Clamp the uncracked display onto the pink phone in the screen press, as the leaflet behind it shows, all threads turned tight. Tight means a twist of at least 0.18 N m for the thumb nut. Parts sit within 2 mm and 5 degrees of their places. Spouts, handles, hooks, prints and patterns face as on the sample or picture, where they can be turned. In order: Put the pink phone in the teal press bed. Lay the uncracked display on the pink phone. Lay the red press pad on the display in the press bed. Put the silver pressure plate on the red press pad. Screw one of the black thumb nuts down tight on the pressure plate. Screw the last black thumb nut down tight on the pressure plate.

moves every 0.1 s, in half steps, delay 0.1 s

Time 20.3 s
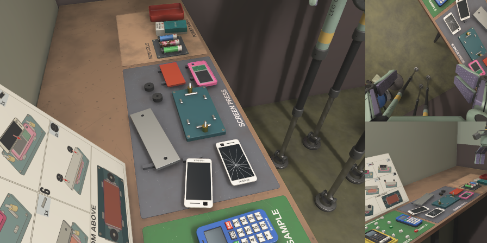C545 R569550365501599486408506538120e535528448

hold
R494504504500498500500
R487510509500496500460
R472520520502492501460
R455532531504488502460e502520546
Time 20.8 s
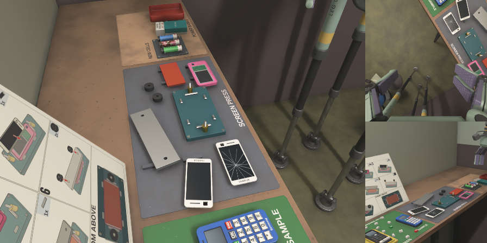C545 R567552366501599487407506536114e534529449

R438544543504484502460e509522567
R430550550505480503461e516518580
R426552552505478503500e524512582
R424554553505478503500e523518574
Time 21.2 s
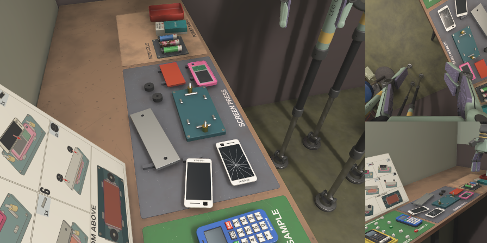C545 R554561375501599490403504524080e535534461

R424554553504478504500e525516566
R425554551505480503500e522518558
R424554553505480503500e527510554
R425554551505478503500e523512548
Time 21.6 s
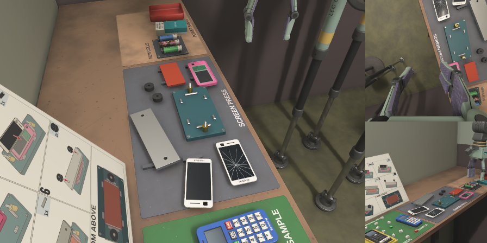C545 R539572386501600493400502509064e540538475

R422554552505478503500e516524539
R422554552504478502500e518518536
R424554553504478502500e519510530
R424552553505478503500e512516524
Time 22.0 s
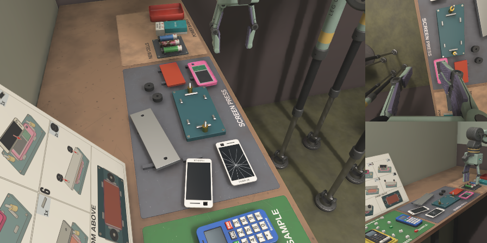C545 R523584397501600496400501493064e544542484

R428552549505480503500
R439552541504482502500
R456544529504488502500
R477532515502494501500
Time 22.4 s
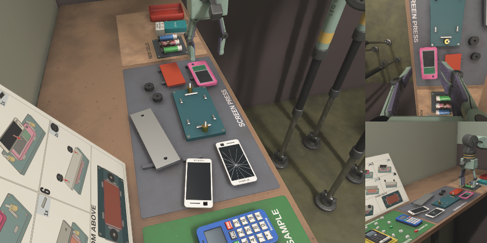C545 R509595407501600499402501479064e546547488

R491520504
R496510503
hold
hold
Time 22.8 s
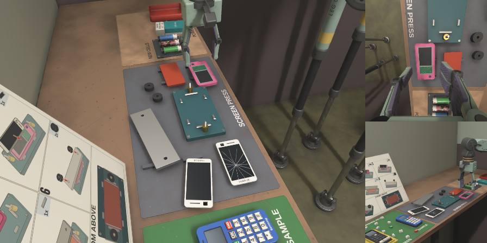C545 R507598408501600500402501478064e545550489

hold
R502512496502496501500
R503524495501494503500
R504532493500494500500
R502528496500496500500
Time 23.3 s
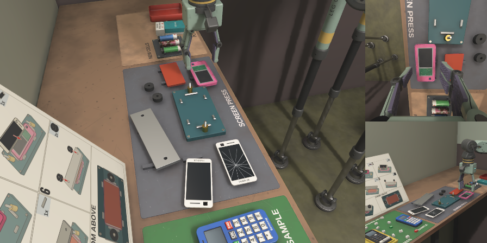C545 R507601407500600500403500475064e545551489

R502518496500496500500
R501508498
hold
hold
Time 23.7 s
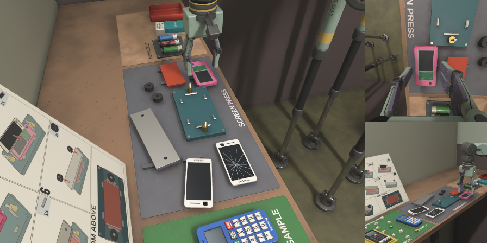C545 R507605407500600500404500473064e545553489

hold
R502504501
R502508501
R500514500
R500514500
R501514498
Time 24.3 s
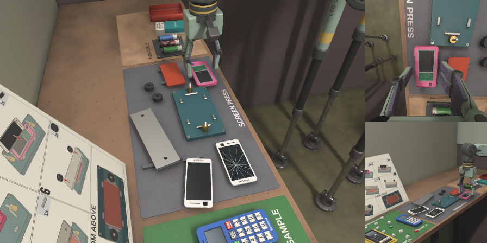C545 R507606407500600501404500473064e545553489

R501510498
R500506500
R500504500
hold
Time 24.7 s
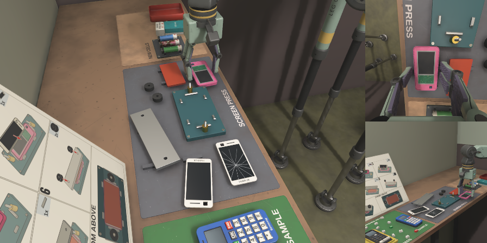C545 R507608407500600501404500473064e545554489

hold
R500500500500500500486
hold
hold
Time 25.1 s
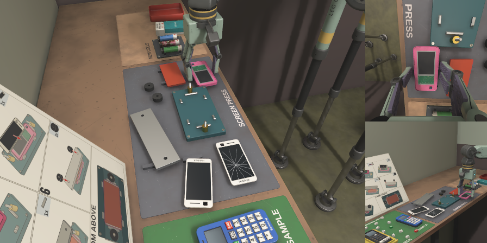C545 R507609407500600500404500473063e545555489

hold
hold
hold
R500486500
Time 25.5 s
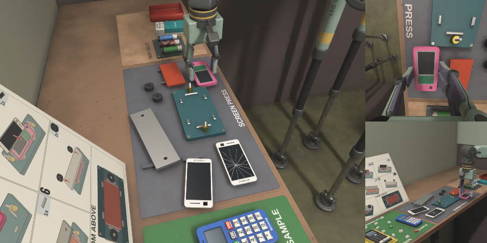C545 R507609407500600500404500473053e545555489

R500470500
R499444493
R497430483
R495438457500502500500
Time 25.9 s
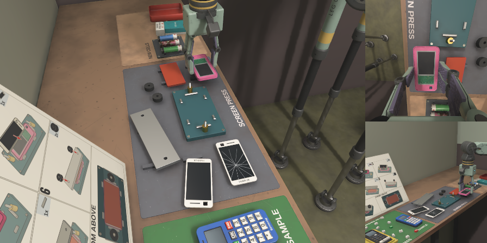C545 R507601406500600500404500473053e545552488

R492462431
R490482405500502500500
R488496391
R487504388499504502500
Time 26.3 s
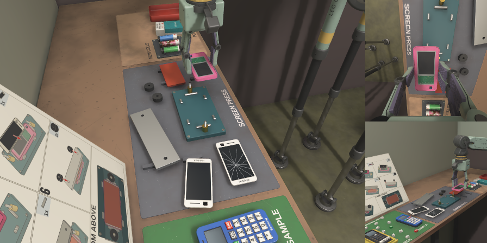C545 R506594391500600501403501475053e538546477

R489512398
R491532424
R494550450
R497550476497502501500
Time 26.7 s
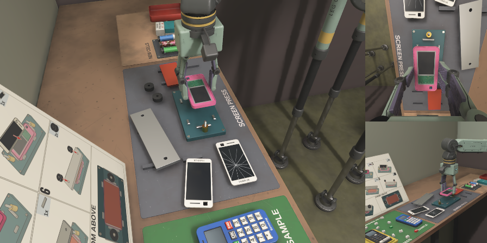C545 R504598372500600501403500476053e531546458

R499536493
R499520502
R499510502
hold
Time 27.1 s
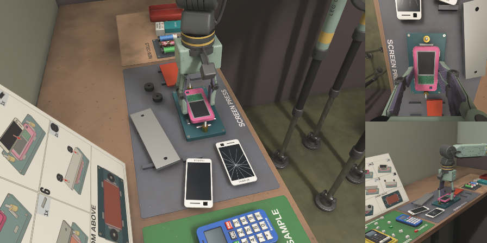C545 R503605370500600500403500477053e529550457

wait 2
R500502500
R500506500
R500510500
R500510500
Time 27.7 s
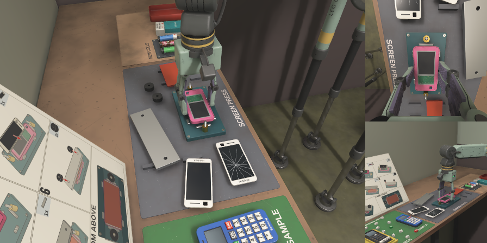C545 R503606370500600500403500477053e529550457

R500510500
R500508500
R500506500
hold
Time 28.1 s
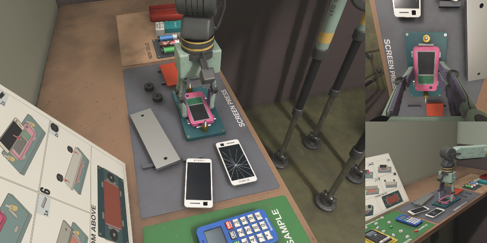C545 R503607370500600500403500477053e529551457

hold
R500502500500500500510
R500502500500500500506
hold
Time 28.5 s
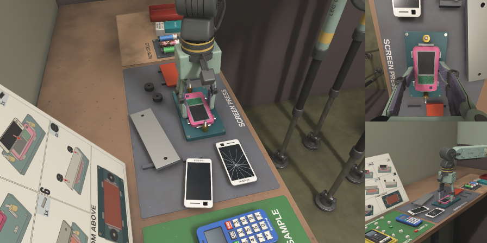C545 R503608370500600500403500477054e529551457

hold
R502492501
R500480500
R499460497
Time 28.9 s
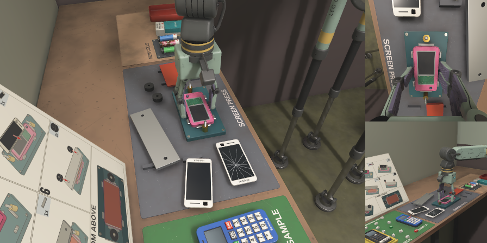C545 R503608370500600500403500477060e529551457

R499440488500502500500
R499436470500504500500
R499452444500510500500
R500476417501514498500
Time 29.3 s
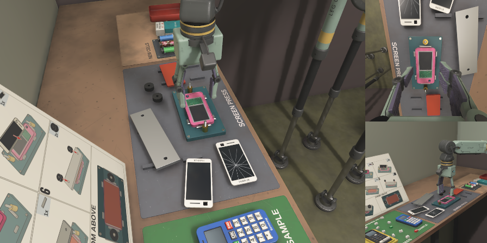C545 R503597367499600500402499478060e530546454

R499492396500518500500
R499500387500518500500
R499500383499520502500
R498502385499520502500
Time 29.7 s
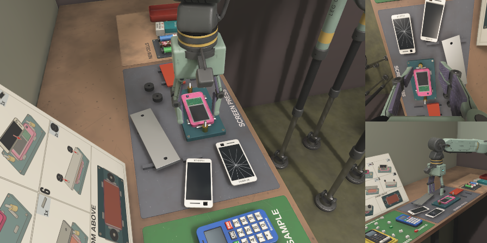C545 R503594348501600500401501489060e528544434

R498504389499518502500
R498516402499516502500
R499536428499512502500
R498548456499508502500
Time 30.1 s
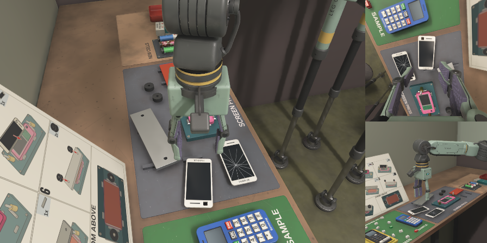C545 R503595326501600501400501502060e531545410

R498542481
R498526495
R500512500
hold
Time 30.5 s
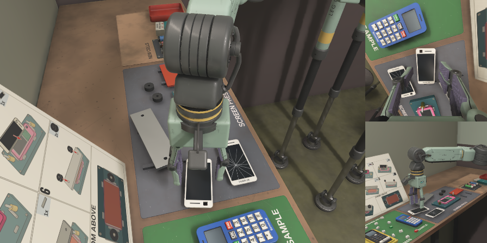C545 R503603320500600501400500506060e532549405

R500502500
hold
hold
R501504503
R502510505500498500500
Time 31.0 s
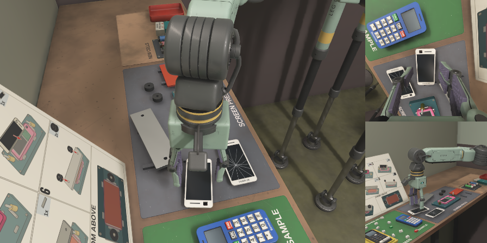C545 R503603320500600500400500506060e531549405

R501514507500496500500
R500518504
R501518503
R502518501
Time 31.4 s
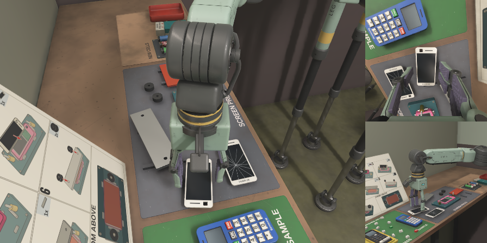C545 R503606321500600500400500504060e531550407

R499514502
R499510502
R500504500
R501502498
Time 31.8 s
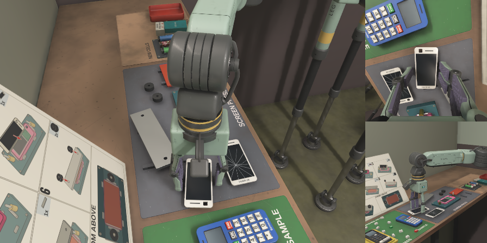C545 R503609321500600500400500504060e530552407

R500500500500500500488
hold
R500500500
hold
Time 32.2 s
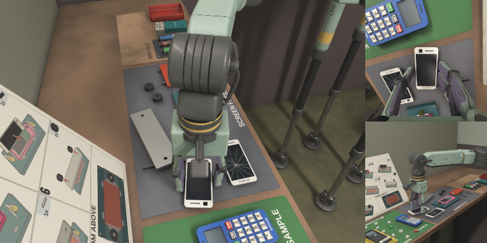C545 R503609321500600500400500504052e530552407

hold
hold
R500488500
R500472500
R500446504500508500500
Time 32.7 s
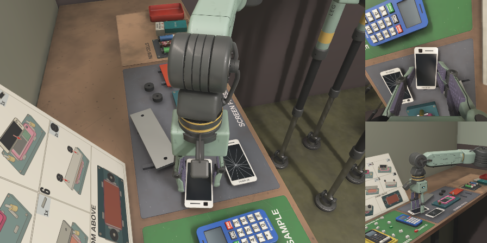C545 R503609321500600500400500504050e530551407

R501430512500520500500
R501436530500548500500
R500456545500576500500
R498480557500594500500
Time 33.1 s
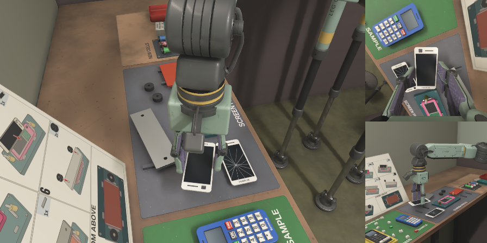C545 R503596324500600500402500520050e531545409

R501492561500602500500
R500500563500604500500
R501500561499604497500e495488563
R500500563499604497500e498488562
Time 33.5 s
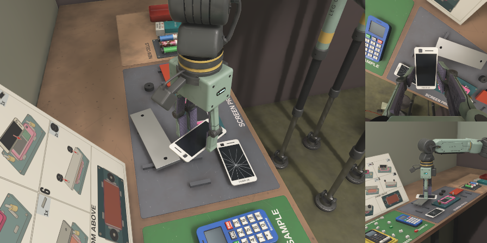C545 R503594336499600500438500578050e530540422

R501500561501604498500
R501500561502604501500
R501500561500606500500
R501500561500604500500e506490559
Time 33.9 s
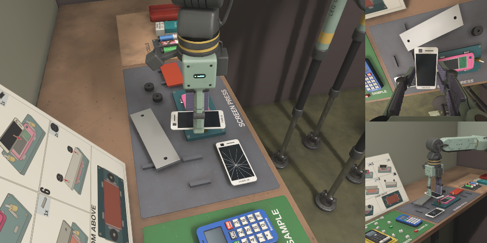C545 R503594348500600500508500600050e530537435

R501500561501604498500e504504558
R500504563501606498500e509498558
R501510561501600498500e505512556
R501526552500588500500e502522550
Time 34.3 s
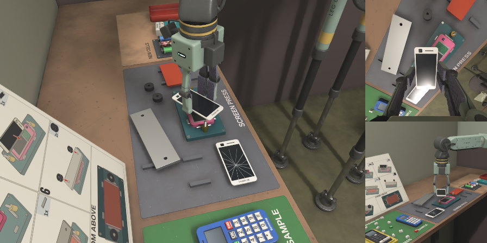C545 R503594361500600500573500568050e532535447

R501544538500570500500
R499546524501542498500
R500534509
R502518501500504500500
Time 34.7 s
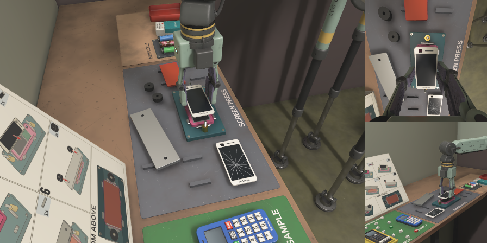C545 R503601370500600500597500524050e532539456

R500508500
hold
hold
hold
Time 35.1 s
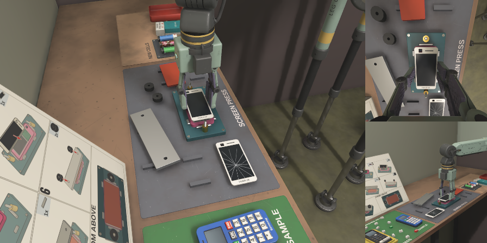C545 R503604370500600500597500523050e532539456

R501502498
R501504498
R500506500500498500500
R500508500
R500508500
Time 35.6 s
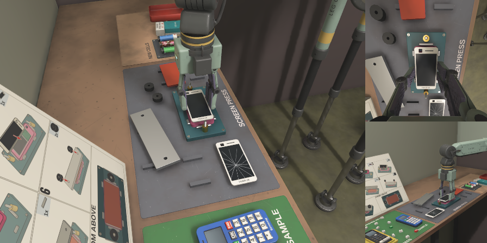C545 R503605370500600500597500523050e532540456

hold
R500502500
R500502500
hold
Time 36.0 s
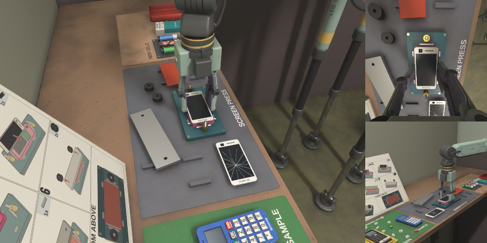C545 R503606370500600500597500523050e532540456

hold
hold
R500500500500500500503
hold
hold
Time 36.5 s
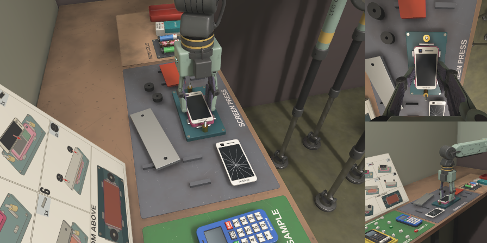C545 R503606370500600500597500523051e532540456

hold
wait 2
R500500500500500500506
hold
hold
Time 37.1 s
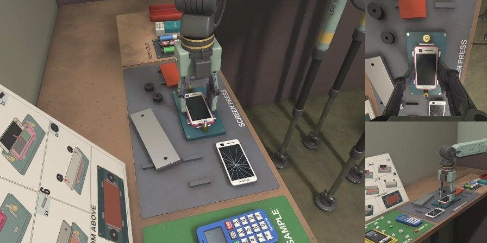C545 R503606370500600500597500523056e532540456

hold
R500492500
R500480500
R497462505
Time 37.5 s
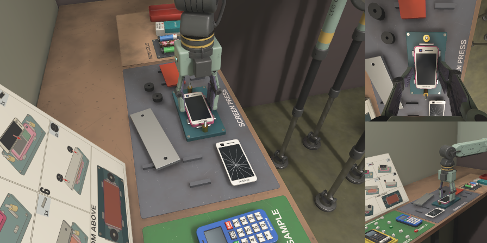C545 R503605370500600500597500523059e532540456

R494446517
R484446537
R473464562500498500500
R462484584500496500500
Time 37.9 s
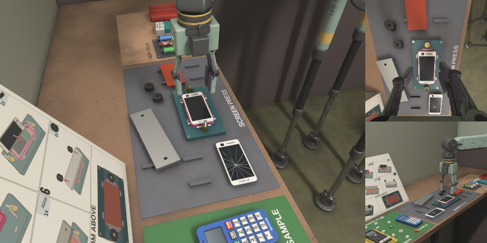C545 R501595375500600500597500524059e534536458

R457496599501496498500
R455500603501496498500
R456502601500496500500
R461516590e520520553
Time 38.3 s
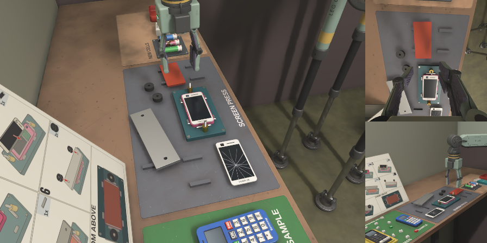C545 R492594395501600500596500527059e538536471

R471536566502498501500
R484546537
R492540516
R500526504
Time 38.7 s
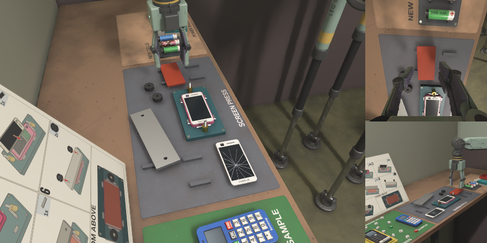C545 R487601407500600500596500528059e541541479

R500514500
hold
hold
R500500500
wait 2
R500504500
R500508500
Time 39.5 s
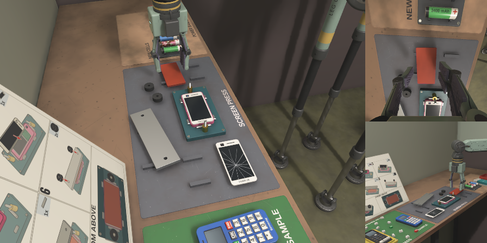C545 R487604407500600500596500528059e541542480

R500514500
R500516500
R500516500
R502516501
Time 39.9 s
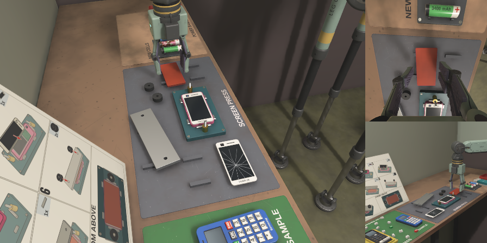C545 R487606407500600500596500528059e541543480

R502514501
R500510500
hold
hold
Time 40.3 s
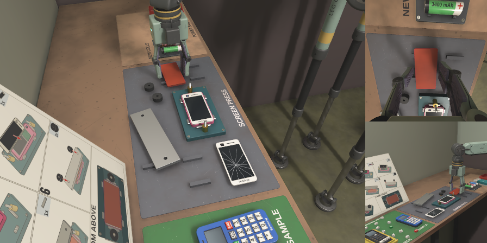C545 R487609407500600500596500528059e541545480

R500500500500498500490
hold
hold
hold
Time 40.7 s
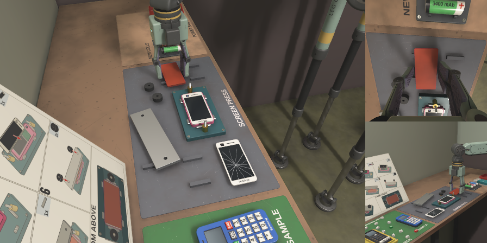C545 R487609407500600500596500529054e541545480

hold
hold
R500490500
R500476500
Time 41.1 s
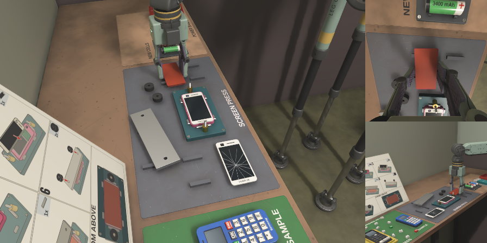C545 R487609407500600500596500529050e541545480

R501454498
R504438493
R509438478500502500500
R517450457
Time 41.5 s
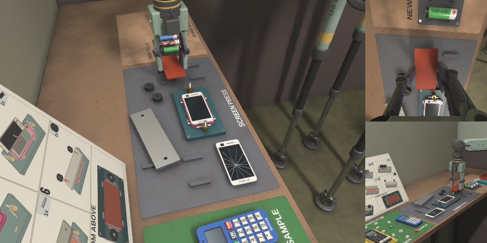C545 R487601407500600500596500528050e541541479

R528474436500502500500
R536490420500504500500
R542498409e475498447
R542500405500504500500
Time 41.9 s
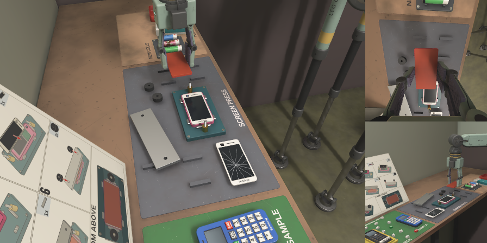C545 R493594395500600500596500526050e539536472

R540504408
R535510417498502499500
R527526438498502499500
R520542456
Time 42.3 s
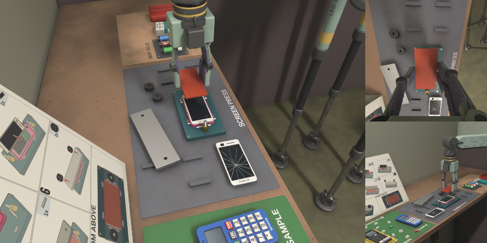C545 R501595376500600500597500525050e534536460

R510540480
R504528493
R500514500
R500508500
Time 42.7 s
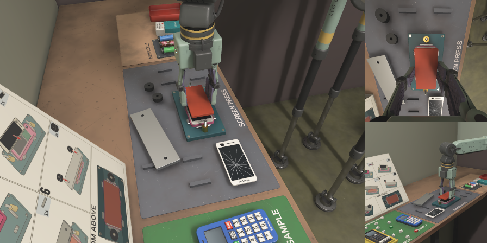C545 R503602370500600500597500524050e532538456

hold
hold
hold
R500502500
R500504500
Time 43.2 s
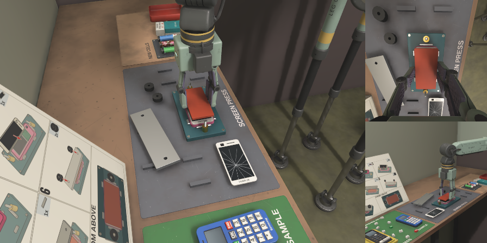C545 R503603370500600500597500524050e532539456

R500508500
R500510500
R500510500
R500508500
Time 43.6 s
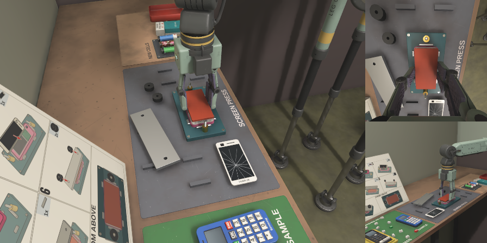C545 R503605370500600500597500524050e532540456

hold
R500502500
hold
R500500500500502500500
hold
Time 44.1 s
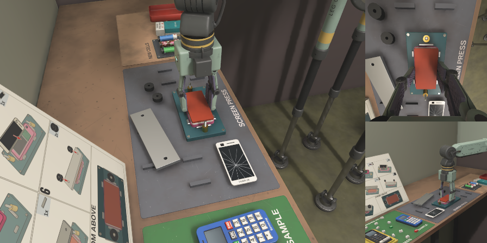C545 R503606370500600500597500524050e532540456

hold
R500500500500500500511
hold
hold
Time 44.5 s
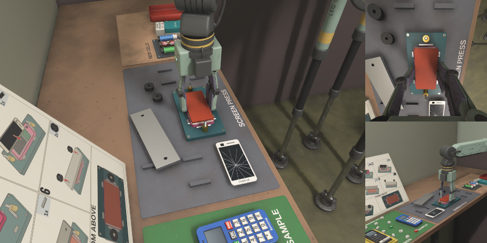C545 R503606370500600500597500523054e532540456

hold
hold
R500490500
R498478499
R494458495500498500500
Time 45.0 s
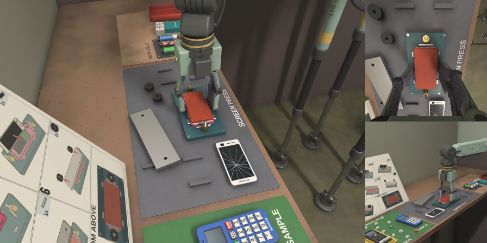C545 R503605370500600500597500523061e532540456

R488446489500496500500
R472452475500492500500
R455468461502488501500
R436484445500484500500
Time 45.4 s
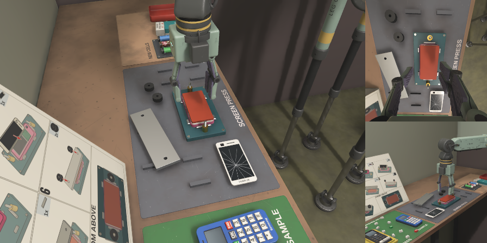C545 R501596368500600500597500526061e532536453

R428496439500482500500
R428508439499482502500
R435516442499484502500
R451532459501488503500
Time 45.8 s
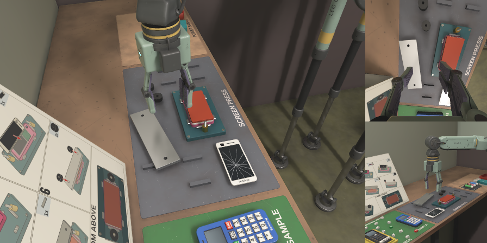C545 R487594356501600500593499537061e529539435

R466544474501492503500
R484542487
R494530495
R498516499
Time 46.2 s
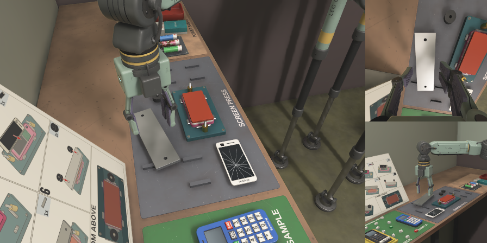C545 R479601349501600501590499543061e528545425

hold
R500502500
hold
hold
R500504500
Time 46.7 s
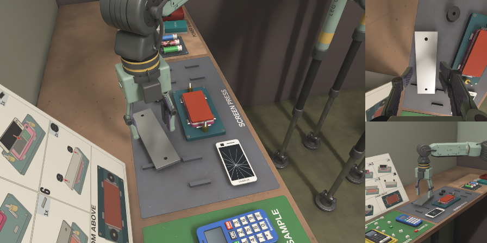C545 R479603349500600500590500543061e528546425

R500508500
R500512500
R499514502
R500516500
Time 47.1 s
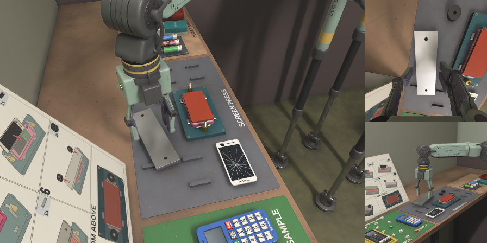C545 R479605349500600500590500543061e528546425

R500516500
R500512500
R500508500
R500504500
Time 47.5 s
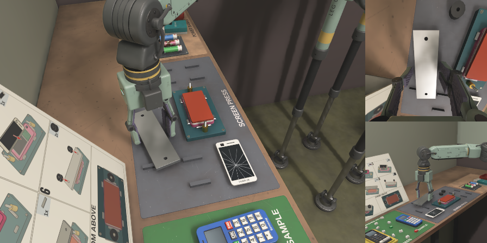C545 R479608349500600500590500543061e527548426

hold
R500500500500498500486
R500500500
hold
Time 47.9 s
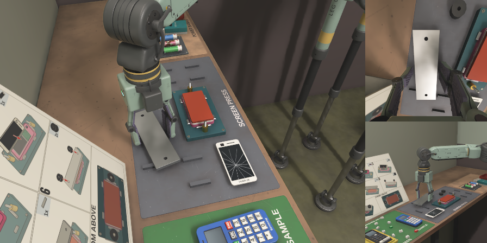C545 R479608349500600500590500544061e527548426

hold
hold
hold
hold
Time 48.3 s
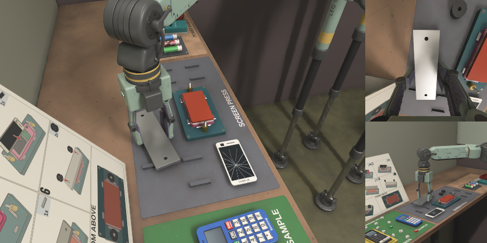C545 R479608349500600500590500544052e527548426

hold
R500488500
R500472500
R504446504500502500500
R512430511500504500500
R531436527500508500500
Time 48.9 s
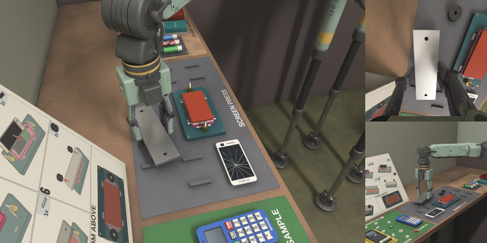C545 R479603350500600500590500544052e528546426

R552460544500512500500
R570482560498518499500e508478596
R581494570499522497500
R577506568501520498500
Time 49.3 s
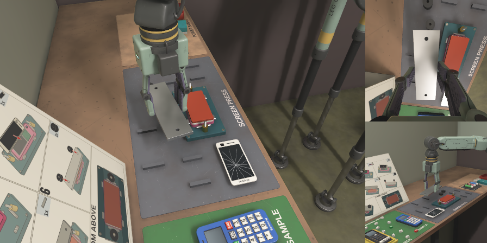C545 R489594358499600500593501536052e529538439

R569516559501516498500
R545522536501510498500
R522524518501506498500
R506518505
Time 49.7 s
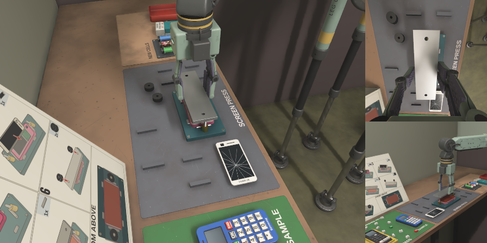C545 R502596370499600500597501524052e533536455

R502508501
hold
hold
R500500500
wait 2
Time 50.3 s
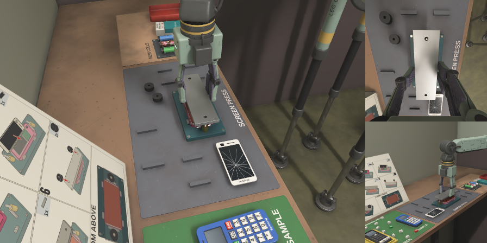C545 R503599370500600500597500523052e533537456

R500502500
R500504500
R500508500
R500510500
R500512500
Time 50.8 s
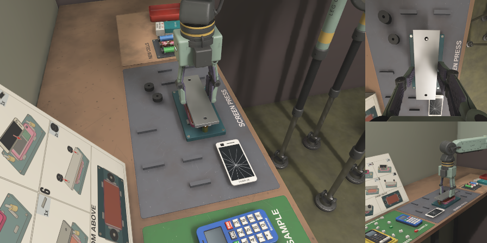C545 R503600370500600500597500523052e533537456

R500512500
R500512500
R500510500
R500506500
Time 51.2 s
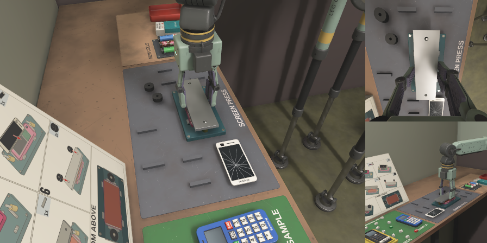C545 R503603370500600500597500523052e532538456

R500504500
hold
hold
hold
R500502500498500499510
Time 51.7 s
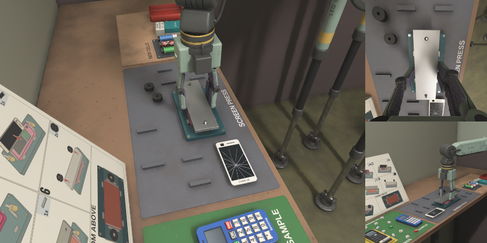C545 R503604370500600500597500523052e532539456

hold
hold
hold
R500492500
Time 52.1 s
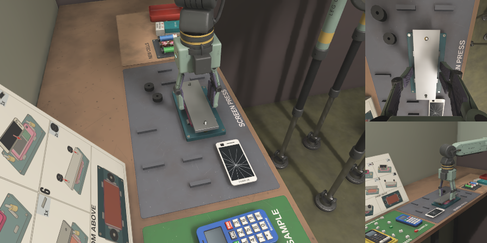C545 R503604370500600499597500523062e532539456

R500482500
R496466504500484500500
R486454511500458500500
R475456519500432500475
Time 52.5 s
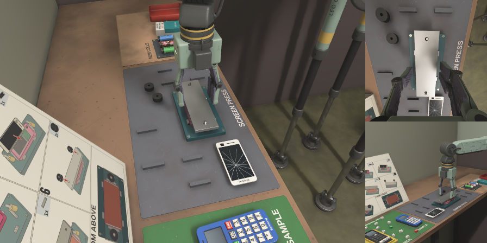C545 R503600370500600499596500527062e532538456

R468472524502414501500
R466488528502404501500
R464496527500398500500e495528511
R464500527500398500500e495532511
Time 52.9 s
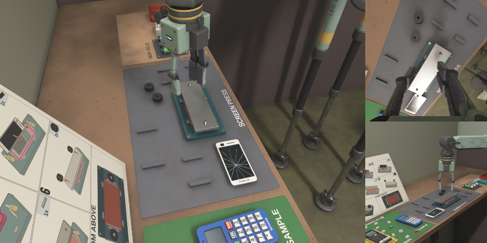C545 R497594375500600500566500575047e533539458

R464502527500398500500
R464502527500400500500
R464500527500398500500
R463500528501398503500
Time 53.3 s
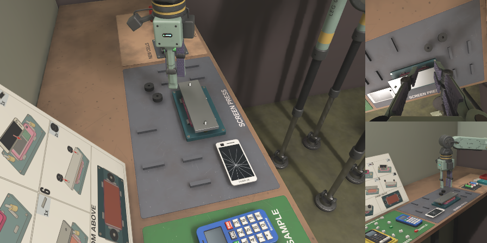C545 R490594380501600500501500600037e531545460

R464500527499398502500
R464500527500396500500
R463500528500398500500
R464504527500398500500
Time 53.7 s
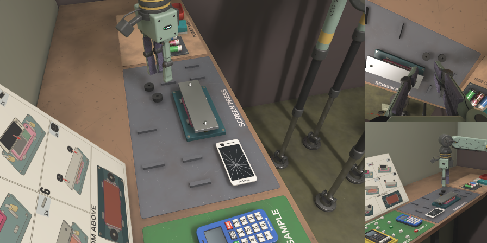C545 R482594386501600499434501575037e531548461

R464510527499400502500
R468524524499408502500
R474544520501426503500
R482550513502450501500
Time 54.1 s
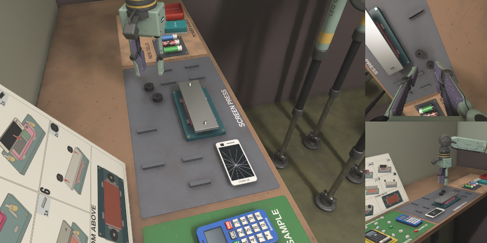C545 R475596391500600499401501516037e531551461

R493540505500476500500
R499524502
R500514500
hold
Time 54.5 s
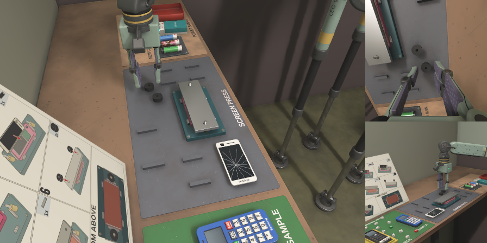C545 R473604393500600500400500493037e530556462

hold
hold
hold
R502504501
R502508501
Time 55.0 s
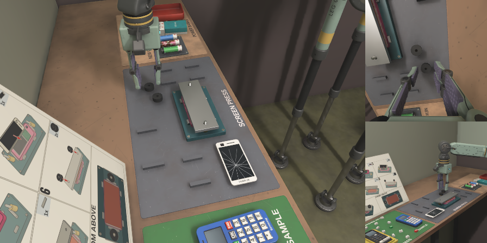C545 R472605393500600499400500493037e530556462

R500512500
R501512498
R501512498
R500510500
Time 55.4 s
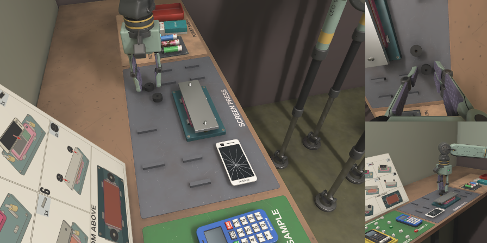C545 R473607393500600500400500493037e530557462

R500508500
hold
hold
R500500500502500501483
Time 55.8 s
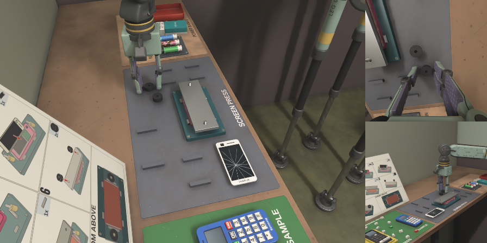C545 R473609393500600500400500493037e530558462

hold
hold
hold
hold
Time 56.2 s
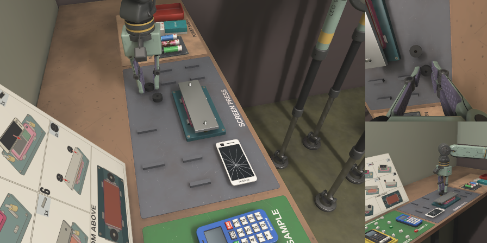C545 R473609393500600500400500493025e530557462

hold
R500500500500500500495
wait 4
R500488500
R500474500
R502448501500494500500
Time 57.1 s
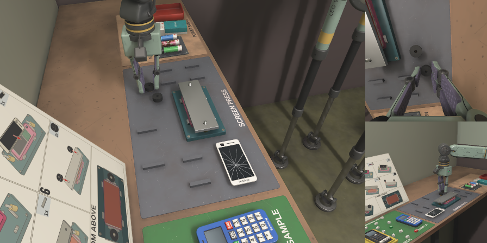C545 R473608393500600500400500493024e530557462

R504432500500486500500
R515434497500458500500
R528452494500428500500
R535474493500410500500e506476510
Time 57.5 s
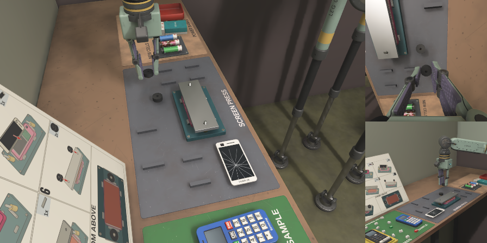C545 R474596393500600500402500479024e531551462

R536488491501404498500e509480513
R536496491501402498500
R538500492499402497500
R538502492501402498500
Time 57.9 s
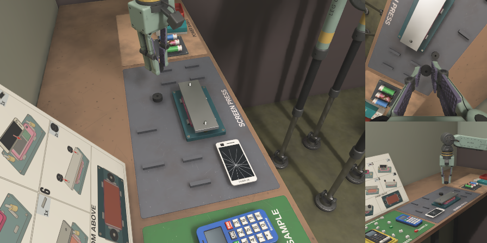C545 R481592391500600500436500423024e532548464

R538500492500400500500e507488513
R536500491500402500500e508482511
R536500491500404500500
R536502491501402498500
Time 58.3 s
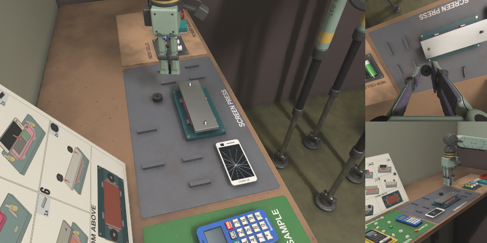C545 R489593390499600500500500400024e533547467

R536504491501402498500
R533510492501410498500
R530516493498420499500
R520520497498446499500
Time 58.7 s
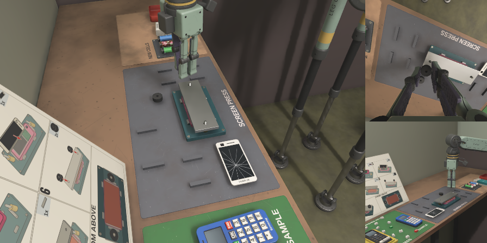C545 R496594388500600500563500422024e533549468

R510520498500470500500
R504514500
R503508499500496500500
hold
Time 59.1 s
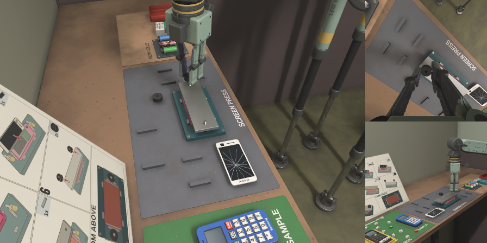C545 R499597387500600500581500441024e533552469

hold
hold
R500502500500492500500
R498504499500486500500
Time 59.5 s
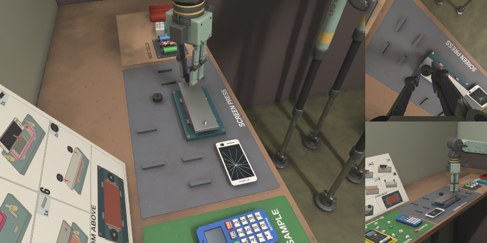C545 R499598387500600500582500442024e533553470

R500508500500484500500
R500508500500486500500
R500508500
R500506500
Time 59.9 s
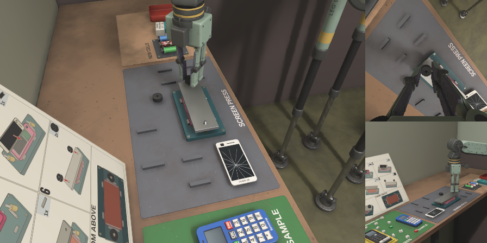C545 R499599387500600500587500451024e533554470

R500504500
hold
hold
R500502500500550500500
R500502500500598500500
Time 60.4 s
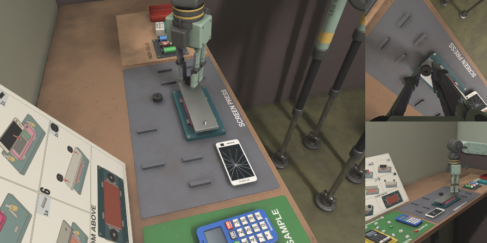C545 R499600387500600500587500451024e533554470

R500502500500624500500
R500502500500626500500
R500502500500626500500
R500502500500628500500
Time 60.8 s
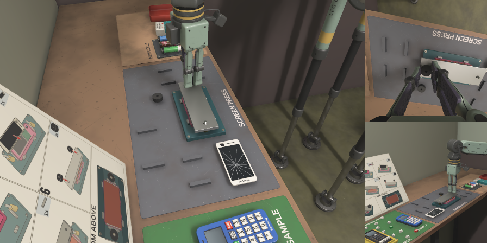C545 R499600387500600500529500404024e534551470

R500502500500626500500
R500502500500626500500
R500502500500626500500
R500502500500628500500
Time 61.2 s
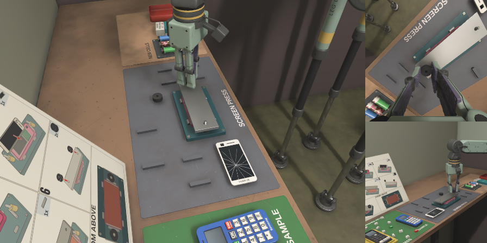C545 R499600387500600500444500417024e535547470

R500502500500626500500
R500502500500628500500
R500502500500626500500
R500502500500628500500
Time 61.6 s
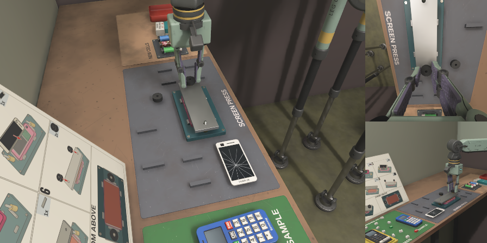C545 R499600387500600500400500492024e536542470

R500502500500626500500
R500502500500628500500e504486497
R500502500500624500500e500500500
R500502500500624500500
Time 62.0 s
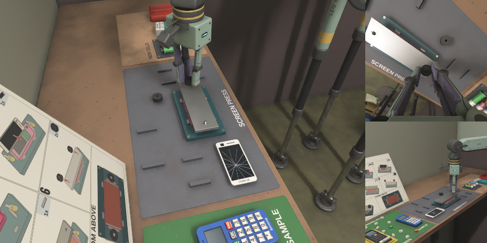C545 R499600387500600500432500574024e537537469

R500502500500624500500e498506499
R500502500500624500500
R500502500500624500500e497508501
R500502500500626500500e497508501
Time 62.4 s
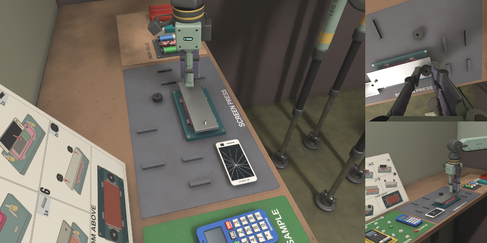C545 R499600387500600500514500599024e538536469

R500502500500628500500
R500502500500624500500e500498500
R500502500500628500500e499504502
R500502500500618500500
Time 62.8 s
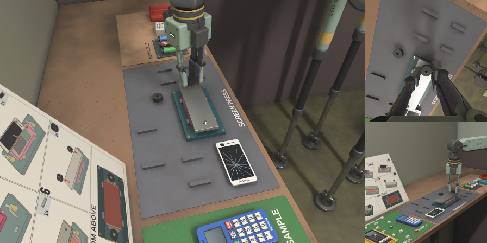C545 R499600387500600500586500551024e538536469

R500502500500578500500
R500502500500532500500
hold
hold
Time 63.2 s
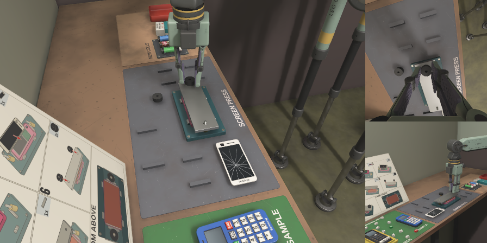C545 R499600387500600500600500497024e538535469

R500502500500498500510
R500502500500498500507
hold
hold
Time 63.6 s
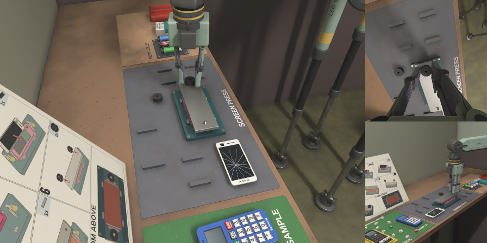C545 R499600387500600500600500496028e538535469

R500500500500492500500
R500502500500450500500
R500504500500404500500
R500504500500380500500
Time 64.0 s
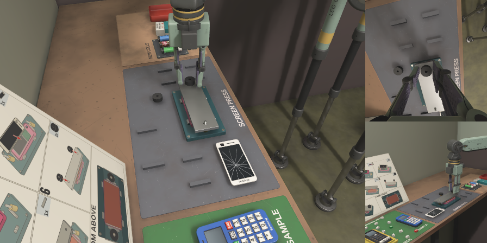C545 R499600387500600500599500510031e538536469

R501500498500374500500
R500500500500376500500e490534502
R500500500500376500500
R500502500500376500500
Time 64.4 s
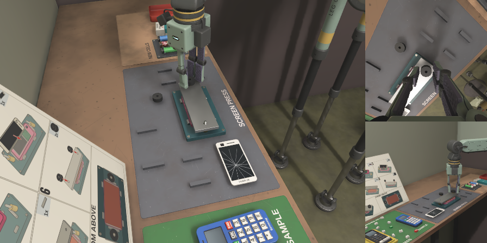C545 R499601387500600500556500583031e536542470

R501500498500374500500
R500500500500374500500
R500500500500376500500
R500500500500374500500
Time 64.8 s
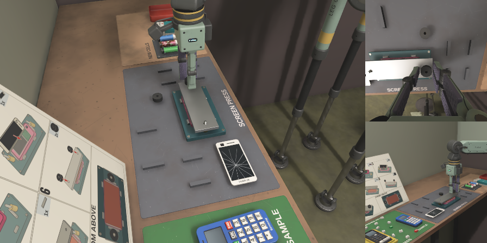C545 R499601387500600500471500596031e535547470

R500500500500374500500
R500500500500374500500
R500500500500374500500
R500500500500372500500
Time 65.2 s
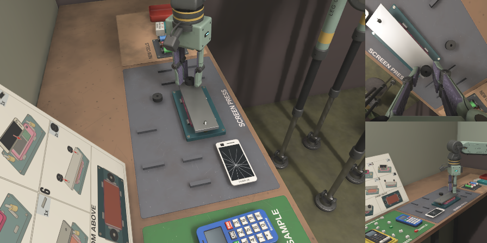C545 R499601387500600500408500538031e534551470

R500500500500376500500
R500500500500376500500
R500500500500374500500e502492501
R500500500500374500500
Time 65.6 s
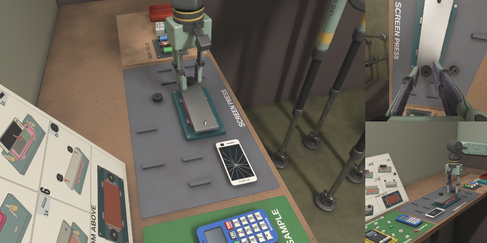C545 R499601387500600500413500451031e533554470

R499500502500374500500
R500502500500372500500
R500500500500374500500
R500500500500376500500e502488501
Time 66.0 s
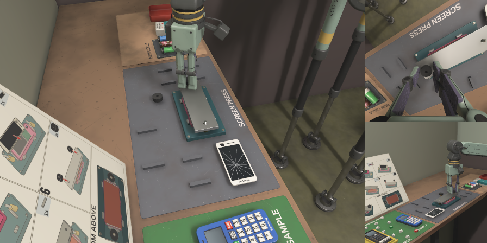C545 R499601387500600500484500401031e533555470

R500500500500376500500e504480502
R499500502500374500500
R500500500500382500487
R498500499500422500500
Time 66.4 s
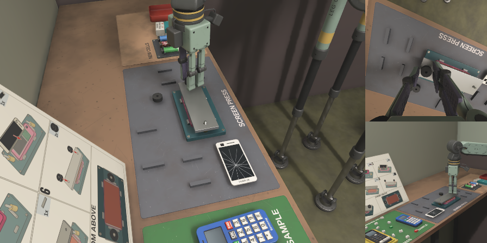C545 R499601387500600500566500425031e533553470

R500500500500468500500
R500500500
hold
hold
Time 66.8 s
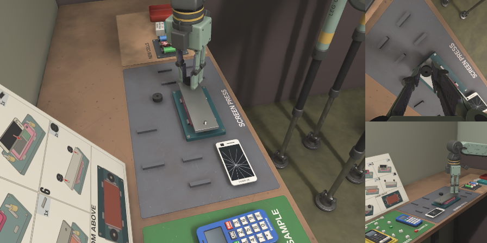C545 R499601387500600500588500452024e533555470

R500500500500508500493
R500500500500550500504
R500500500500596500500
R500500500500622500500
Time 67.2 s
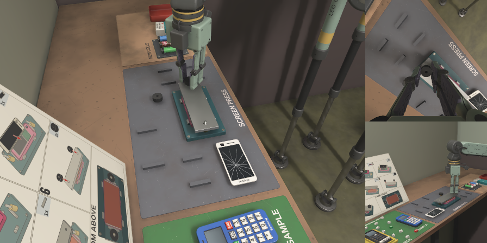C545 R499601387500600500581500441024e533554470

R500500500500626500500
R500500500500624500500
R500500500500624500500
R500500500500624500500
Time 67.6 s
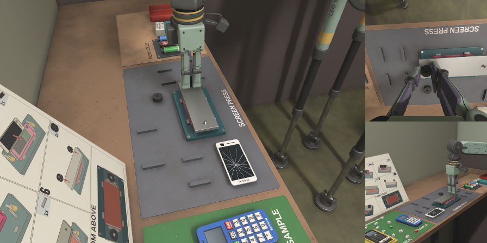C545 R499601387500600500506500400024e534551470

R500500500500624500500
R500500500500628500500
R500500500500628500500
R500500500500626500500
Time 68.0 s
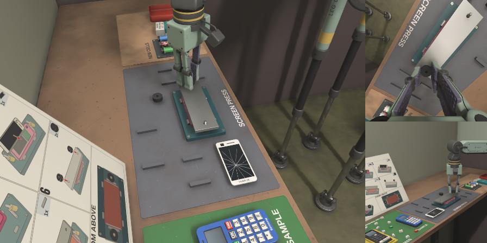C545 R499601387500600500426500432024e535546470

R500500500500624500500
R500500500500626500500
R500500500500626500500
R500500500500624500500
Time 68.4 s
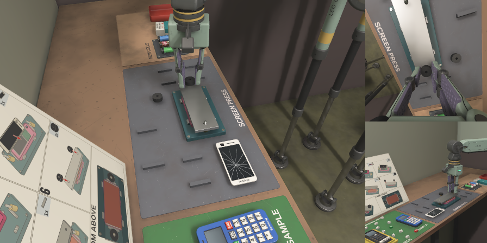C545 R499601387500600500401500516024e536541470

R500500500500626500500e505478494
R500500500500626500500e499498497
R500500500500628500500
R500500500500624500500e498504499
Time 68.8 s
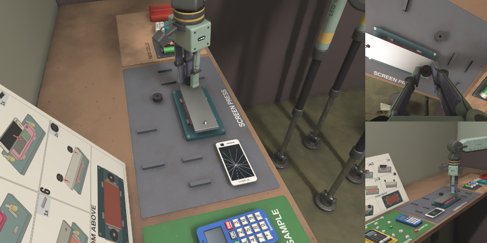C545 R499601387500600500450500587024e537537469

R500500500500628500500e498506499
R500500500500626500500
R500500500500626500500e499504502
R500500500500624500500
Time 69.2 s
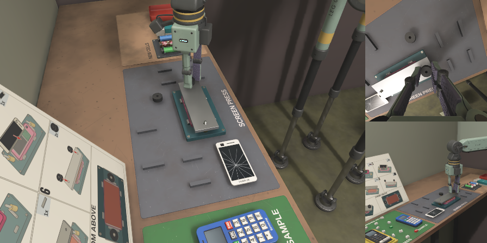C545 R499601387500600500537500593024e538536469

R500500500498626499500
R500500500500626500500
R500500500500618500500e509474496
R500500500500576500500
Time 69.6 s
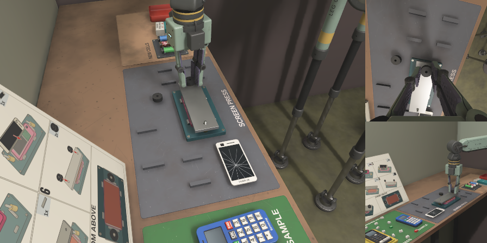C545 R499601387500600500595500530024e538533468

hold
hold
R500500500500500500500
hold
R500500500500500500510
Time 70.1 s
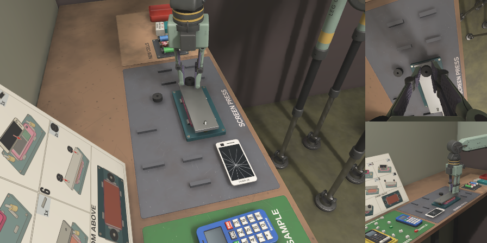C545 R499601387500600500600500497024e539531468

R500500500500500500507
hold
hold
R500500500500492500500
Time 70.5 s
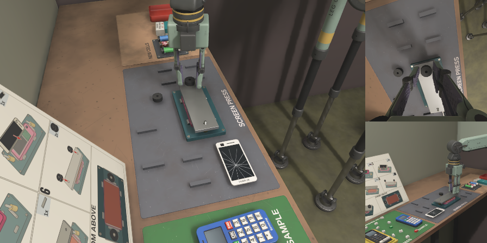C545 R499601387500600500600500497031e539531468

R500500500500450500500
R500500500500404500500
R500500500500380500500
R500500500500376500500
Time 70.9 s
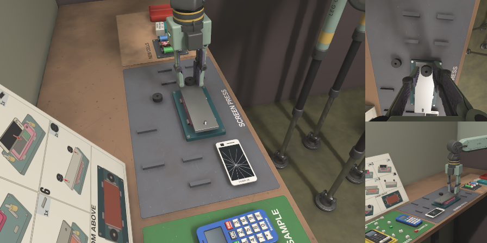C545 R499601387500600500592500540031e538534468

R500500500500374500500
R500500500500372500500
R500500500500372500500
R500500500500376500500
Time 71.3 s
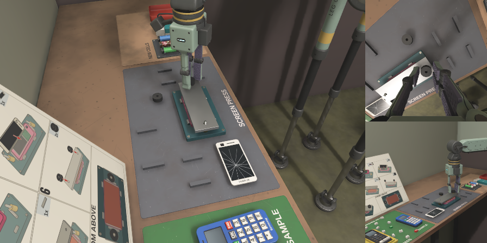C545 R499601387500600500526500597031e537540469

R500502500500376500500
R500502500500376500500e492534503
R503500499500372500500
R501500498500372500500
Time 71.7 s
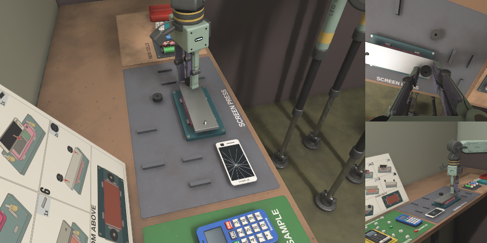C545 R499601387500600500442500581031e535546470

R500500500500374500500
R499500502500376500500
R500500500500372500500
R500500500500376500500
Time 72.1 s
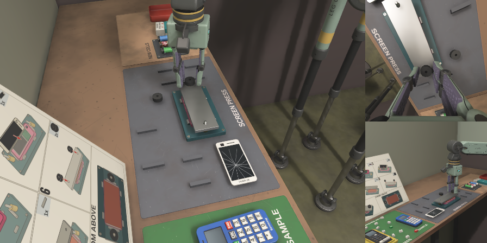C545 R499601387500600500400500506031e534551470

R500500500500372500500
R499500502500376500500
R500500500500374500500
R500500500500376500500e500500500
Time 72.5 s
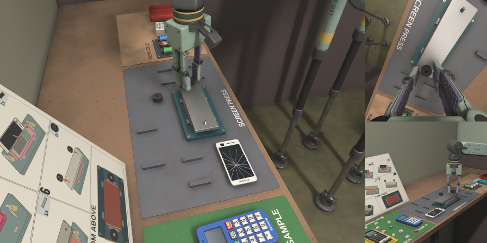C545 R499601387500600500433500425031e533554470

R500500500500374500500e504484502
R500500500500374500500
R500500500500372500500
R498500499500372500500
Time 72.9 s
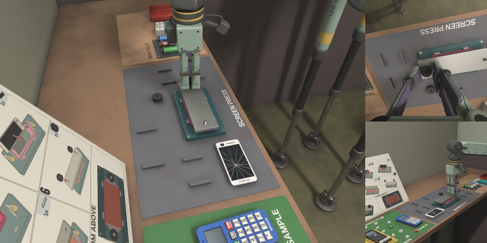C545 R499601387500600500516500401031e534553470

R500500500500374500500
R500500500500382500487
R500500500500424500500
hold
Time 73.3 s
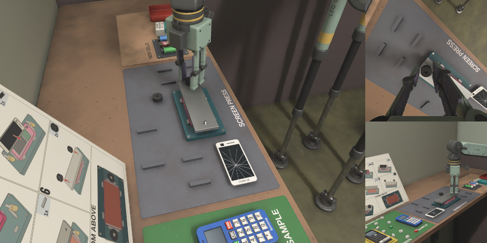C545 R499601387500600500585500447028e533556469

hold
R500500500
R500500500500500500493
R500500500500508500504
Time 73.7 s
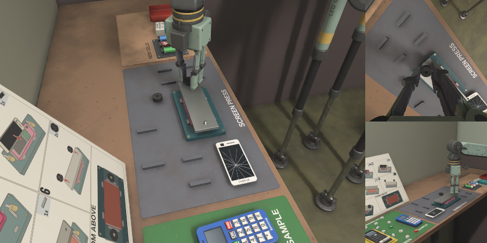C545 R499601387501600500587500452024e533556469

R500500500500550500500
R500500500500596500500
R500500500500620500500
R500500500500624500500
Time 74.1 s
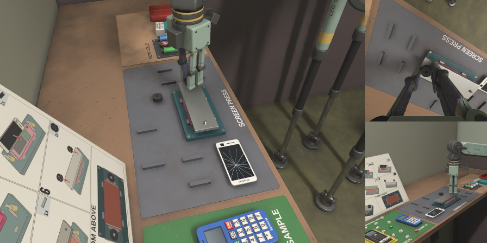C545 R499601387501600500558500419024e533555470

R500500500502626501500
R500500500502628501500
R500500500500624500500
R500500500500624500500
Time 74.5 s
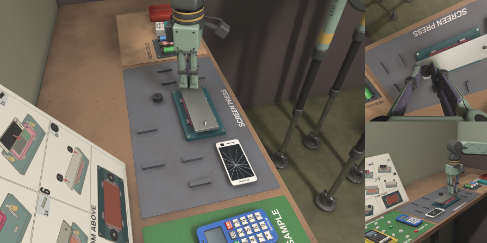C545 R499601387500600500473500404024e534552470

R500500500500626500500e503484499
R500500500500626500500
R500500500500628500500
R500500500500624500500
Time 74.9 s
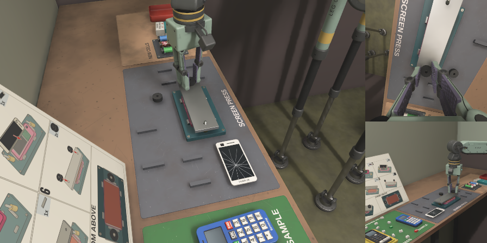C545 R499601387500600500408500461024e535548470

R500500500500624500500
R500500500500628500500
R500500500501624498500
R500500500501626498500
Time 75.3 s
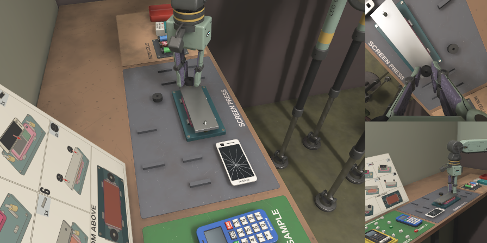C545 R499601387500600500411500546024e536543470

R500500500500628500500
R500500500500628500500
R500500500500624500500e503490499
R500500500500628500500e497506501
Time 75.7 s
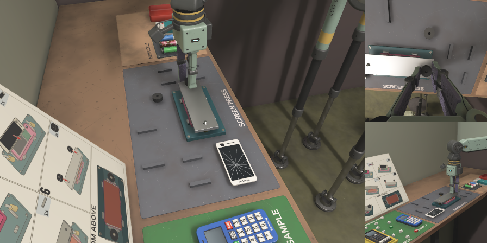C545 R499601387500600500482500598024e538537469

R500500500500624500500
R500500500500626500500e498506499
R500500500500628500500e500502500
R500500500500626500500
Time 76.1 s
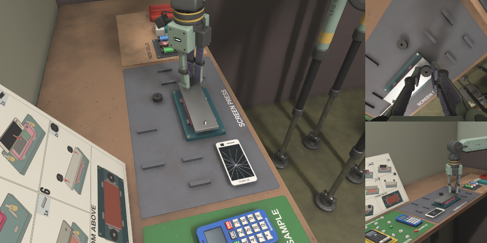C545 R499601387500600500564500576024e537537469

R500500500500626500500
R500500500500618500500
R500500500500578500500e505484498
R500500500500532500500
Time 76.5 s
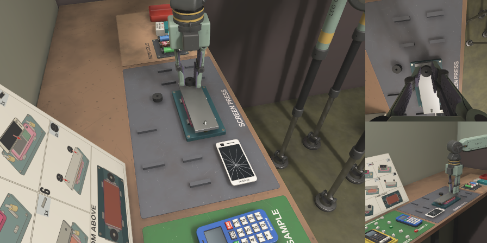C545 R499601387500600500600500502024e539532468

hold
hold
R500500500500500500510
R500500500500500500507
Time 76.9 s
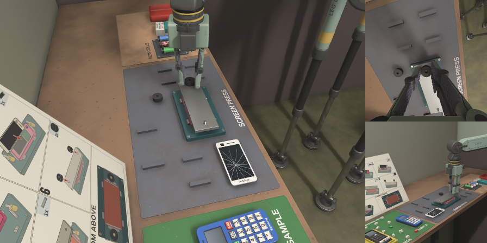C545 R499601387500600500600500496024e539532468

hold
hold
R500500500500492500500
R500500500500450500500
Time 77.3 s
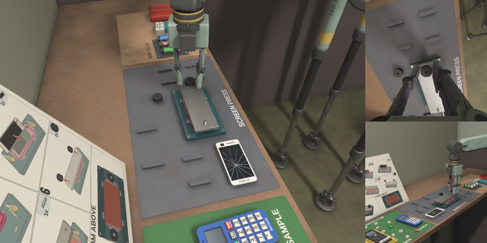C545 R499601387500600500600500497031e539532468

R500500500500404500500
R500500500500380500500
R500502500500374500500
R500502500500372500500
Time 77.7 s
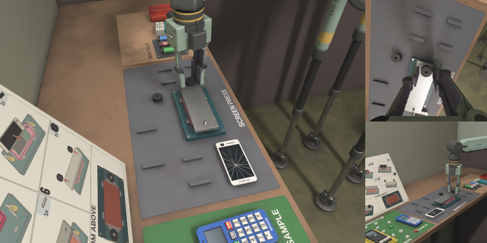C545 R499601387500600500581500559031e538536469

R500500500500376500500
R500500500500374500500
R501500498500376500500
R500500500500372500500e491534500
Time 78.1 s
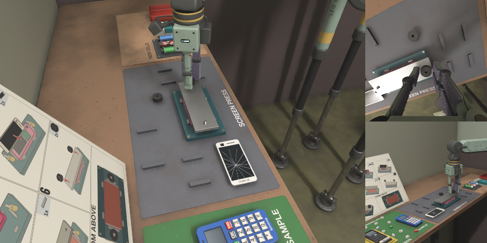C545 R499601387500600500506500600031e536542470

R500500500500372500500
R500500500500374500500
R500500500500374500500
R502500501500374500500
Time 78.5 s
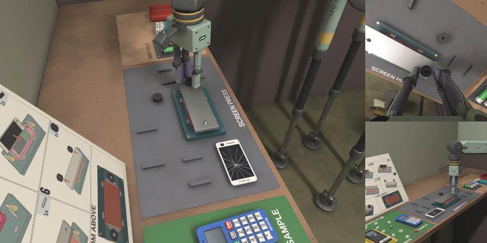C545 R499601387500600500425500566031e535548470

R500502500500374500500
R500500500500374500500
R500500500500376500500
R500500500500374500500
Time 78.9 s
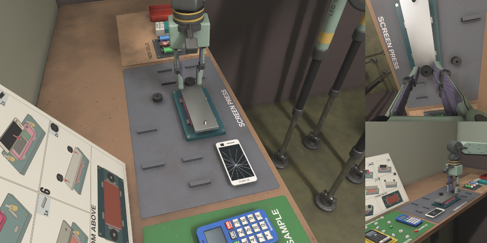C545 R499601387500600500401500483031e534552470

R500500500500372500500
R500500500500376500500
R500500500500376500500e500498500
R500500500500372500500e502488501
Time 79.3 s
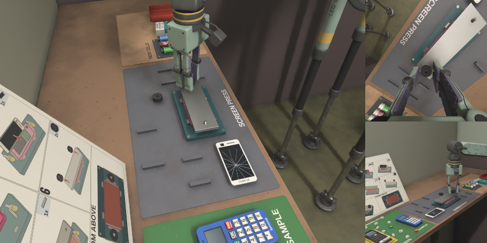C545 R499601387500600500451500413031e533555470

R499500502500374500500
R500500500500374500500
R500500500500376500500
R500500500500372500500
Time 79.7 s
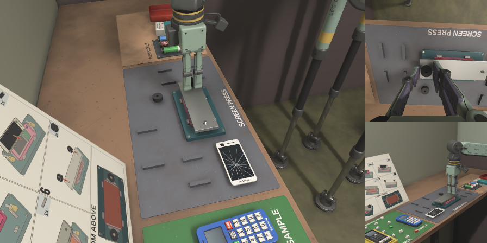C545 R499601387500600500538500408031e533554470

R500500500500382500484
R498500499500422500500
R500500500500470500500
R500500500
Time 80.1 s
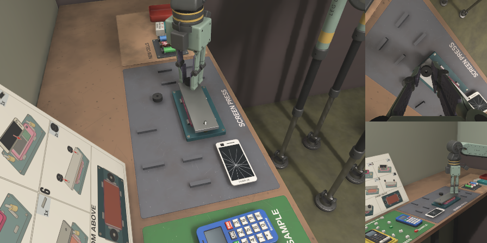C545 R499601387500600500587500451025e533557469

hold
hold
R500500500500508500500
R500500500500548500500
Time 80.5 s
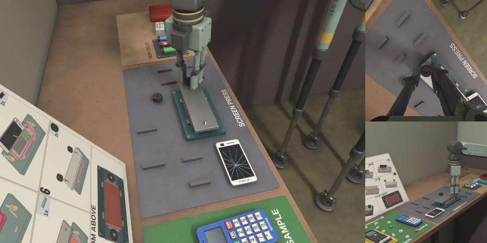C545 R499601387500600500587500451024e533557469

R500500500500592500500
R500500500500616500500
R500500500500620500500
R500500500500620500500
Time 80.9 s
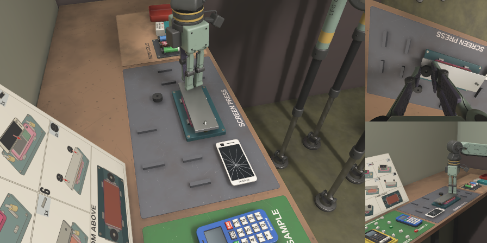C545 R499601387500600500541500409024e533555470

R500500500500620500500
R500500500500620500500
R500500500500620500500
R500500500500620500500
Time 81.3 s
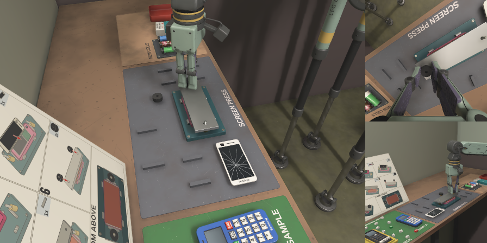C545 R499601387500600500458500409024e534552470

R500500500500620500500
R500500500500620500500
R500500500500620500500
R500500500500622500500
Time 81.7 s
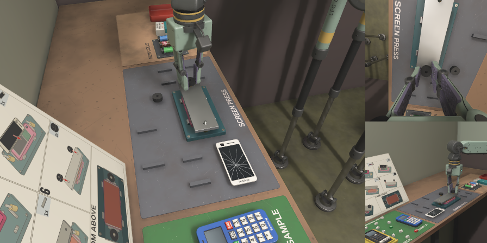C545 R499601387500600500404500471024e535547470

R500500500501622498500
R500500500501620498500
R500500500500620500500
R500500500500620500500e505482498
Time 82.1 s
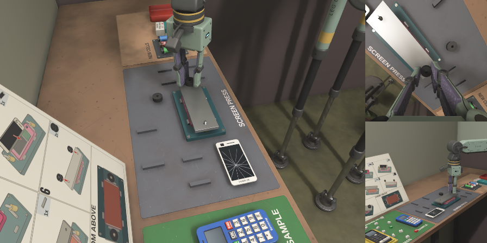C545 R499601387500600500416500554024e536542470

R500500500500620500500
R500500500500620500500
R500500500500622500500e506478496
R500500500500620500500e500500500
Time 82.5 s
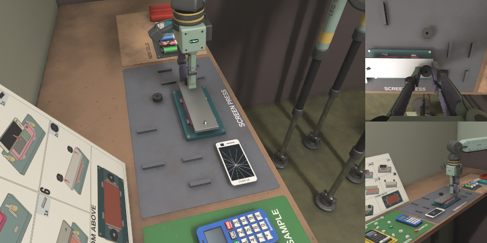C545 R499601387500600500486500599024e537537469

R500500500500622500500
R500500500500622500500e502498501
R500500500500614500500e499506502
R500500500500574500500
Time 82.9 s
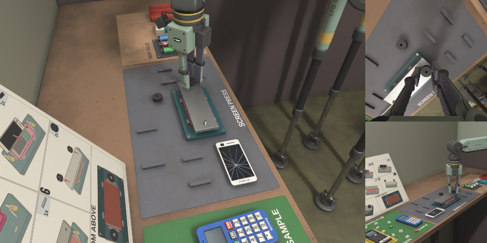C545 R499601387500600500565500576024e538536469

R500500500500532500500
hold
hold
R501500498500544500500
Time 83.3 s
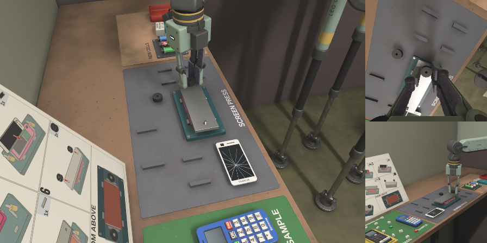C545 R499601387500600500580500560024e537537469

R501500498500584500500
R500500500500604500500
R500500500498600499500e508478497
R500500500500566500500
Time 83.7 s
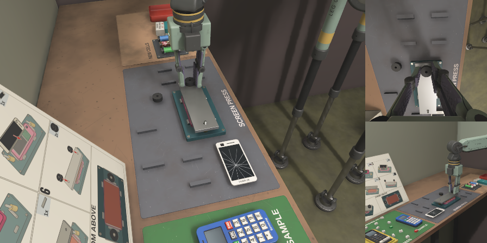C545 R499601387500600500599500510025e539533468

R501500498500530500500
hold
hold
R500500500500502500510
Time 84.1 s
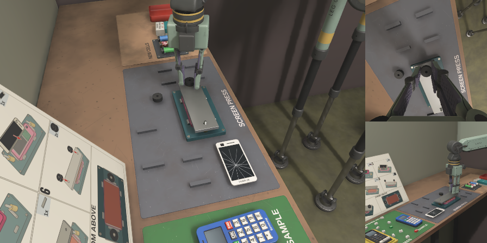C545 R499601387500600500599500490024e539531468

R500500500500502500507
hold
hold
R500500500500492500500
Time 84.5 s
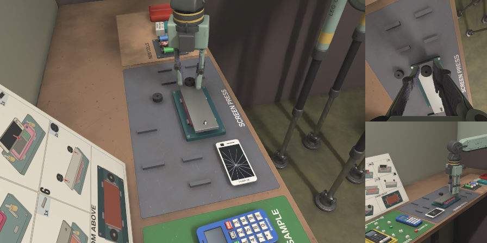C545 R499601387500600500599500489031e539531468

R500500500500452500500
R500500500500410500500
R500500500500388500500
R500500500500384500500
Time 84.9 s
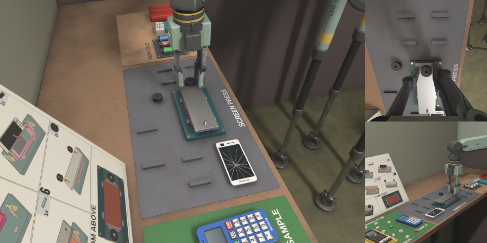C545 R499601387500600500595500530031e538534468

R500500500500382500500
R500502500500382500500e489534504
R501500498500382500500
R500500500500384500500
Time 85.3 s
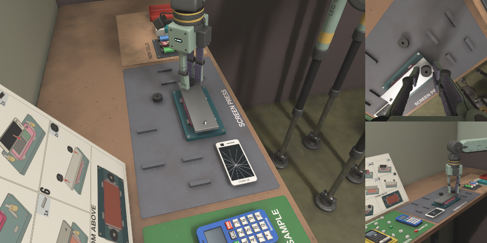C545 R499601387500600500542500591031e537540470

R500500500500380500500
R500502500500382500500
R500500500500382500500
R500500500500392500484
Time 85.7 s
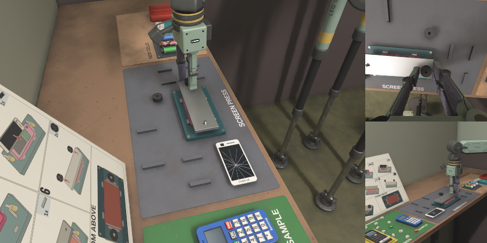C545 R499601387500600500461500592031e535545470

R500500500500426500500
hold
hold
hold
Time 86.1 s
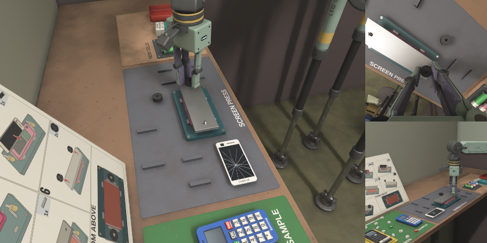C545 R499601387500600500426500567025e535548470

hold
R500500500500508500500
R500500500500544500500
R500500500500584500500
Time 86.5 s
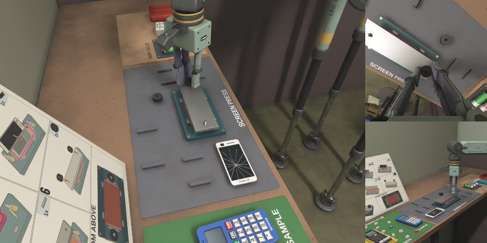C545 R499601387500600500429500570024e535548470

R500500500500608500500e504484500
R500500500500608500500
R500500500500570500500
R500500500500528500500
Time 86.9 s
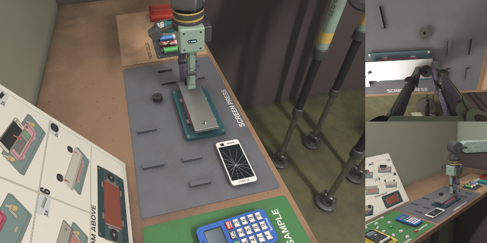C545 R499601387500600500490500599025e535545470

hold
hold
R502500501500502500510
R502500501500502500509
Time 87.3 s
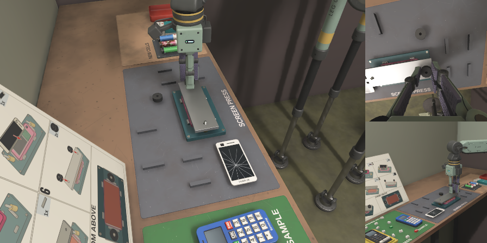C545 R499602387500600500494500600024e536544470

hold
hold
hold
hold
R500486500
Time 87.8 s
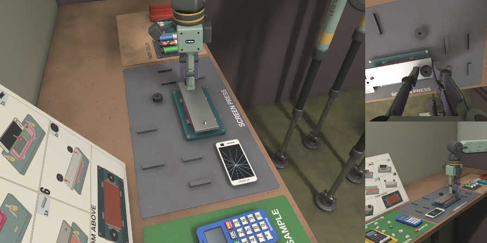C545 R499602387500600500495500600033e536544470

R498470499500498500500
R492456498500482500500
R482452495502458501504
R471464492500430500500
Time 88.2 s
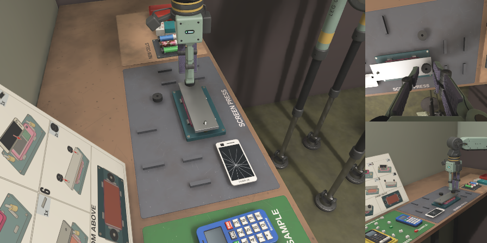C545 R498595387500600500487500599033e536542469

R462482490500408500500
R457496492500396500500
R455500491500392500500
R455500491502392501500
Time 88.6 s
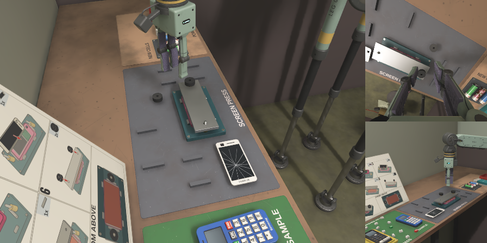C545 R490591385500600500429501571037e533543464

R456502489501394503500
R458508490500396500500
R462520492500406500500
R474544494500436500500
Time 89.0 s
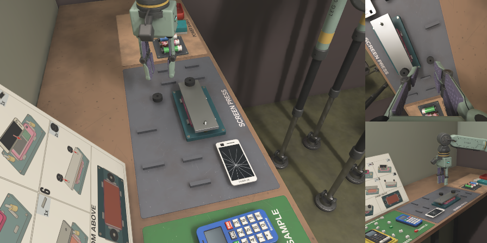C545 R481592383501600500400501504037e530547458

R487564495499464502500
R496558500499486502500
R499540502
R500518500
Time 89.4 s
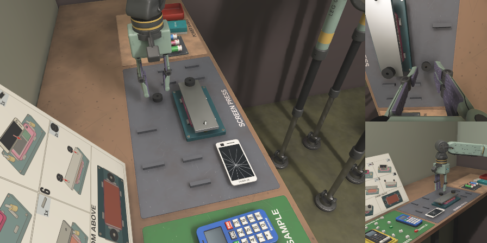C545 R479603382500600500402500480037e529553457

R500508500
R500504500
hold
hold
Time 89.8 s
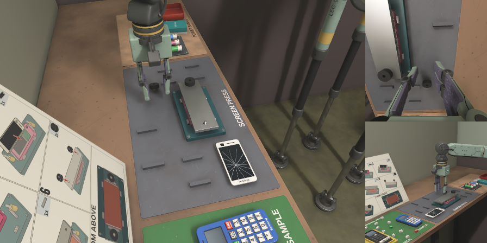C545 R479605382500600500402500481037e529554457

hold
R500502504
R497504510
R497508514
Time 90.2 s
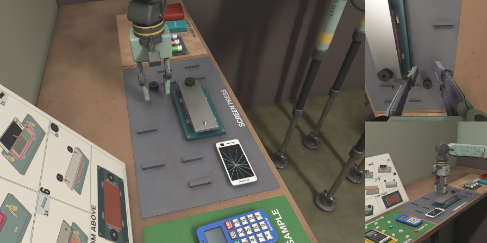C545 R479605383500600500402500481037e529555457

R498512513
R498512508
R498510504
R500508500
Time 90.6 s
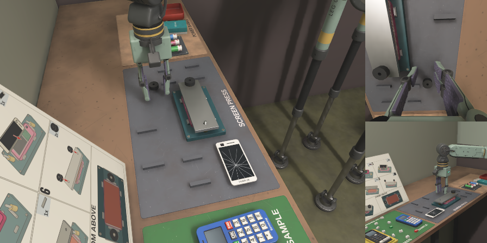C545 R478608385500600500402500481037e529556459

R500506500
hold
R500502500
R500500500500500500483
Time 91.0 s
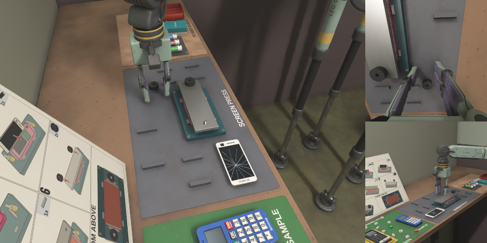C545 R478609385500600500402500481037e529556459

hold
hold
hold
hold
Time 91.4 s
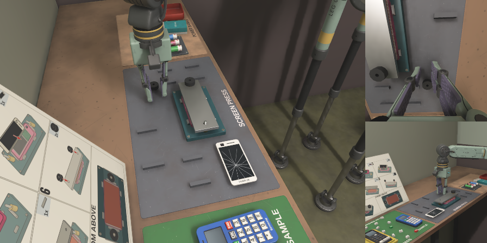C545 R478609385500600500402500481020e529556459

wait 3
R499490502500498500517
R498482508500496500500
R493480528500486500500
R486486545500478500500
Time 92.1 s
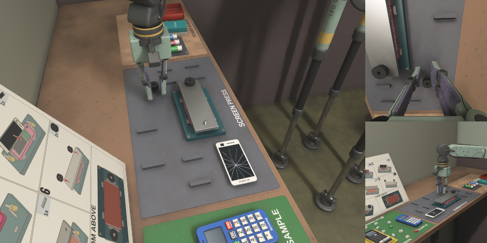C545 R478607386500600500402500479025e529555460

R487494543500478500500
R492500529500484500500
R495502515500490500500
R495500509
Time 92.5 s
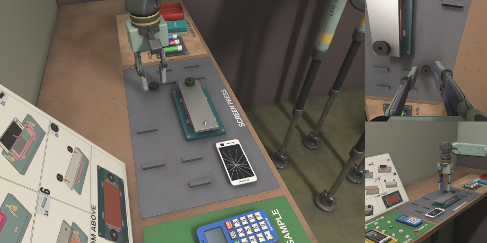C545 R476605393500600500406500466037e531555464

hold
hold
hold
R500504500
R502508501
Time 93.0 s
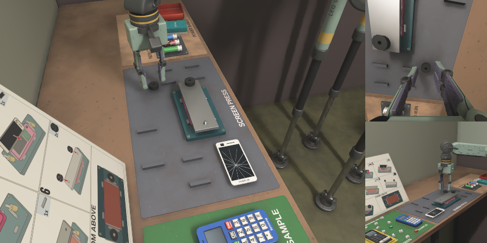C545 R475605394500600500407500464037e531555465

R502512501
R500514500
R500514500
R500510500
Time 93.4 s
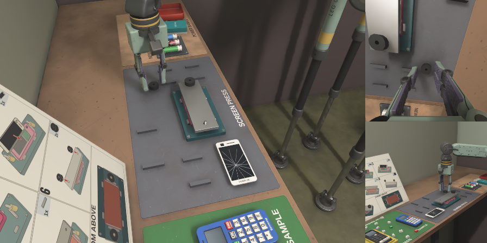C545 R475607395500600500407500464037e531556465

R500506500
hold
R500502500500498500483
hold
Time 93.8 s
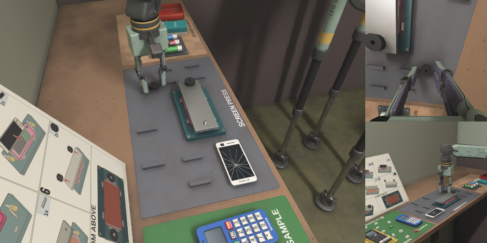C545 R475609395500600500407500464037e531557465

hold
hold
hold
hold
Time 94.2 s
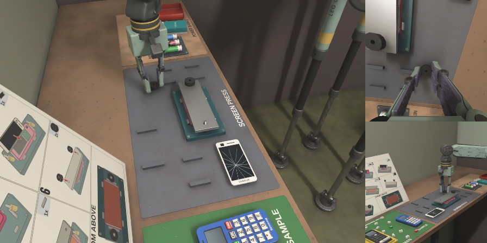C545 R475609395500600500407500464025e531557465

hold
R500500500500500500494
hold
hold
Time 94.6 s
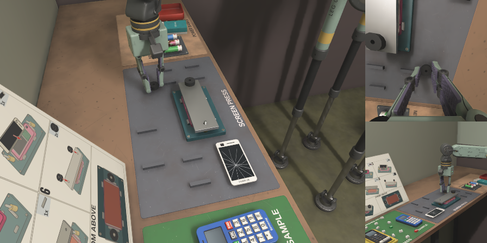C545 R475609395500600500407500464025e531557465

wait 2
R500488500
R501474498
R502450496500498500500
R505434494500492500500
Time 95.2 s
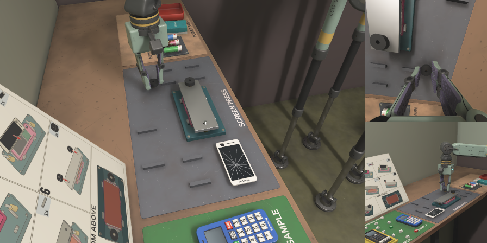C545 R476605394500600500407500463024e531555465

R514434482500470500500
R525448468501446498500e497484480
R536472451503424499500e497480476
R543488441500408500500e496476473
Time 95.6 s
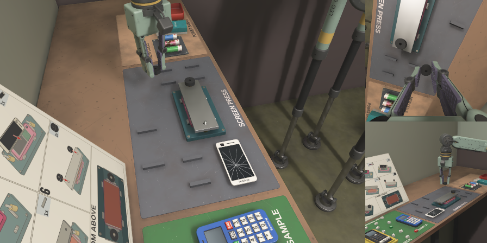C545 R479593390500600500420500440024e531550463

R547498439500402500500
R546500440500402500500
R547500439500402500500
R547500439500402500500
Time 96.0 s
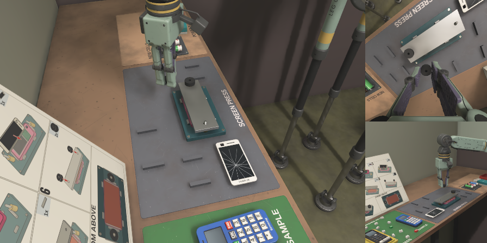C545 R489593377500600500477500403024e530547457

R546500440499402497500
R547500439499400497500
R544502439500402500500
R543502441500406500500
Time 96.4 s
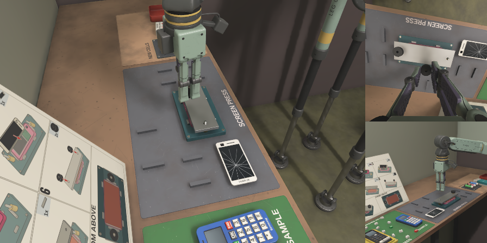C545 R498593365500600500545500411024e528549449

R541508445500412500500
R538516452498422499500
R524522470498450499500
R512522486500476500500
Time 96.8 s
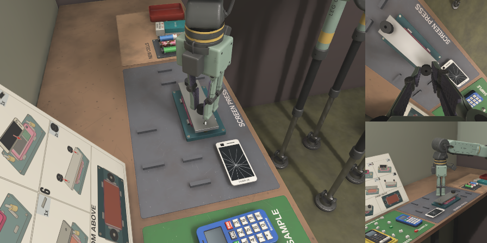C545 R506595354500600500587500451024e527551441

R502514496500492500500
R501508498
hold
R500500500500500500500
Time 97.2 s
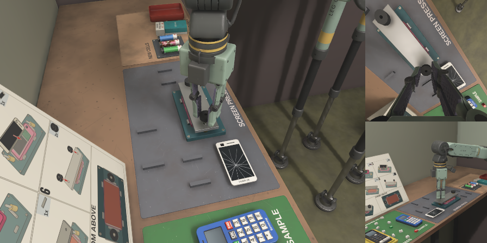C545 R507598353500600500590500457024e526553440

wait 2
R499504502500492500500
R499506502500484500500
R500508500500482500500
R500508500500486500500
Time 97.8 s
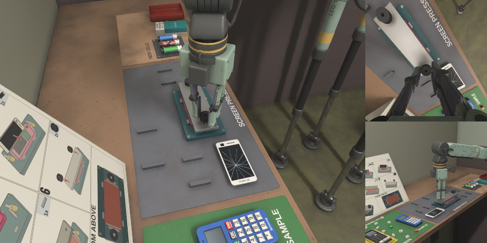C545 R507598353500600500593500462024e526554440

R500508500
R500506500
R500504500
hold
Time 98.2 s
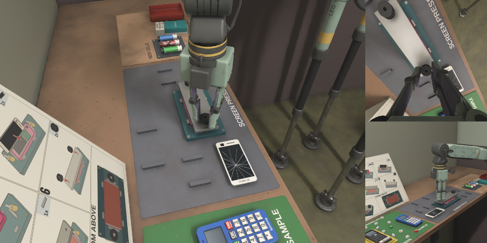C545 R507600353500600500595500468025e526555440

R500502500
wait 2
R500502500500550500500
R500502500500598500500
R500502500500624500500
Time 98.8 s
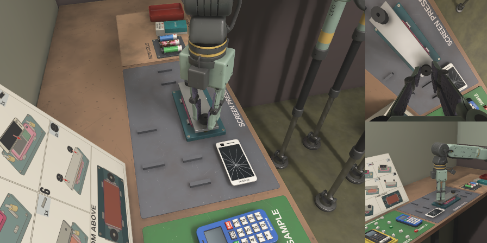C545 R507600353500600500585500448024e526554440

R499502502500624500500
R499502502500624500500
R500502500502626501500
R500502500500628500500
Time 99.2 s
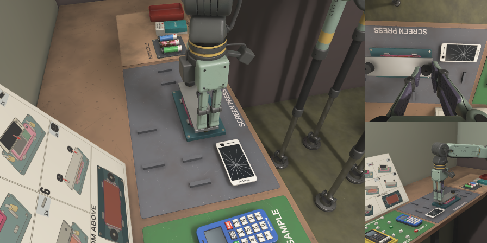C545 R507600353500600500513500401024e526551441

R502502501500626500500
R502502501500626500500
R502502501500626500500e502490501
R502502501500624500500
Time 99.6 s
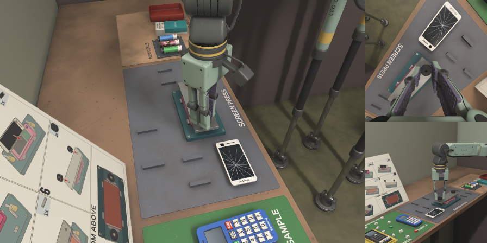C545 R507600353500600500431500427024e527548441

R502502501500628500500
R500502500500628500500
R500502500500628500500
R500502500500626500500
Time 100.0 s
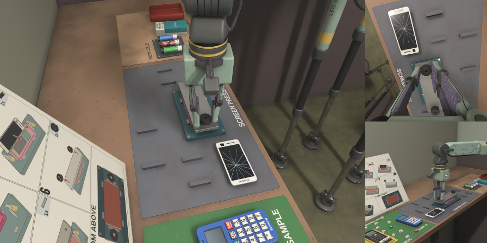C545 R507600353500600500400500509024e528545441

R501502498500624500500
R501502498500626500500
R501502498500626500500
R500502500500628500500
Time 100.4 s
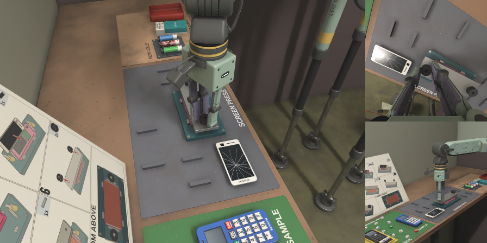C545 R507600353500600500443500582024e529540441

R500502500500628500500
R500502500500626500500e501498498
R500502500500624500500e497508501
R500502500500628500500
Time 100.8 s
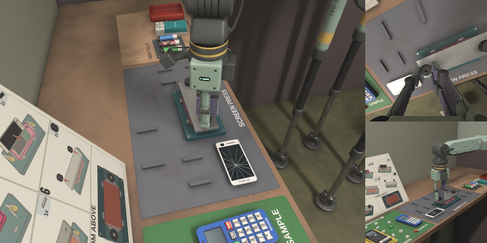C545 R507600353500600500529500596024e530536440

R500502500500626500500e498502499
R500502500500626500500
R500502500500620500500e503494499
R500502500500576500500
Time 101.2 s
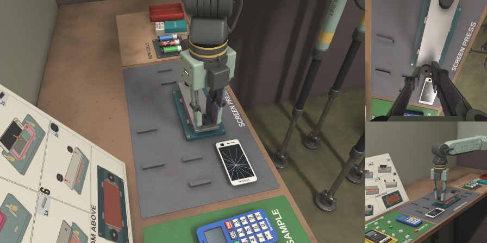C545 R507600353500600500593500537024e530536440

R500502500500532500500
hold
hold
R500502500500498500510
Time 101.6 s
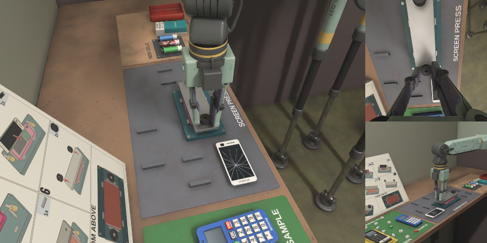C545 R507600353500600500599500514024e531535440

R500502500500498500507
hold
hold
R500500500500492500500
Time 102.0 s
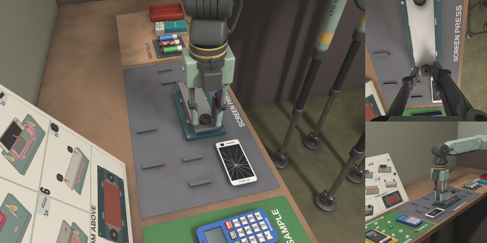C545 R507600353500600500599500514032e531535440

R500502500500450500500
R499504502500404500500
R499504502500378500500
R500500500500374500500
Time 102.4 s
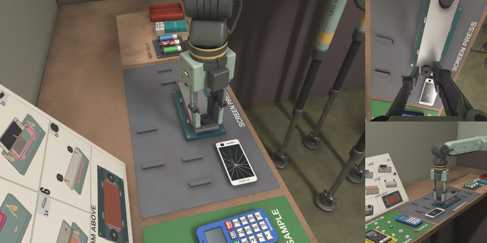C545 R507601353500600500583500555032e530537440

R501500498500374500500
R500500500500376500500
R500502500500372500500
R500500500500374500500
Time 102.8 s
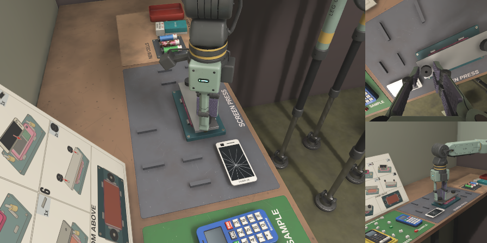C545 R507601353500600500509500600032e529542441

R500500500500374500500
R500500500500376500500
R500500500500376500500e494526499
R502500501500372500500
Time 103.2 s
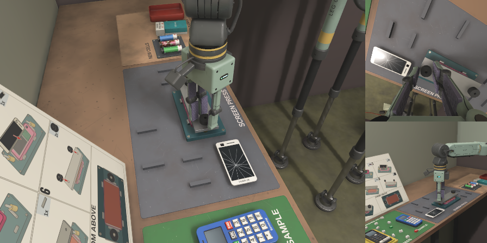C545 R507601353500600500428500570032e528546441

R500500500500372500500
R500500500500374500500
R500500500500376500500
R500500500500374500500
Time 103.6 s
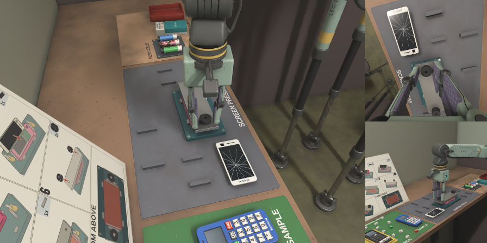C545 R507601353500600500401500488032e527550441

R500502500500372500500
R500500500500372500500
R500500500500372500500
R500500500500374500500
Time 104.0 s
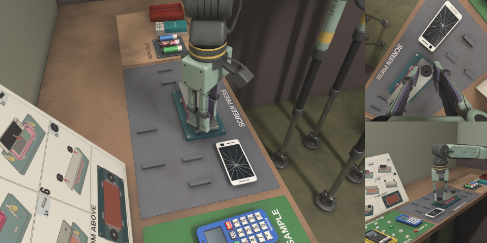C545 R507601353500600500448500415032e526553441

R500500500500372500500
R500500500500376500500
R500500500500374500500
R500500500500376500500
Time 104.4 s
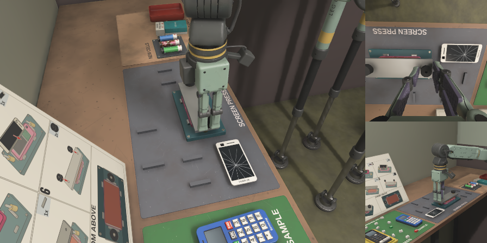C545 R507601353501600500535500406032e526555440

R500500500500376500500
R500500500500382500487e498514495
R500500500500426500500
R500500500500470500500
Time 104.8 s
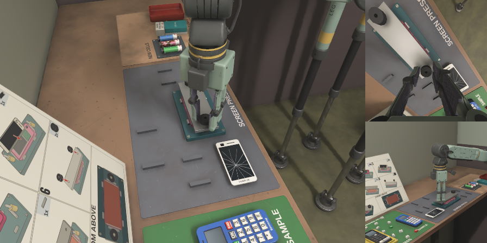C545 R507601353501600500593500463028e526557440

hold
hold
R500500500499502502493
R500500500499508502504
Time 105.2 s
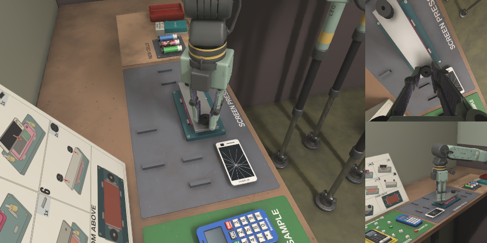C545 R507601353500600500595500468024e526558440

R500500500500550500500
R500500500500596500500e504468502
R500500500500620500500
R500500500500626500500e504468504
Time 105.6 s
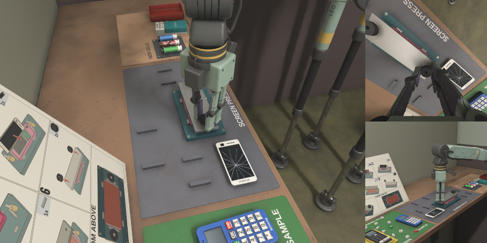C545 R507601353500600500572500430024e526556440

R500500500500624500500
R500500500500626500500
R500500500500628500500
R500500500500628500500
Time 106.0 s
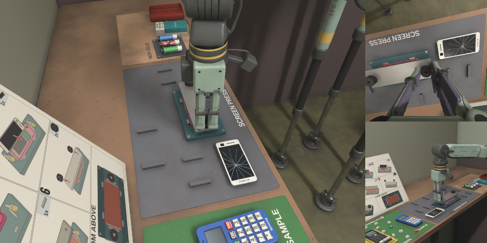C545 R507601353500600500491500400024e527550441

R500500500500626500500
R500500500500626500500
R500500500500628500500
R500500500500628500500
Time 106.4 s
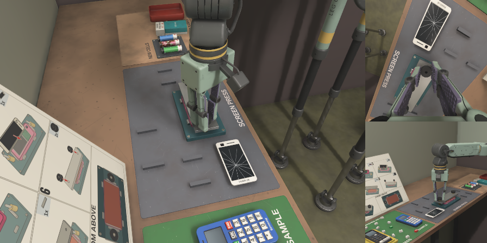C545 R507601353500600500417500445024e527547441

R500500500500626500500e503488499
R500500500500628500500
R500500500500626500500
R500500500500626500500e504486497
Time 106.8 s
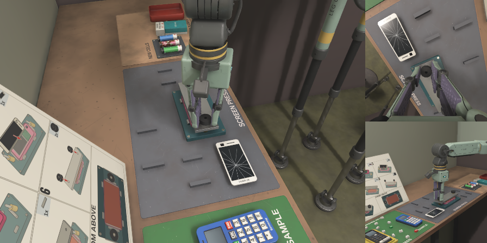C545 R507601353500600500405500530024e528544441

R500500500500628500500
R500500500500624500500
R500500500500626500500
R500500500500628500500
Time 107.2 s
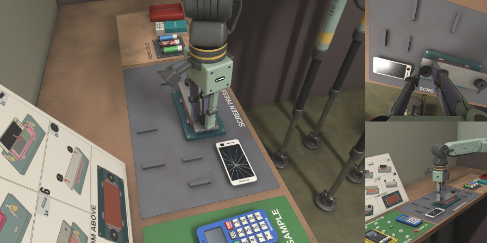C545 R507601353500600500463500593024e529540441

R500500500500628500500e506480496
R500500500500624500500e503494499
R500500500500626500500e497508501
R500500500500628500500
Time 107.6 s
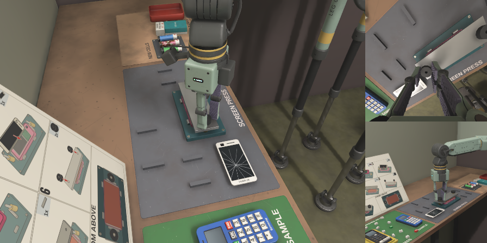C545 R507601353500600500550500586024e530536440

R500500500500626500500
R500500500500618500500e508478497
R500500500500578500500
hold
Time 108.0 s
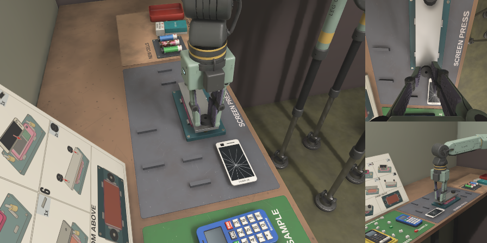C545 R507601353500600500598500520024e531534440

hold
R501500498500500500500
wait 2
R500500500500500500510
R500500500500500500507
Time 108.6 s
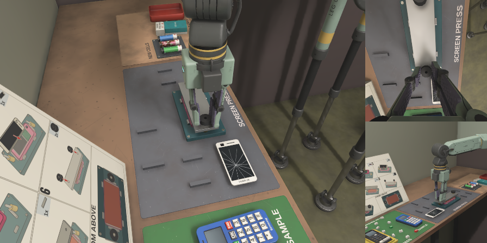C545 R507601353500600500599500515024e531533440

hold
hold
R500500500500492500500
R500500500500450500500
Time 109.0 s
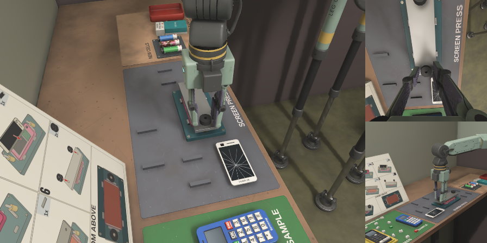C545 R507601353500600500599500515031e531533440

R500500500500404500500
R500500500500378500500
R500500500500376500500
R500500500500376500500
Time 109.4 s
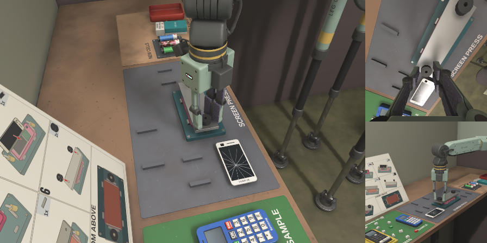C545 R507601353500600500569500573031e530537441

R500500500500374500500
R500500500500374500500
R500500500500374500500
R500500500500374500500
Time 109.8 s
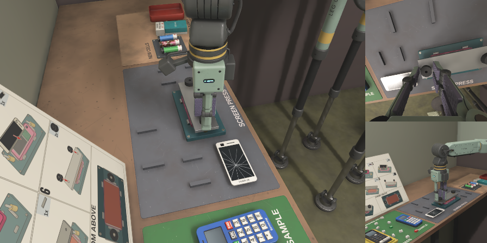C545 R507601353500600500486500599031e529541441

R500500500500374500500
R502502501500372500500
R500500500500376500500
R500500500500374500500
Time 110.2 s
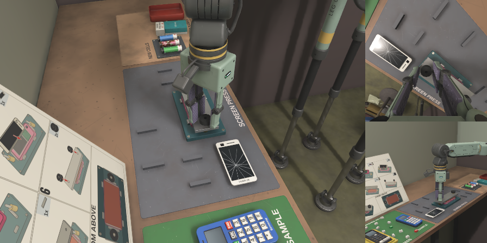C545 R507601353500600500414500551031e528546441

R500500500500374500500e495524497
R500500500500374500500
R500502500500374500500
R500500500500372500500
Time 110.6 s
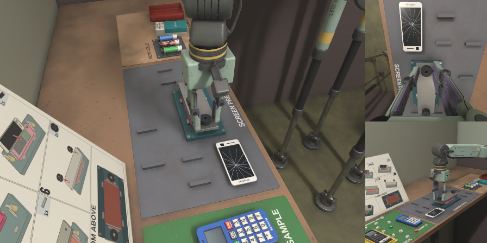C545 R507601353500600500406500466031e527550441

R500500500500372500500
R500500500500376500500
R500500500500374500500
R500500500500374500500
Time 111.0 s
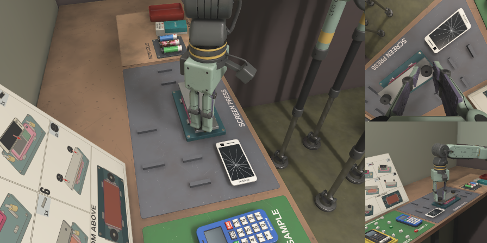C545 R507601353500600500468500405031e526553441

R500500500500376500500
R500500500500376500500
R500500500500372500500
R498500499500374500500
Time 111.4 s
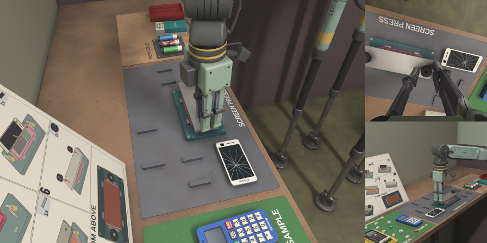C545 R507601353500600500554500416031e526555441

R498500499500384500487
R500500500500424500500
R500500500500470500500
R500500500
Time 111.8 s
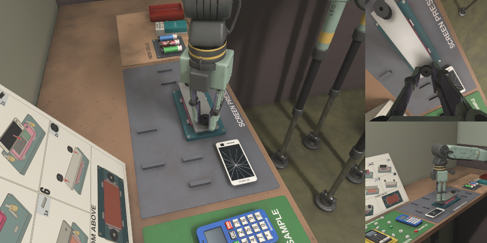C545 R507601353501600500595499467025e526556440

hold
R500500500500502500493
R500500500500508500504
R500500500500550500500
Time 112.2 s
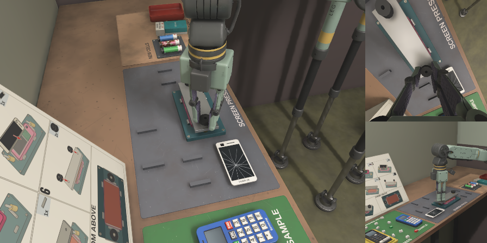C545 R507601353501600500595499468024e526556440

R500500500502596501500e501500503
R500500500502622501500
R500500500502626501500
R502500501499626502500
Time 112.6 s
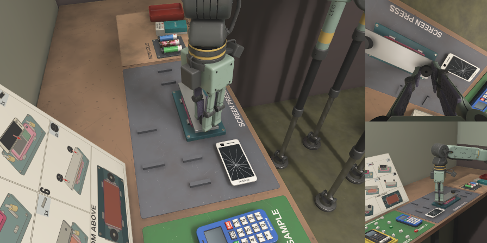C545 R507601353501600500555500417024e526556440

R502500501499628502500
R500500500500626500500
R500500500500624500500
R500500500500628500500
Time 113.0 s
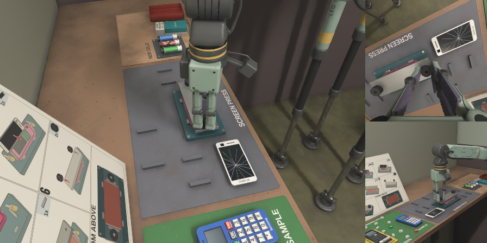C545 R507601353500600500470500405024e526554441

R500500500500626500500
R500500500500628500500
R500500500500626500500
R500500500500624500500e501492498
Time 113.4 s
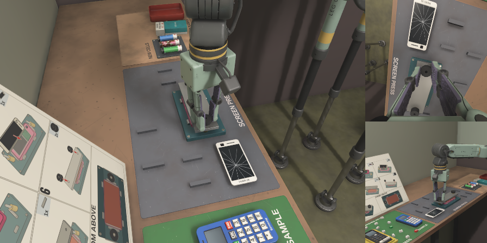C545 R507601353500600500407500464024e527550441

R500500500500628500500
R500500500500626500500
R500500500500626500500
R500500500500626500500
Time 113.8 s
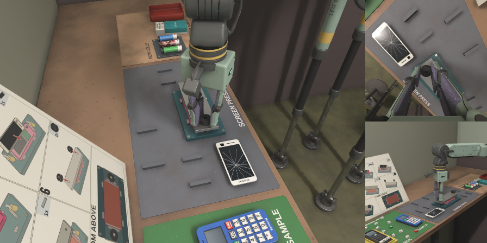C545 R507601353500600500414500551024e527548441

R500500500500624500500
R500500500500626500500
R500500500500626500500
R500500500500628500500
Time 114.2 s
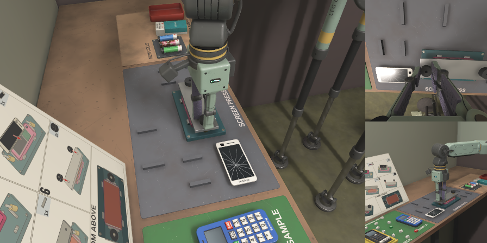C545 R507601353500600500485500599024e528544441

R500500500500626500500
R500500500500628500500
R500500500500626500500
R500500500500626500500e507480499
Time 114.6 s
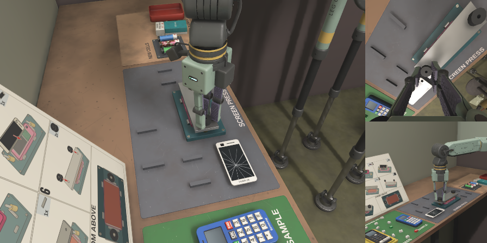C545 R507601353500600500568500573024e530538441

R500500500500616500500
R500500500500576500500
hold
R500500500500506500500
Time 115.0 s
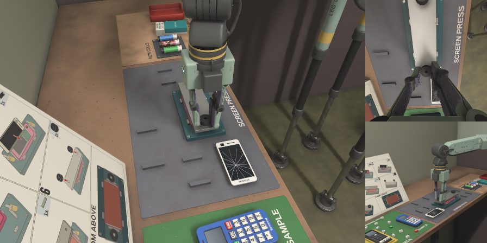C545 R507601353500600500599500515024e531534440

hold
hold
R500500500500500500510
R500500500500500500507
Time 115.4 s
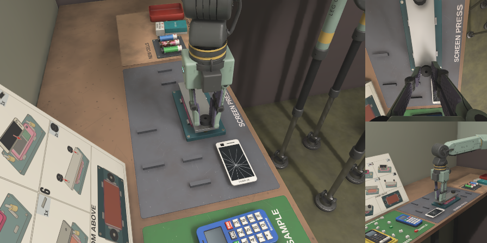C545 R507601353500600500599500514024e531534440

hold
hold
R500500500500490500500
R500500500500450500500
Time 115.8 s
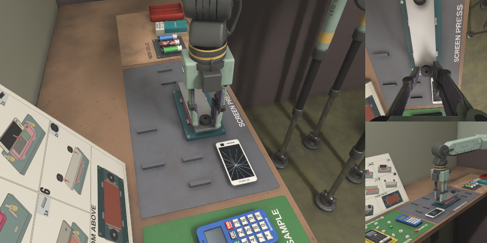C545 R507601353500600500599500515031e531534440

R500500500500404500500
R500500500500380500500
R500502500500374500500
R500500500500376500500
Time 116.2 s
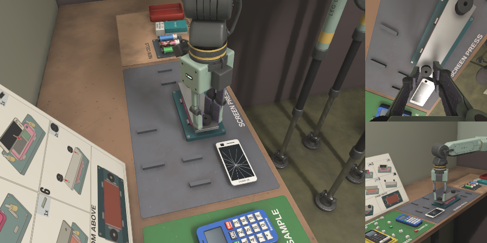C545 R507601353500600500569500573031e530537441

R500500500500374500500
R500500500500372500500
R500502500500374500500
R500500500500376500500
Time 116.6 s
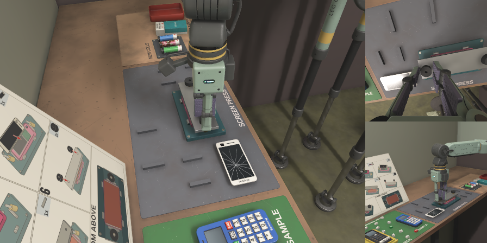C545 R507601353500600500486500599031e528542441

R502500501500376500500
R502500501500372500500
R500500500500372500500
R500500500500374500500
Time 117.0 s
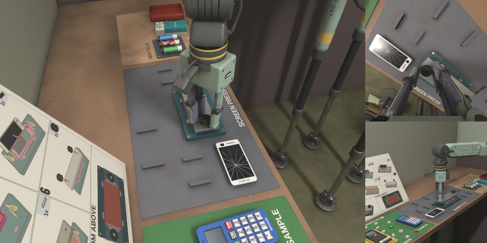C545 R507601353500600500414500551031e527546441

R500500500500376500500
R500500500500374500500e496526500
R500502500500376500500
R500500500500374500500
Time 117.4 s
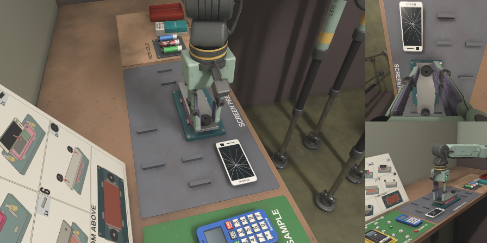C545 R507601353500600500406500465031e527550441

R500500500500374500500
R500500500500376500500
R498500499500372500500
R500500500500372500500
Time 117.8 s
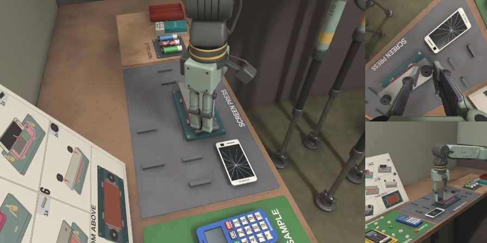C545 R507601353500600500468500405031e526554441

R500500500500376500500
R500500500502374501500
R500500500502372501500
R500500500500372500500
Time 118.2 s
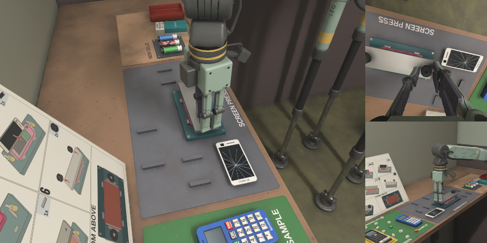C545 R507601353500600500553500415031e526555440

R500500500500380500484
R500500500500422500500
R501500498500468500500
hold
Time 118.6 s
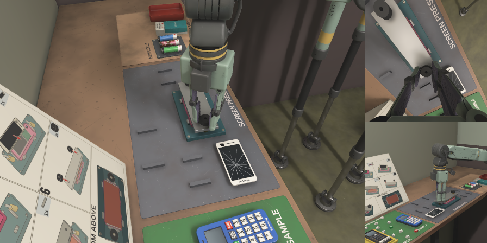C545 R507601353500600500595500468025e526557440

hold
hold
R500500500500510500500
R500500500500548500500
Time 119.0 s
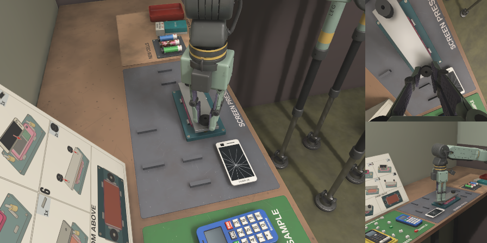C545 R507601353500600500595500468024e526557440

R500500500500590500500
R500500500500614500500e500498500
R500500500500618500500
R500500500500620500500
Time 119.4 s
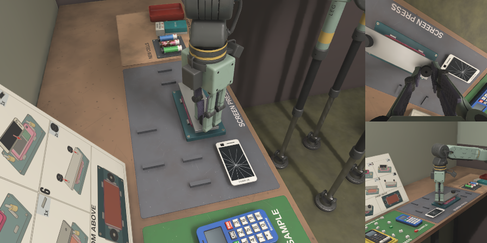C545 R507601353500600500557500418024e526556440

R500500500500618500500
R500500500500622500500
R500500500500622500500
R500500500500620500500
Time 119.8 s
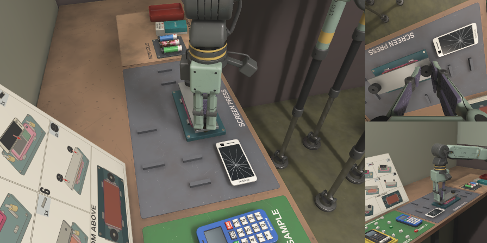C545 R507601353500600500477500403024e526554440

R500500500500620500500
R500500500500620500500
R500500500500620500500e502490501
R500500500500618500500
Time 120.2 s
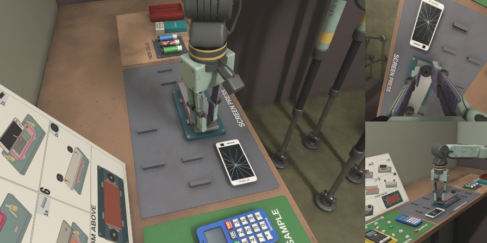C545 R507601353500600500411500454024e526551441

R500500500502622501500
R500500500502622501500
R500500500502620501500
R500500500500618500500
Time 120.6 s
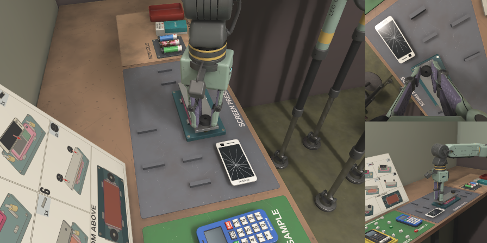C545 R507601353500600500407500537024e527548441

R500500500500620500500e503486499
R500500500502620501500
R500500500502622501500
R500500500502620501500
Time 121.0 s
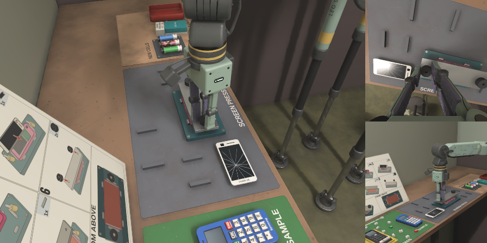C545 R507601353500600500465500594024e528545441

R500500500502622501500
R500500500502620501500
R500500500500622500500e505482498
R500500500500620500500
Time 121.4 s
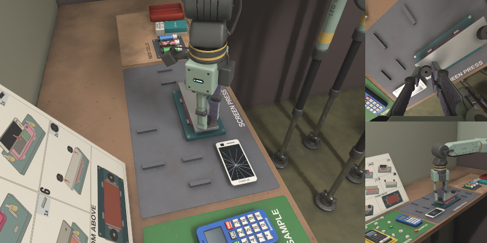C545 R507601353500600500548500588024e529540441

R500500500500616500500
R503500499500576500500
R500500500500532500500
hold
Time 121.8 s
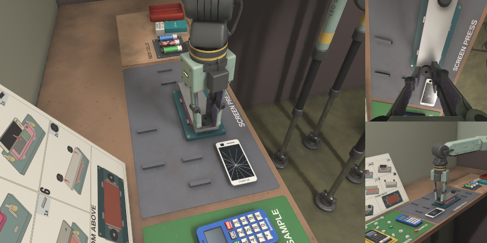C545 R507601353500600500591500542024e530536440

hold
R500500500500502500510
R500500500500502500507
hold
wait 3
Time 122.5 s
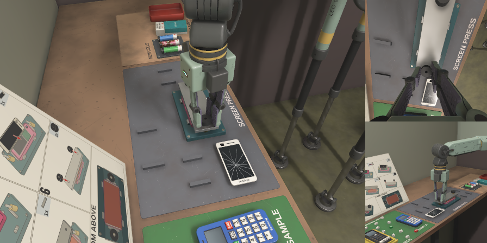C545 R507601353500600500591500541024e530536441

hold
hold
R500500500500492500500
R500500500500452500500
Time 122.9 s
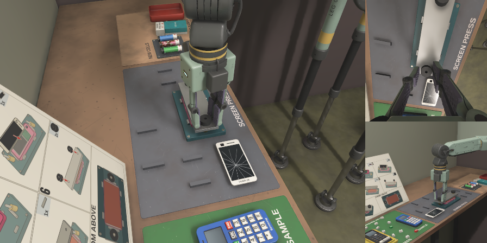C545 R507601353500600500591500541031e530536440

R500500500500410500500
R500500500500390500500
R500500500500382500500
R500502500500380500500
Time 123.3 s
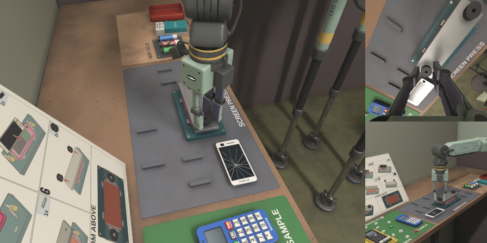C545 R507601353500600500559500580031e529539441

R500500500500390500485
R500500500500430500500
R500500500500472500500
hold
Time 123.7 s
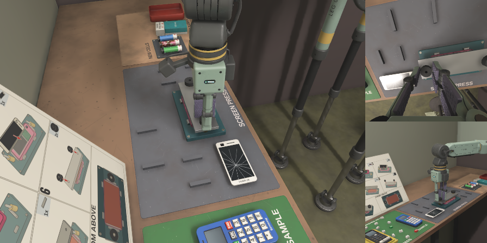C545 R507601353500600500492500600025e528543441

hold
hold
R500500500502508501500
R500500500502544501500
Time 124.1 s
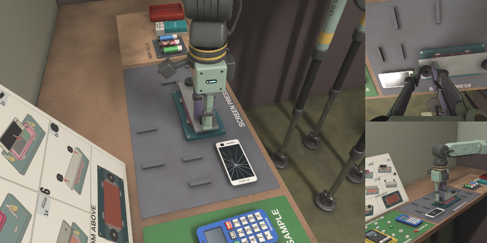C545 R507601353500600500489500599024e528543441

R500500500500586500500e501494498
R500500500500610500500
R500500500500606500500
R500500500500570500500
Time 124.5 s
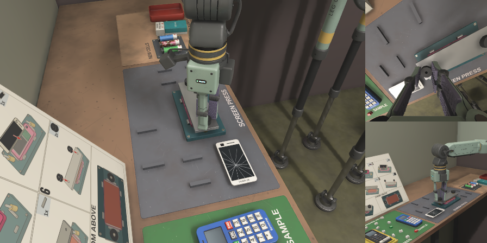C545 R507601353500600500536500593025e529542441

R500500500
hold
hold
R500500500500502500510
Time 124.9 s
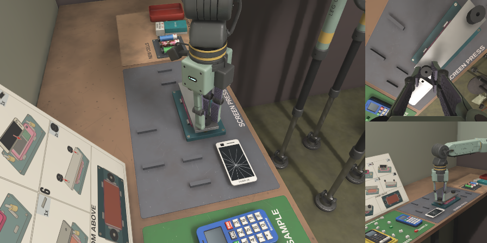C545 R507601353500600500562500578024e529540441

R500500500500502500509
hold
hold
hold
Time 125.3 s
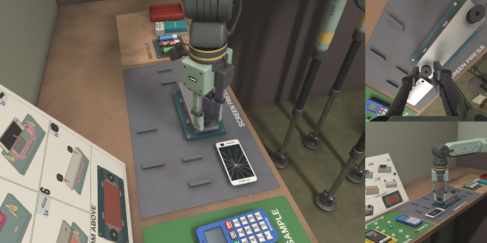C545 R507601353500600500563500578033e529540441

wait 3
R500488500
R500472500500498500540
R499446502498494504540
R498428508496486507540
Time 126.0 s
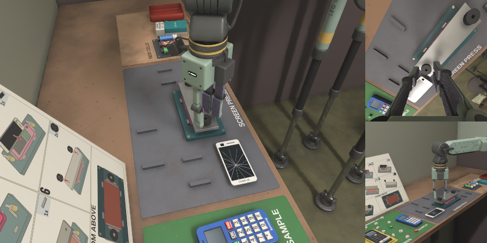C545 R507598353500600500562500578035e530539441

R495422520492462521540e515472541
R490428529489438535540e510498568
R486442536491426545540e514506583
R487454538496424547540e521502587
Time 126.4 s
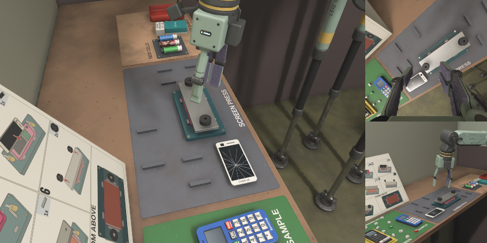C545 R506582357483598491533514593066e532534449

R487460538502424550540
R488462537504428554540
R490466533508438551500
R490470529511446548500
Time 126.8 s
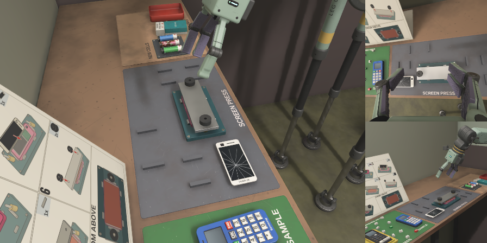C545 R503574365457587476476515596102e537534467

R494478521510462534500
R495486513507476522500
R497494505504490511500
R498498504502496505500
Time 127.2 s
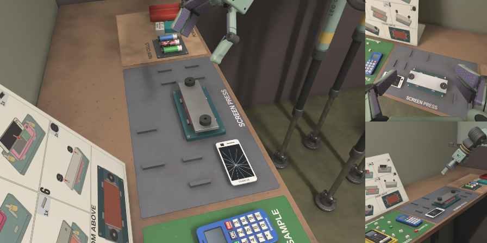C545 R502570369445577469451501587120e542535477

hold
hold
hold
hold
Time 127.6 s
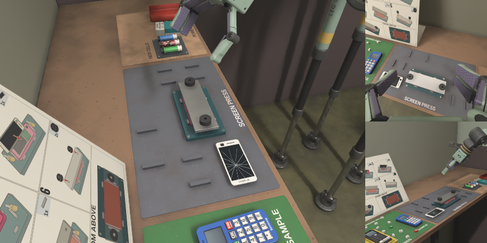C545 R502569369444577468450500587120e543535478

hold
hold
hold
hold
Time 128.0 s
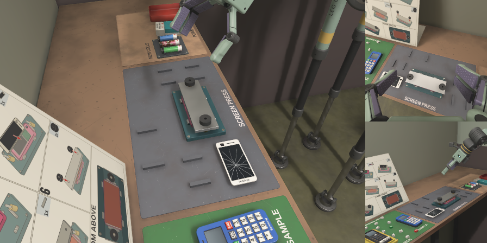C545 R502569369444577468450500587120e543535478

hold
hold
hold
hold
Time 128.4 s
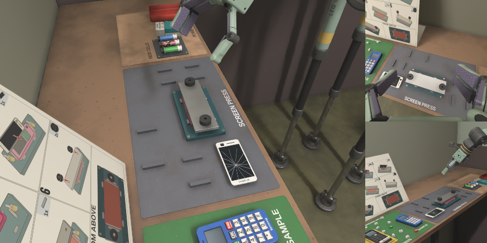C545 R502569369444577468450500587120e543535478

done
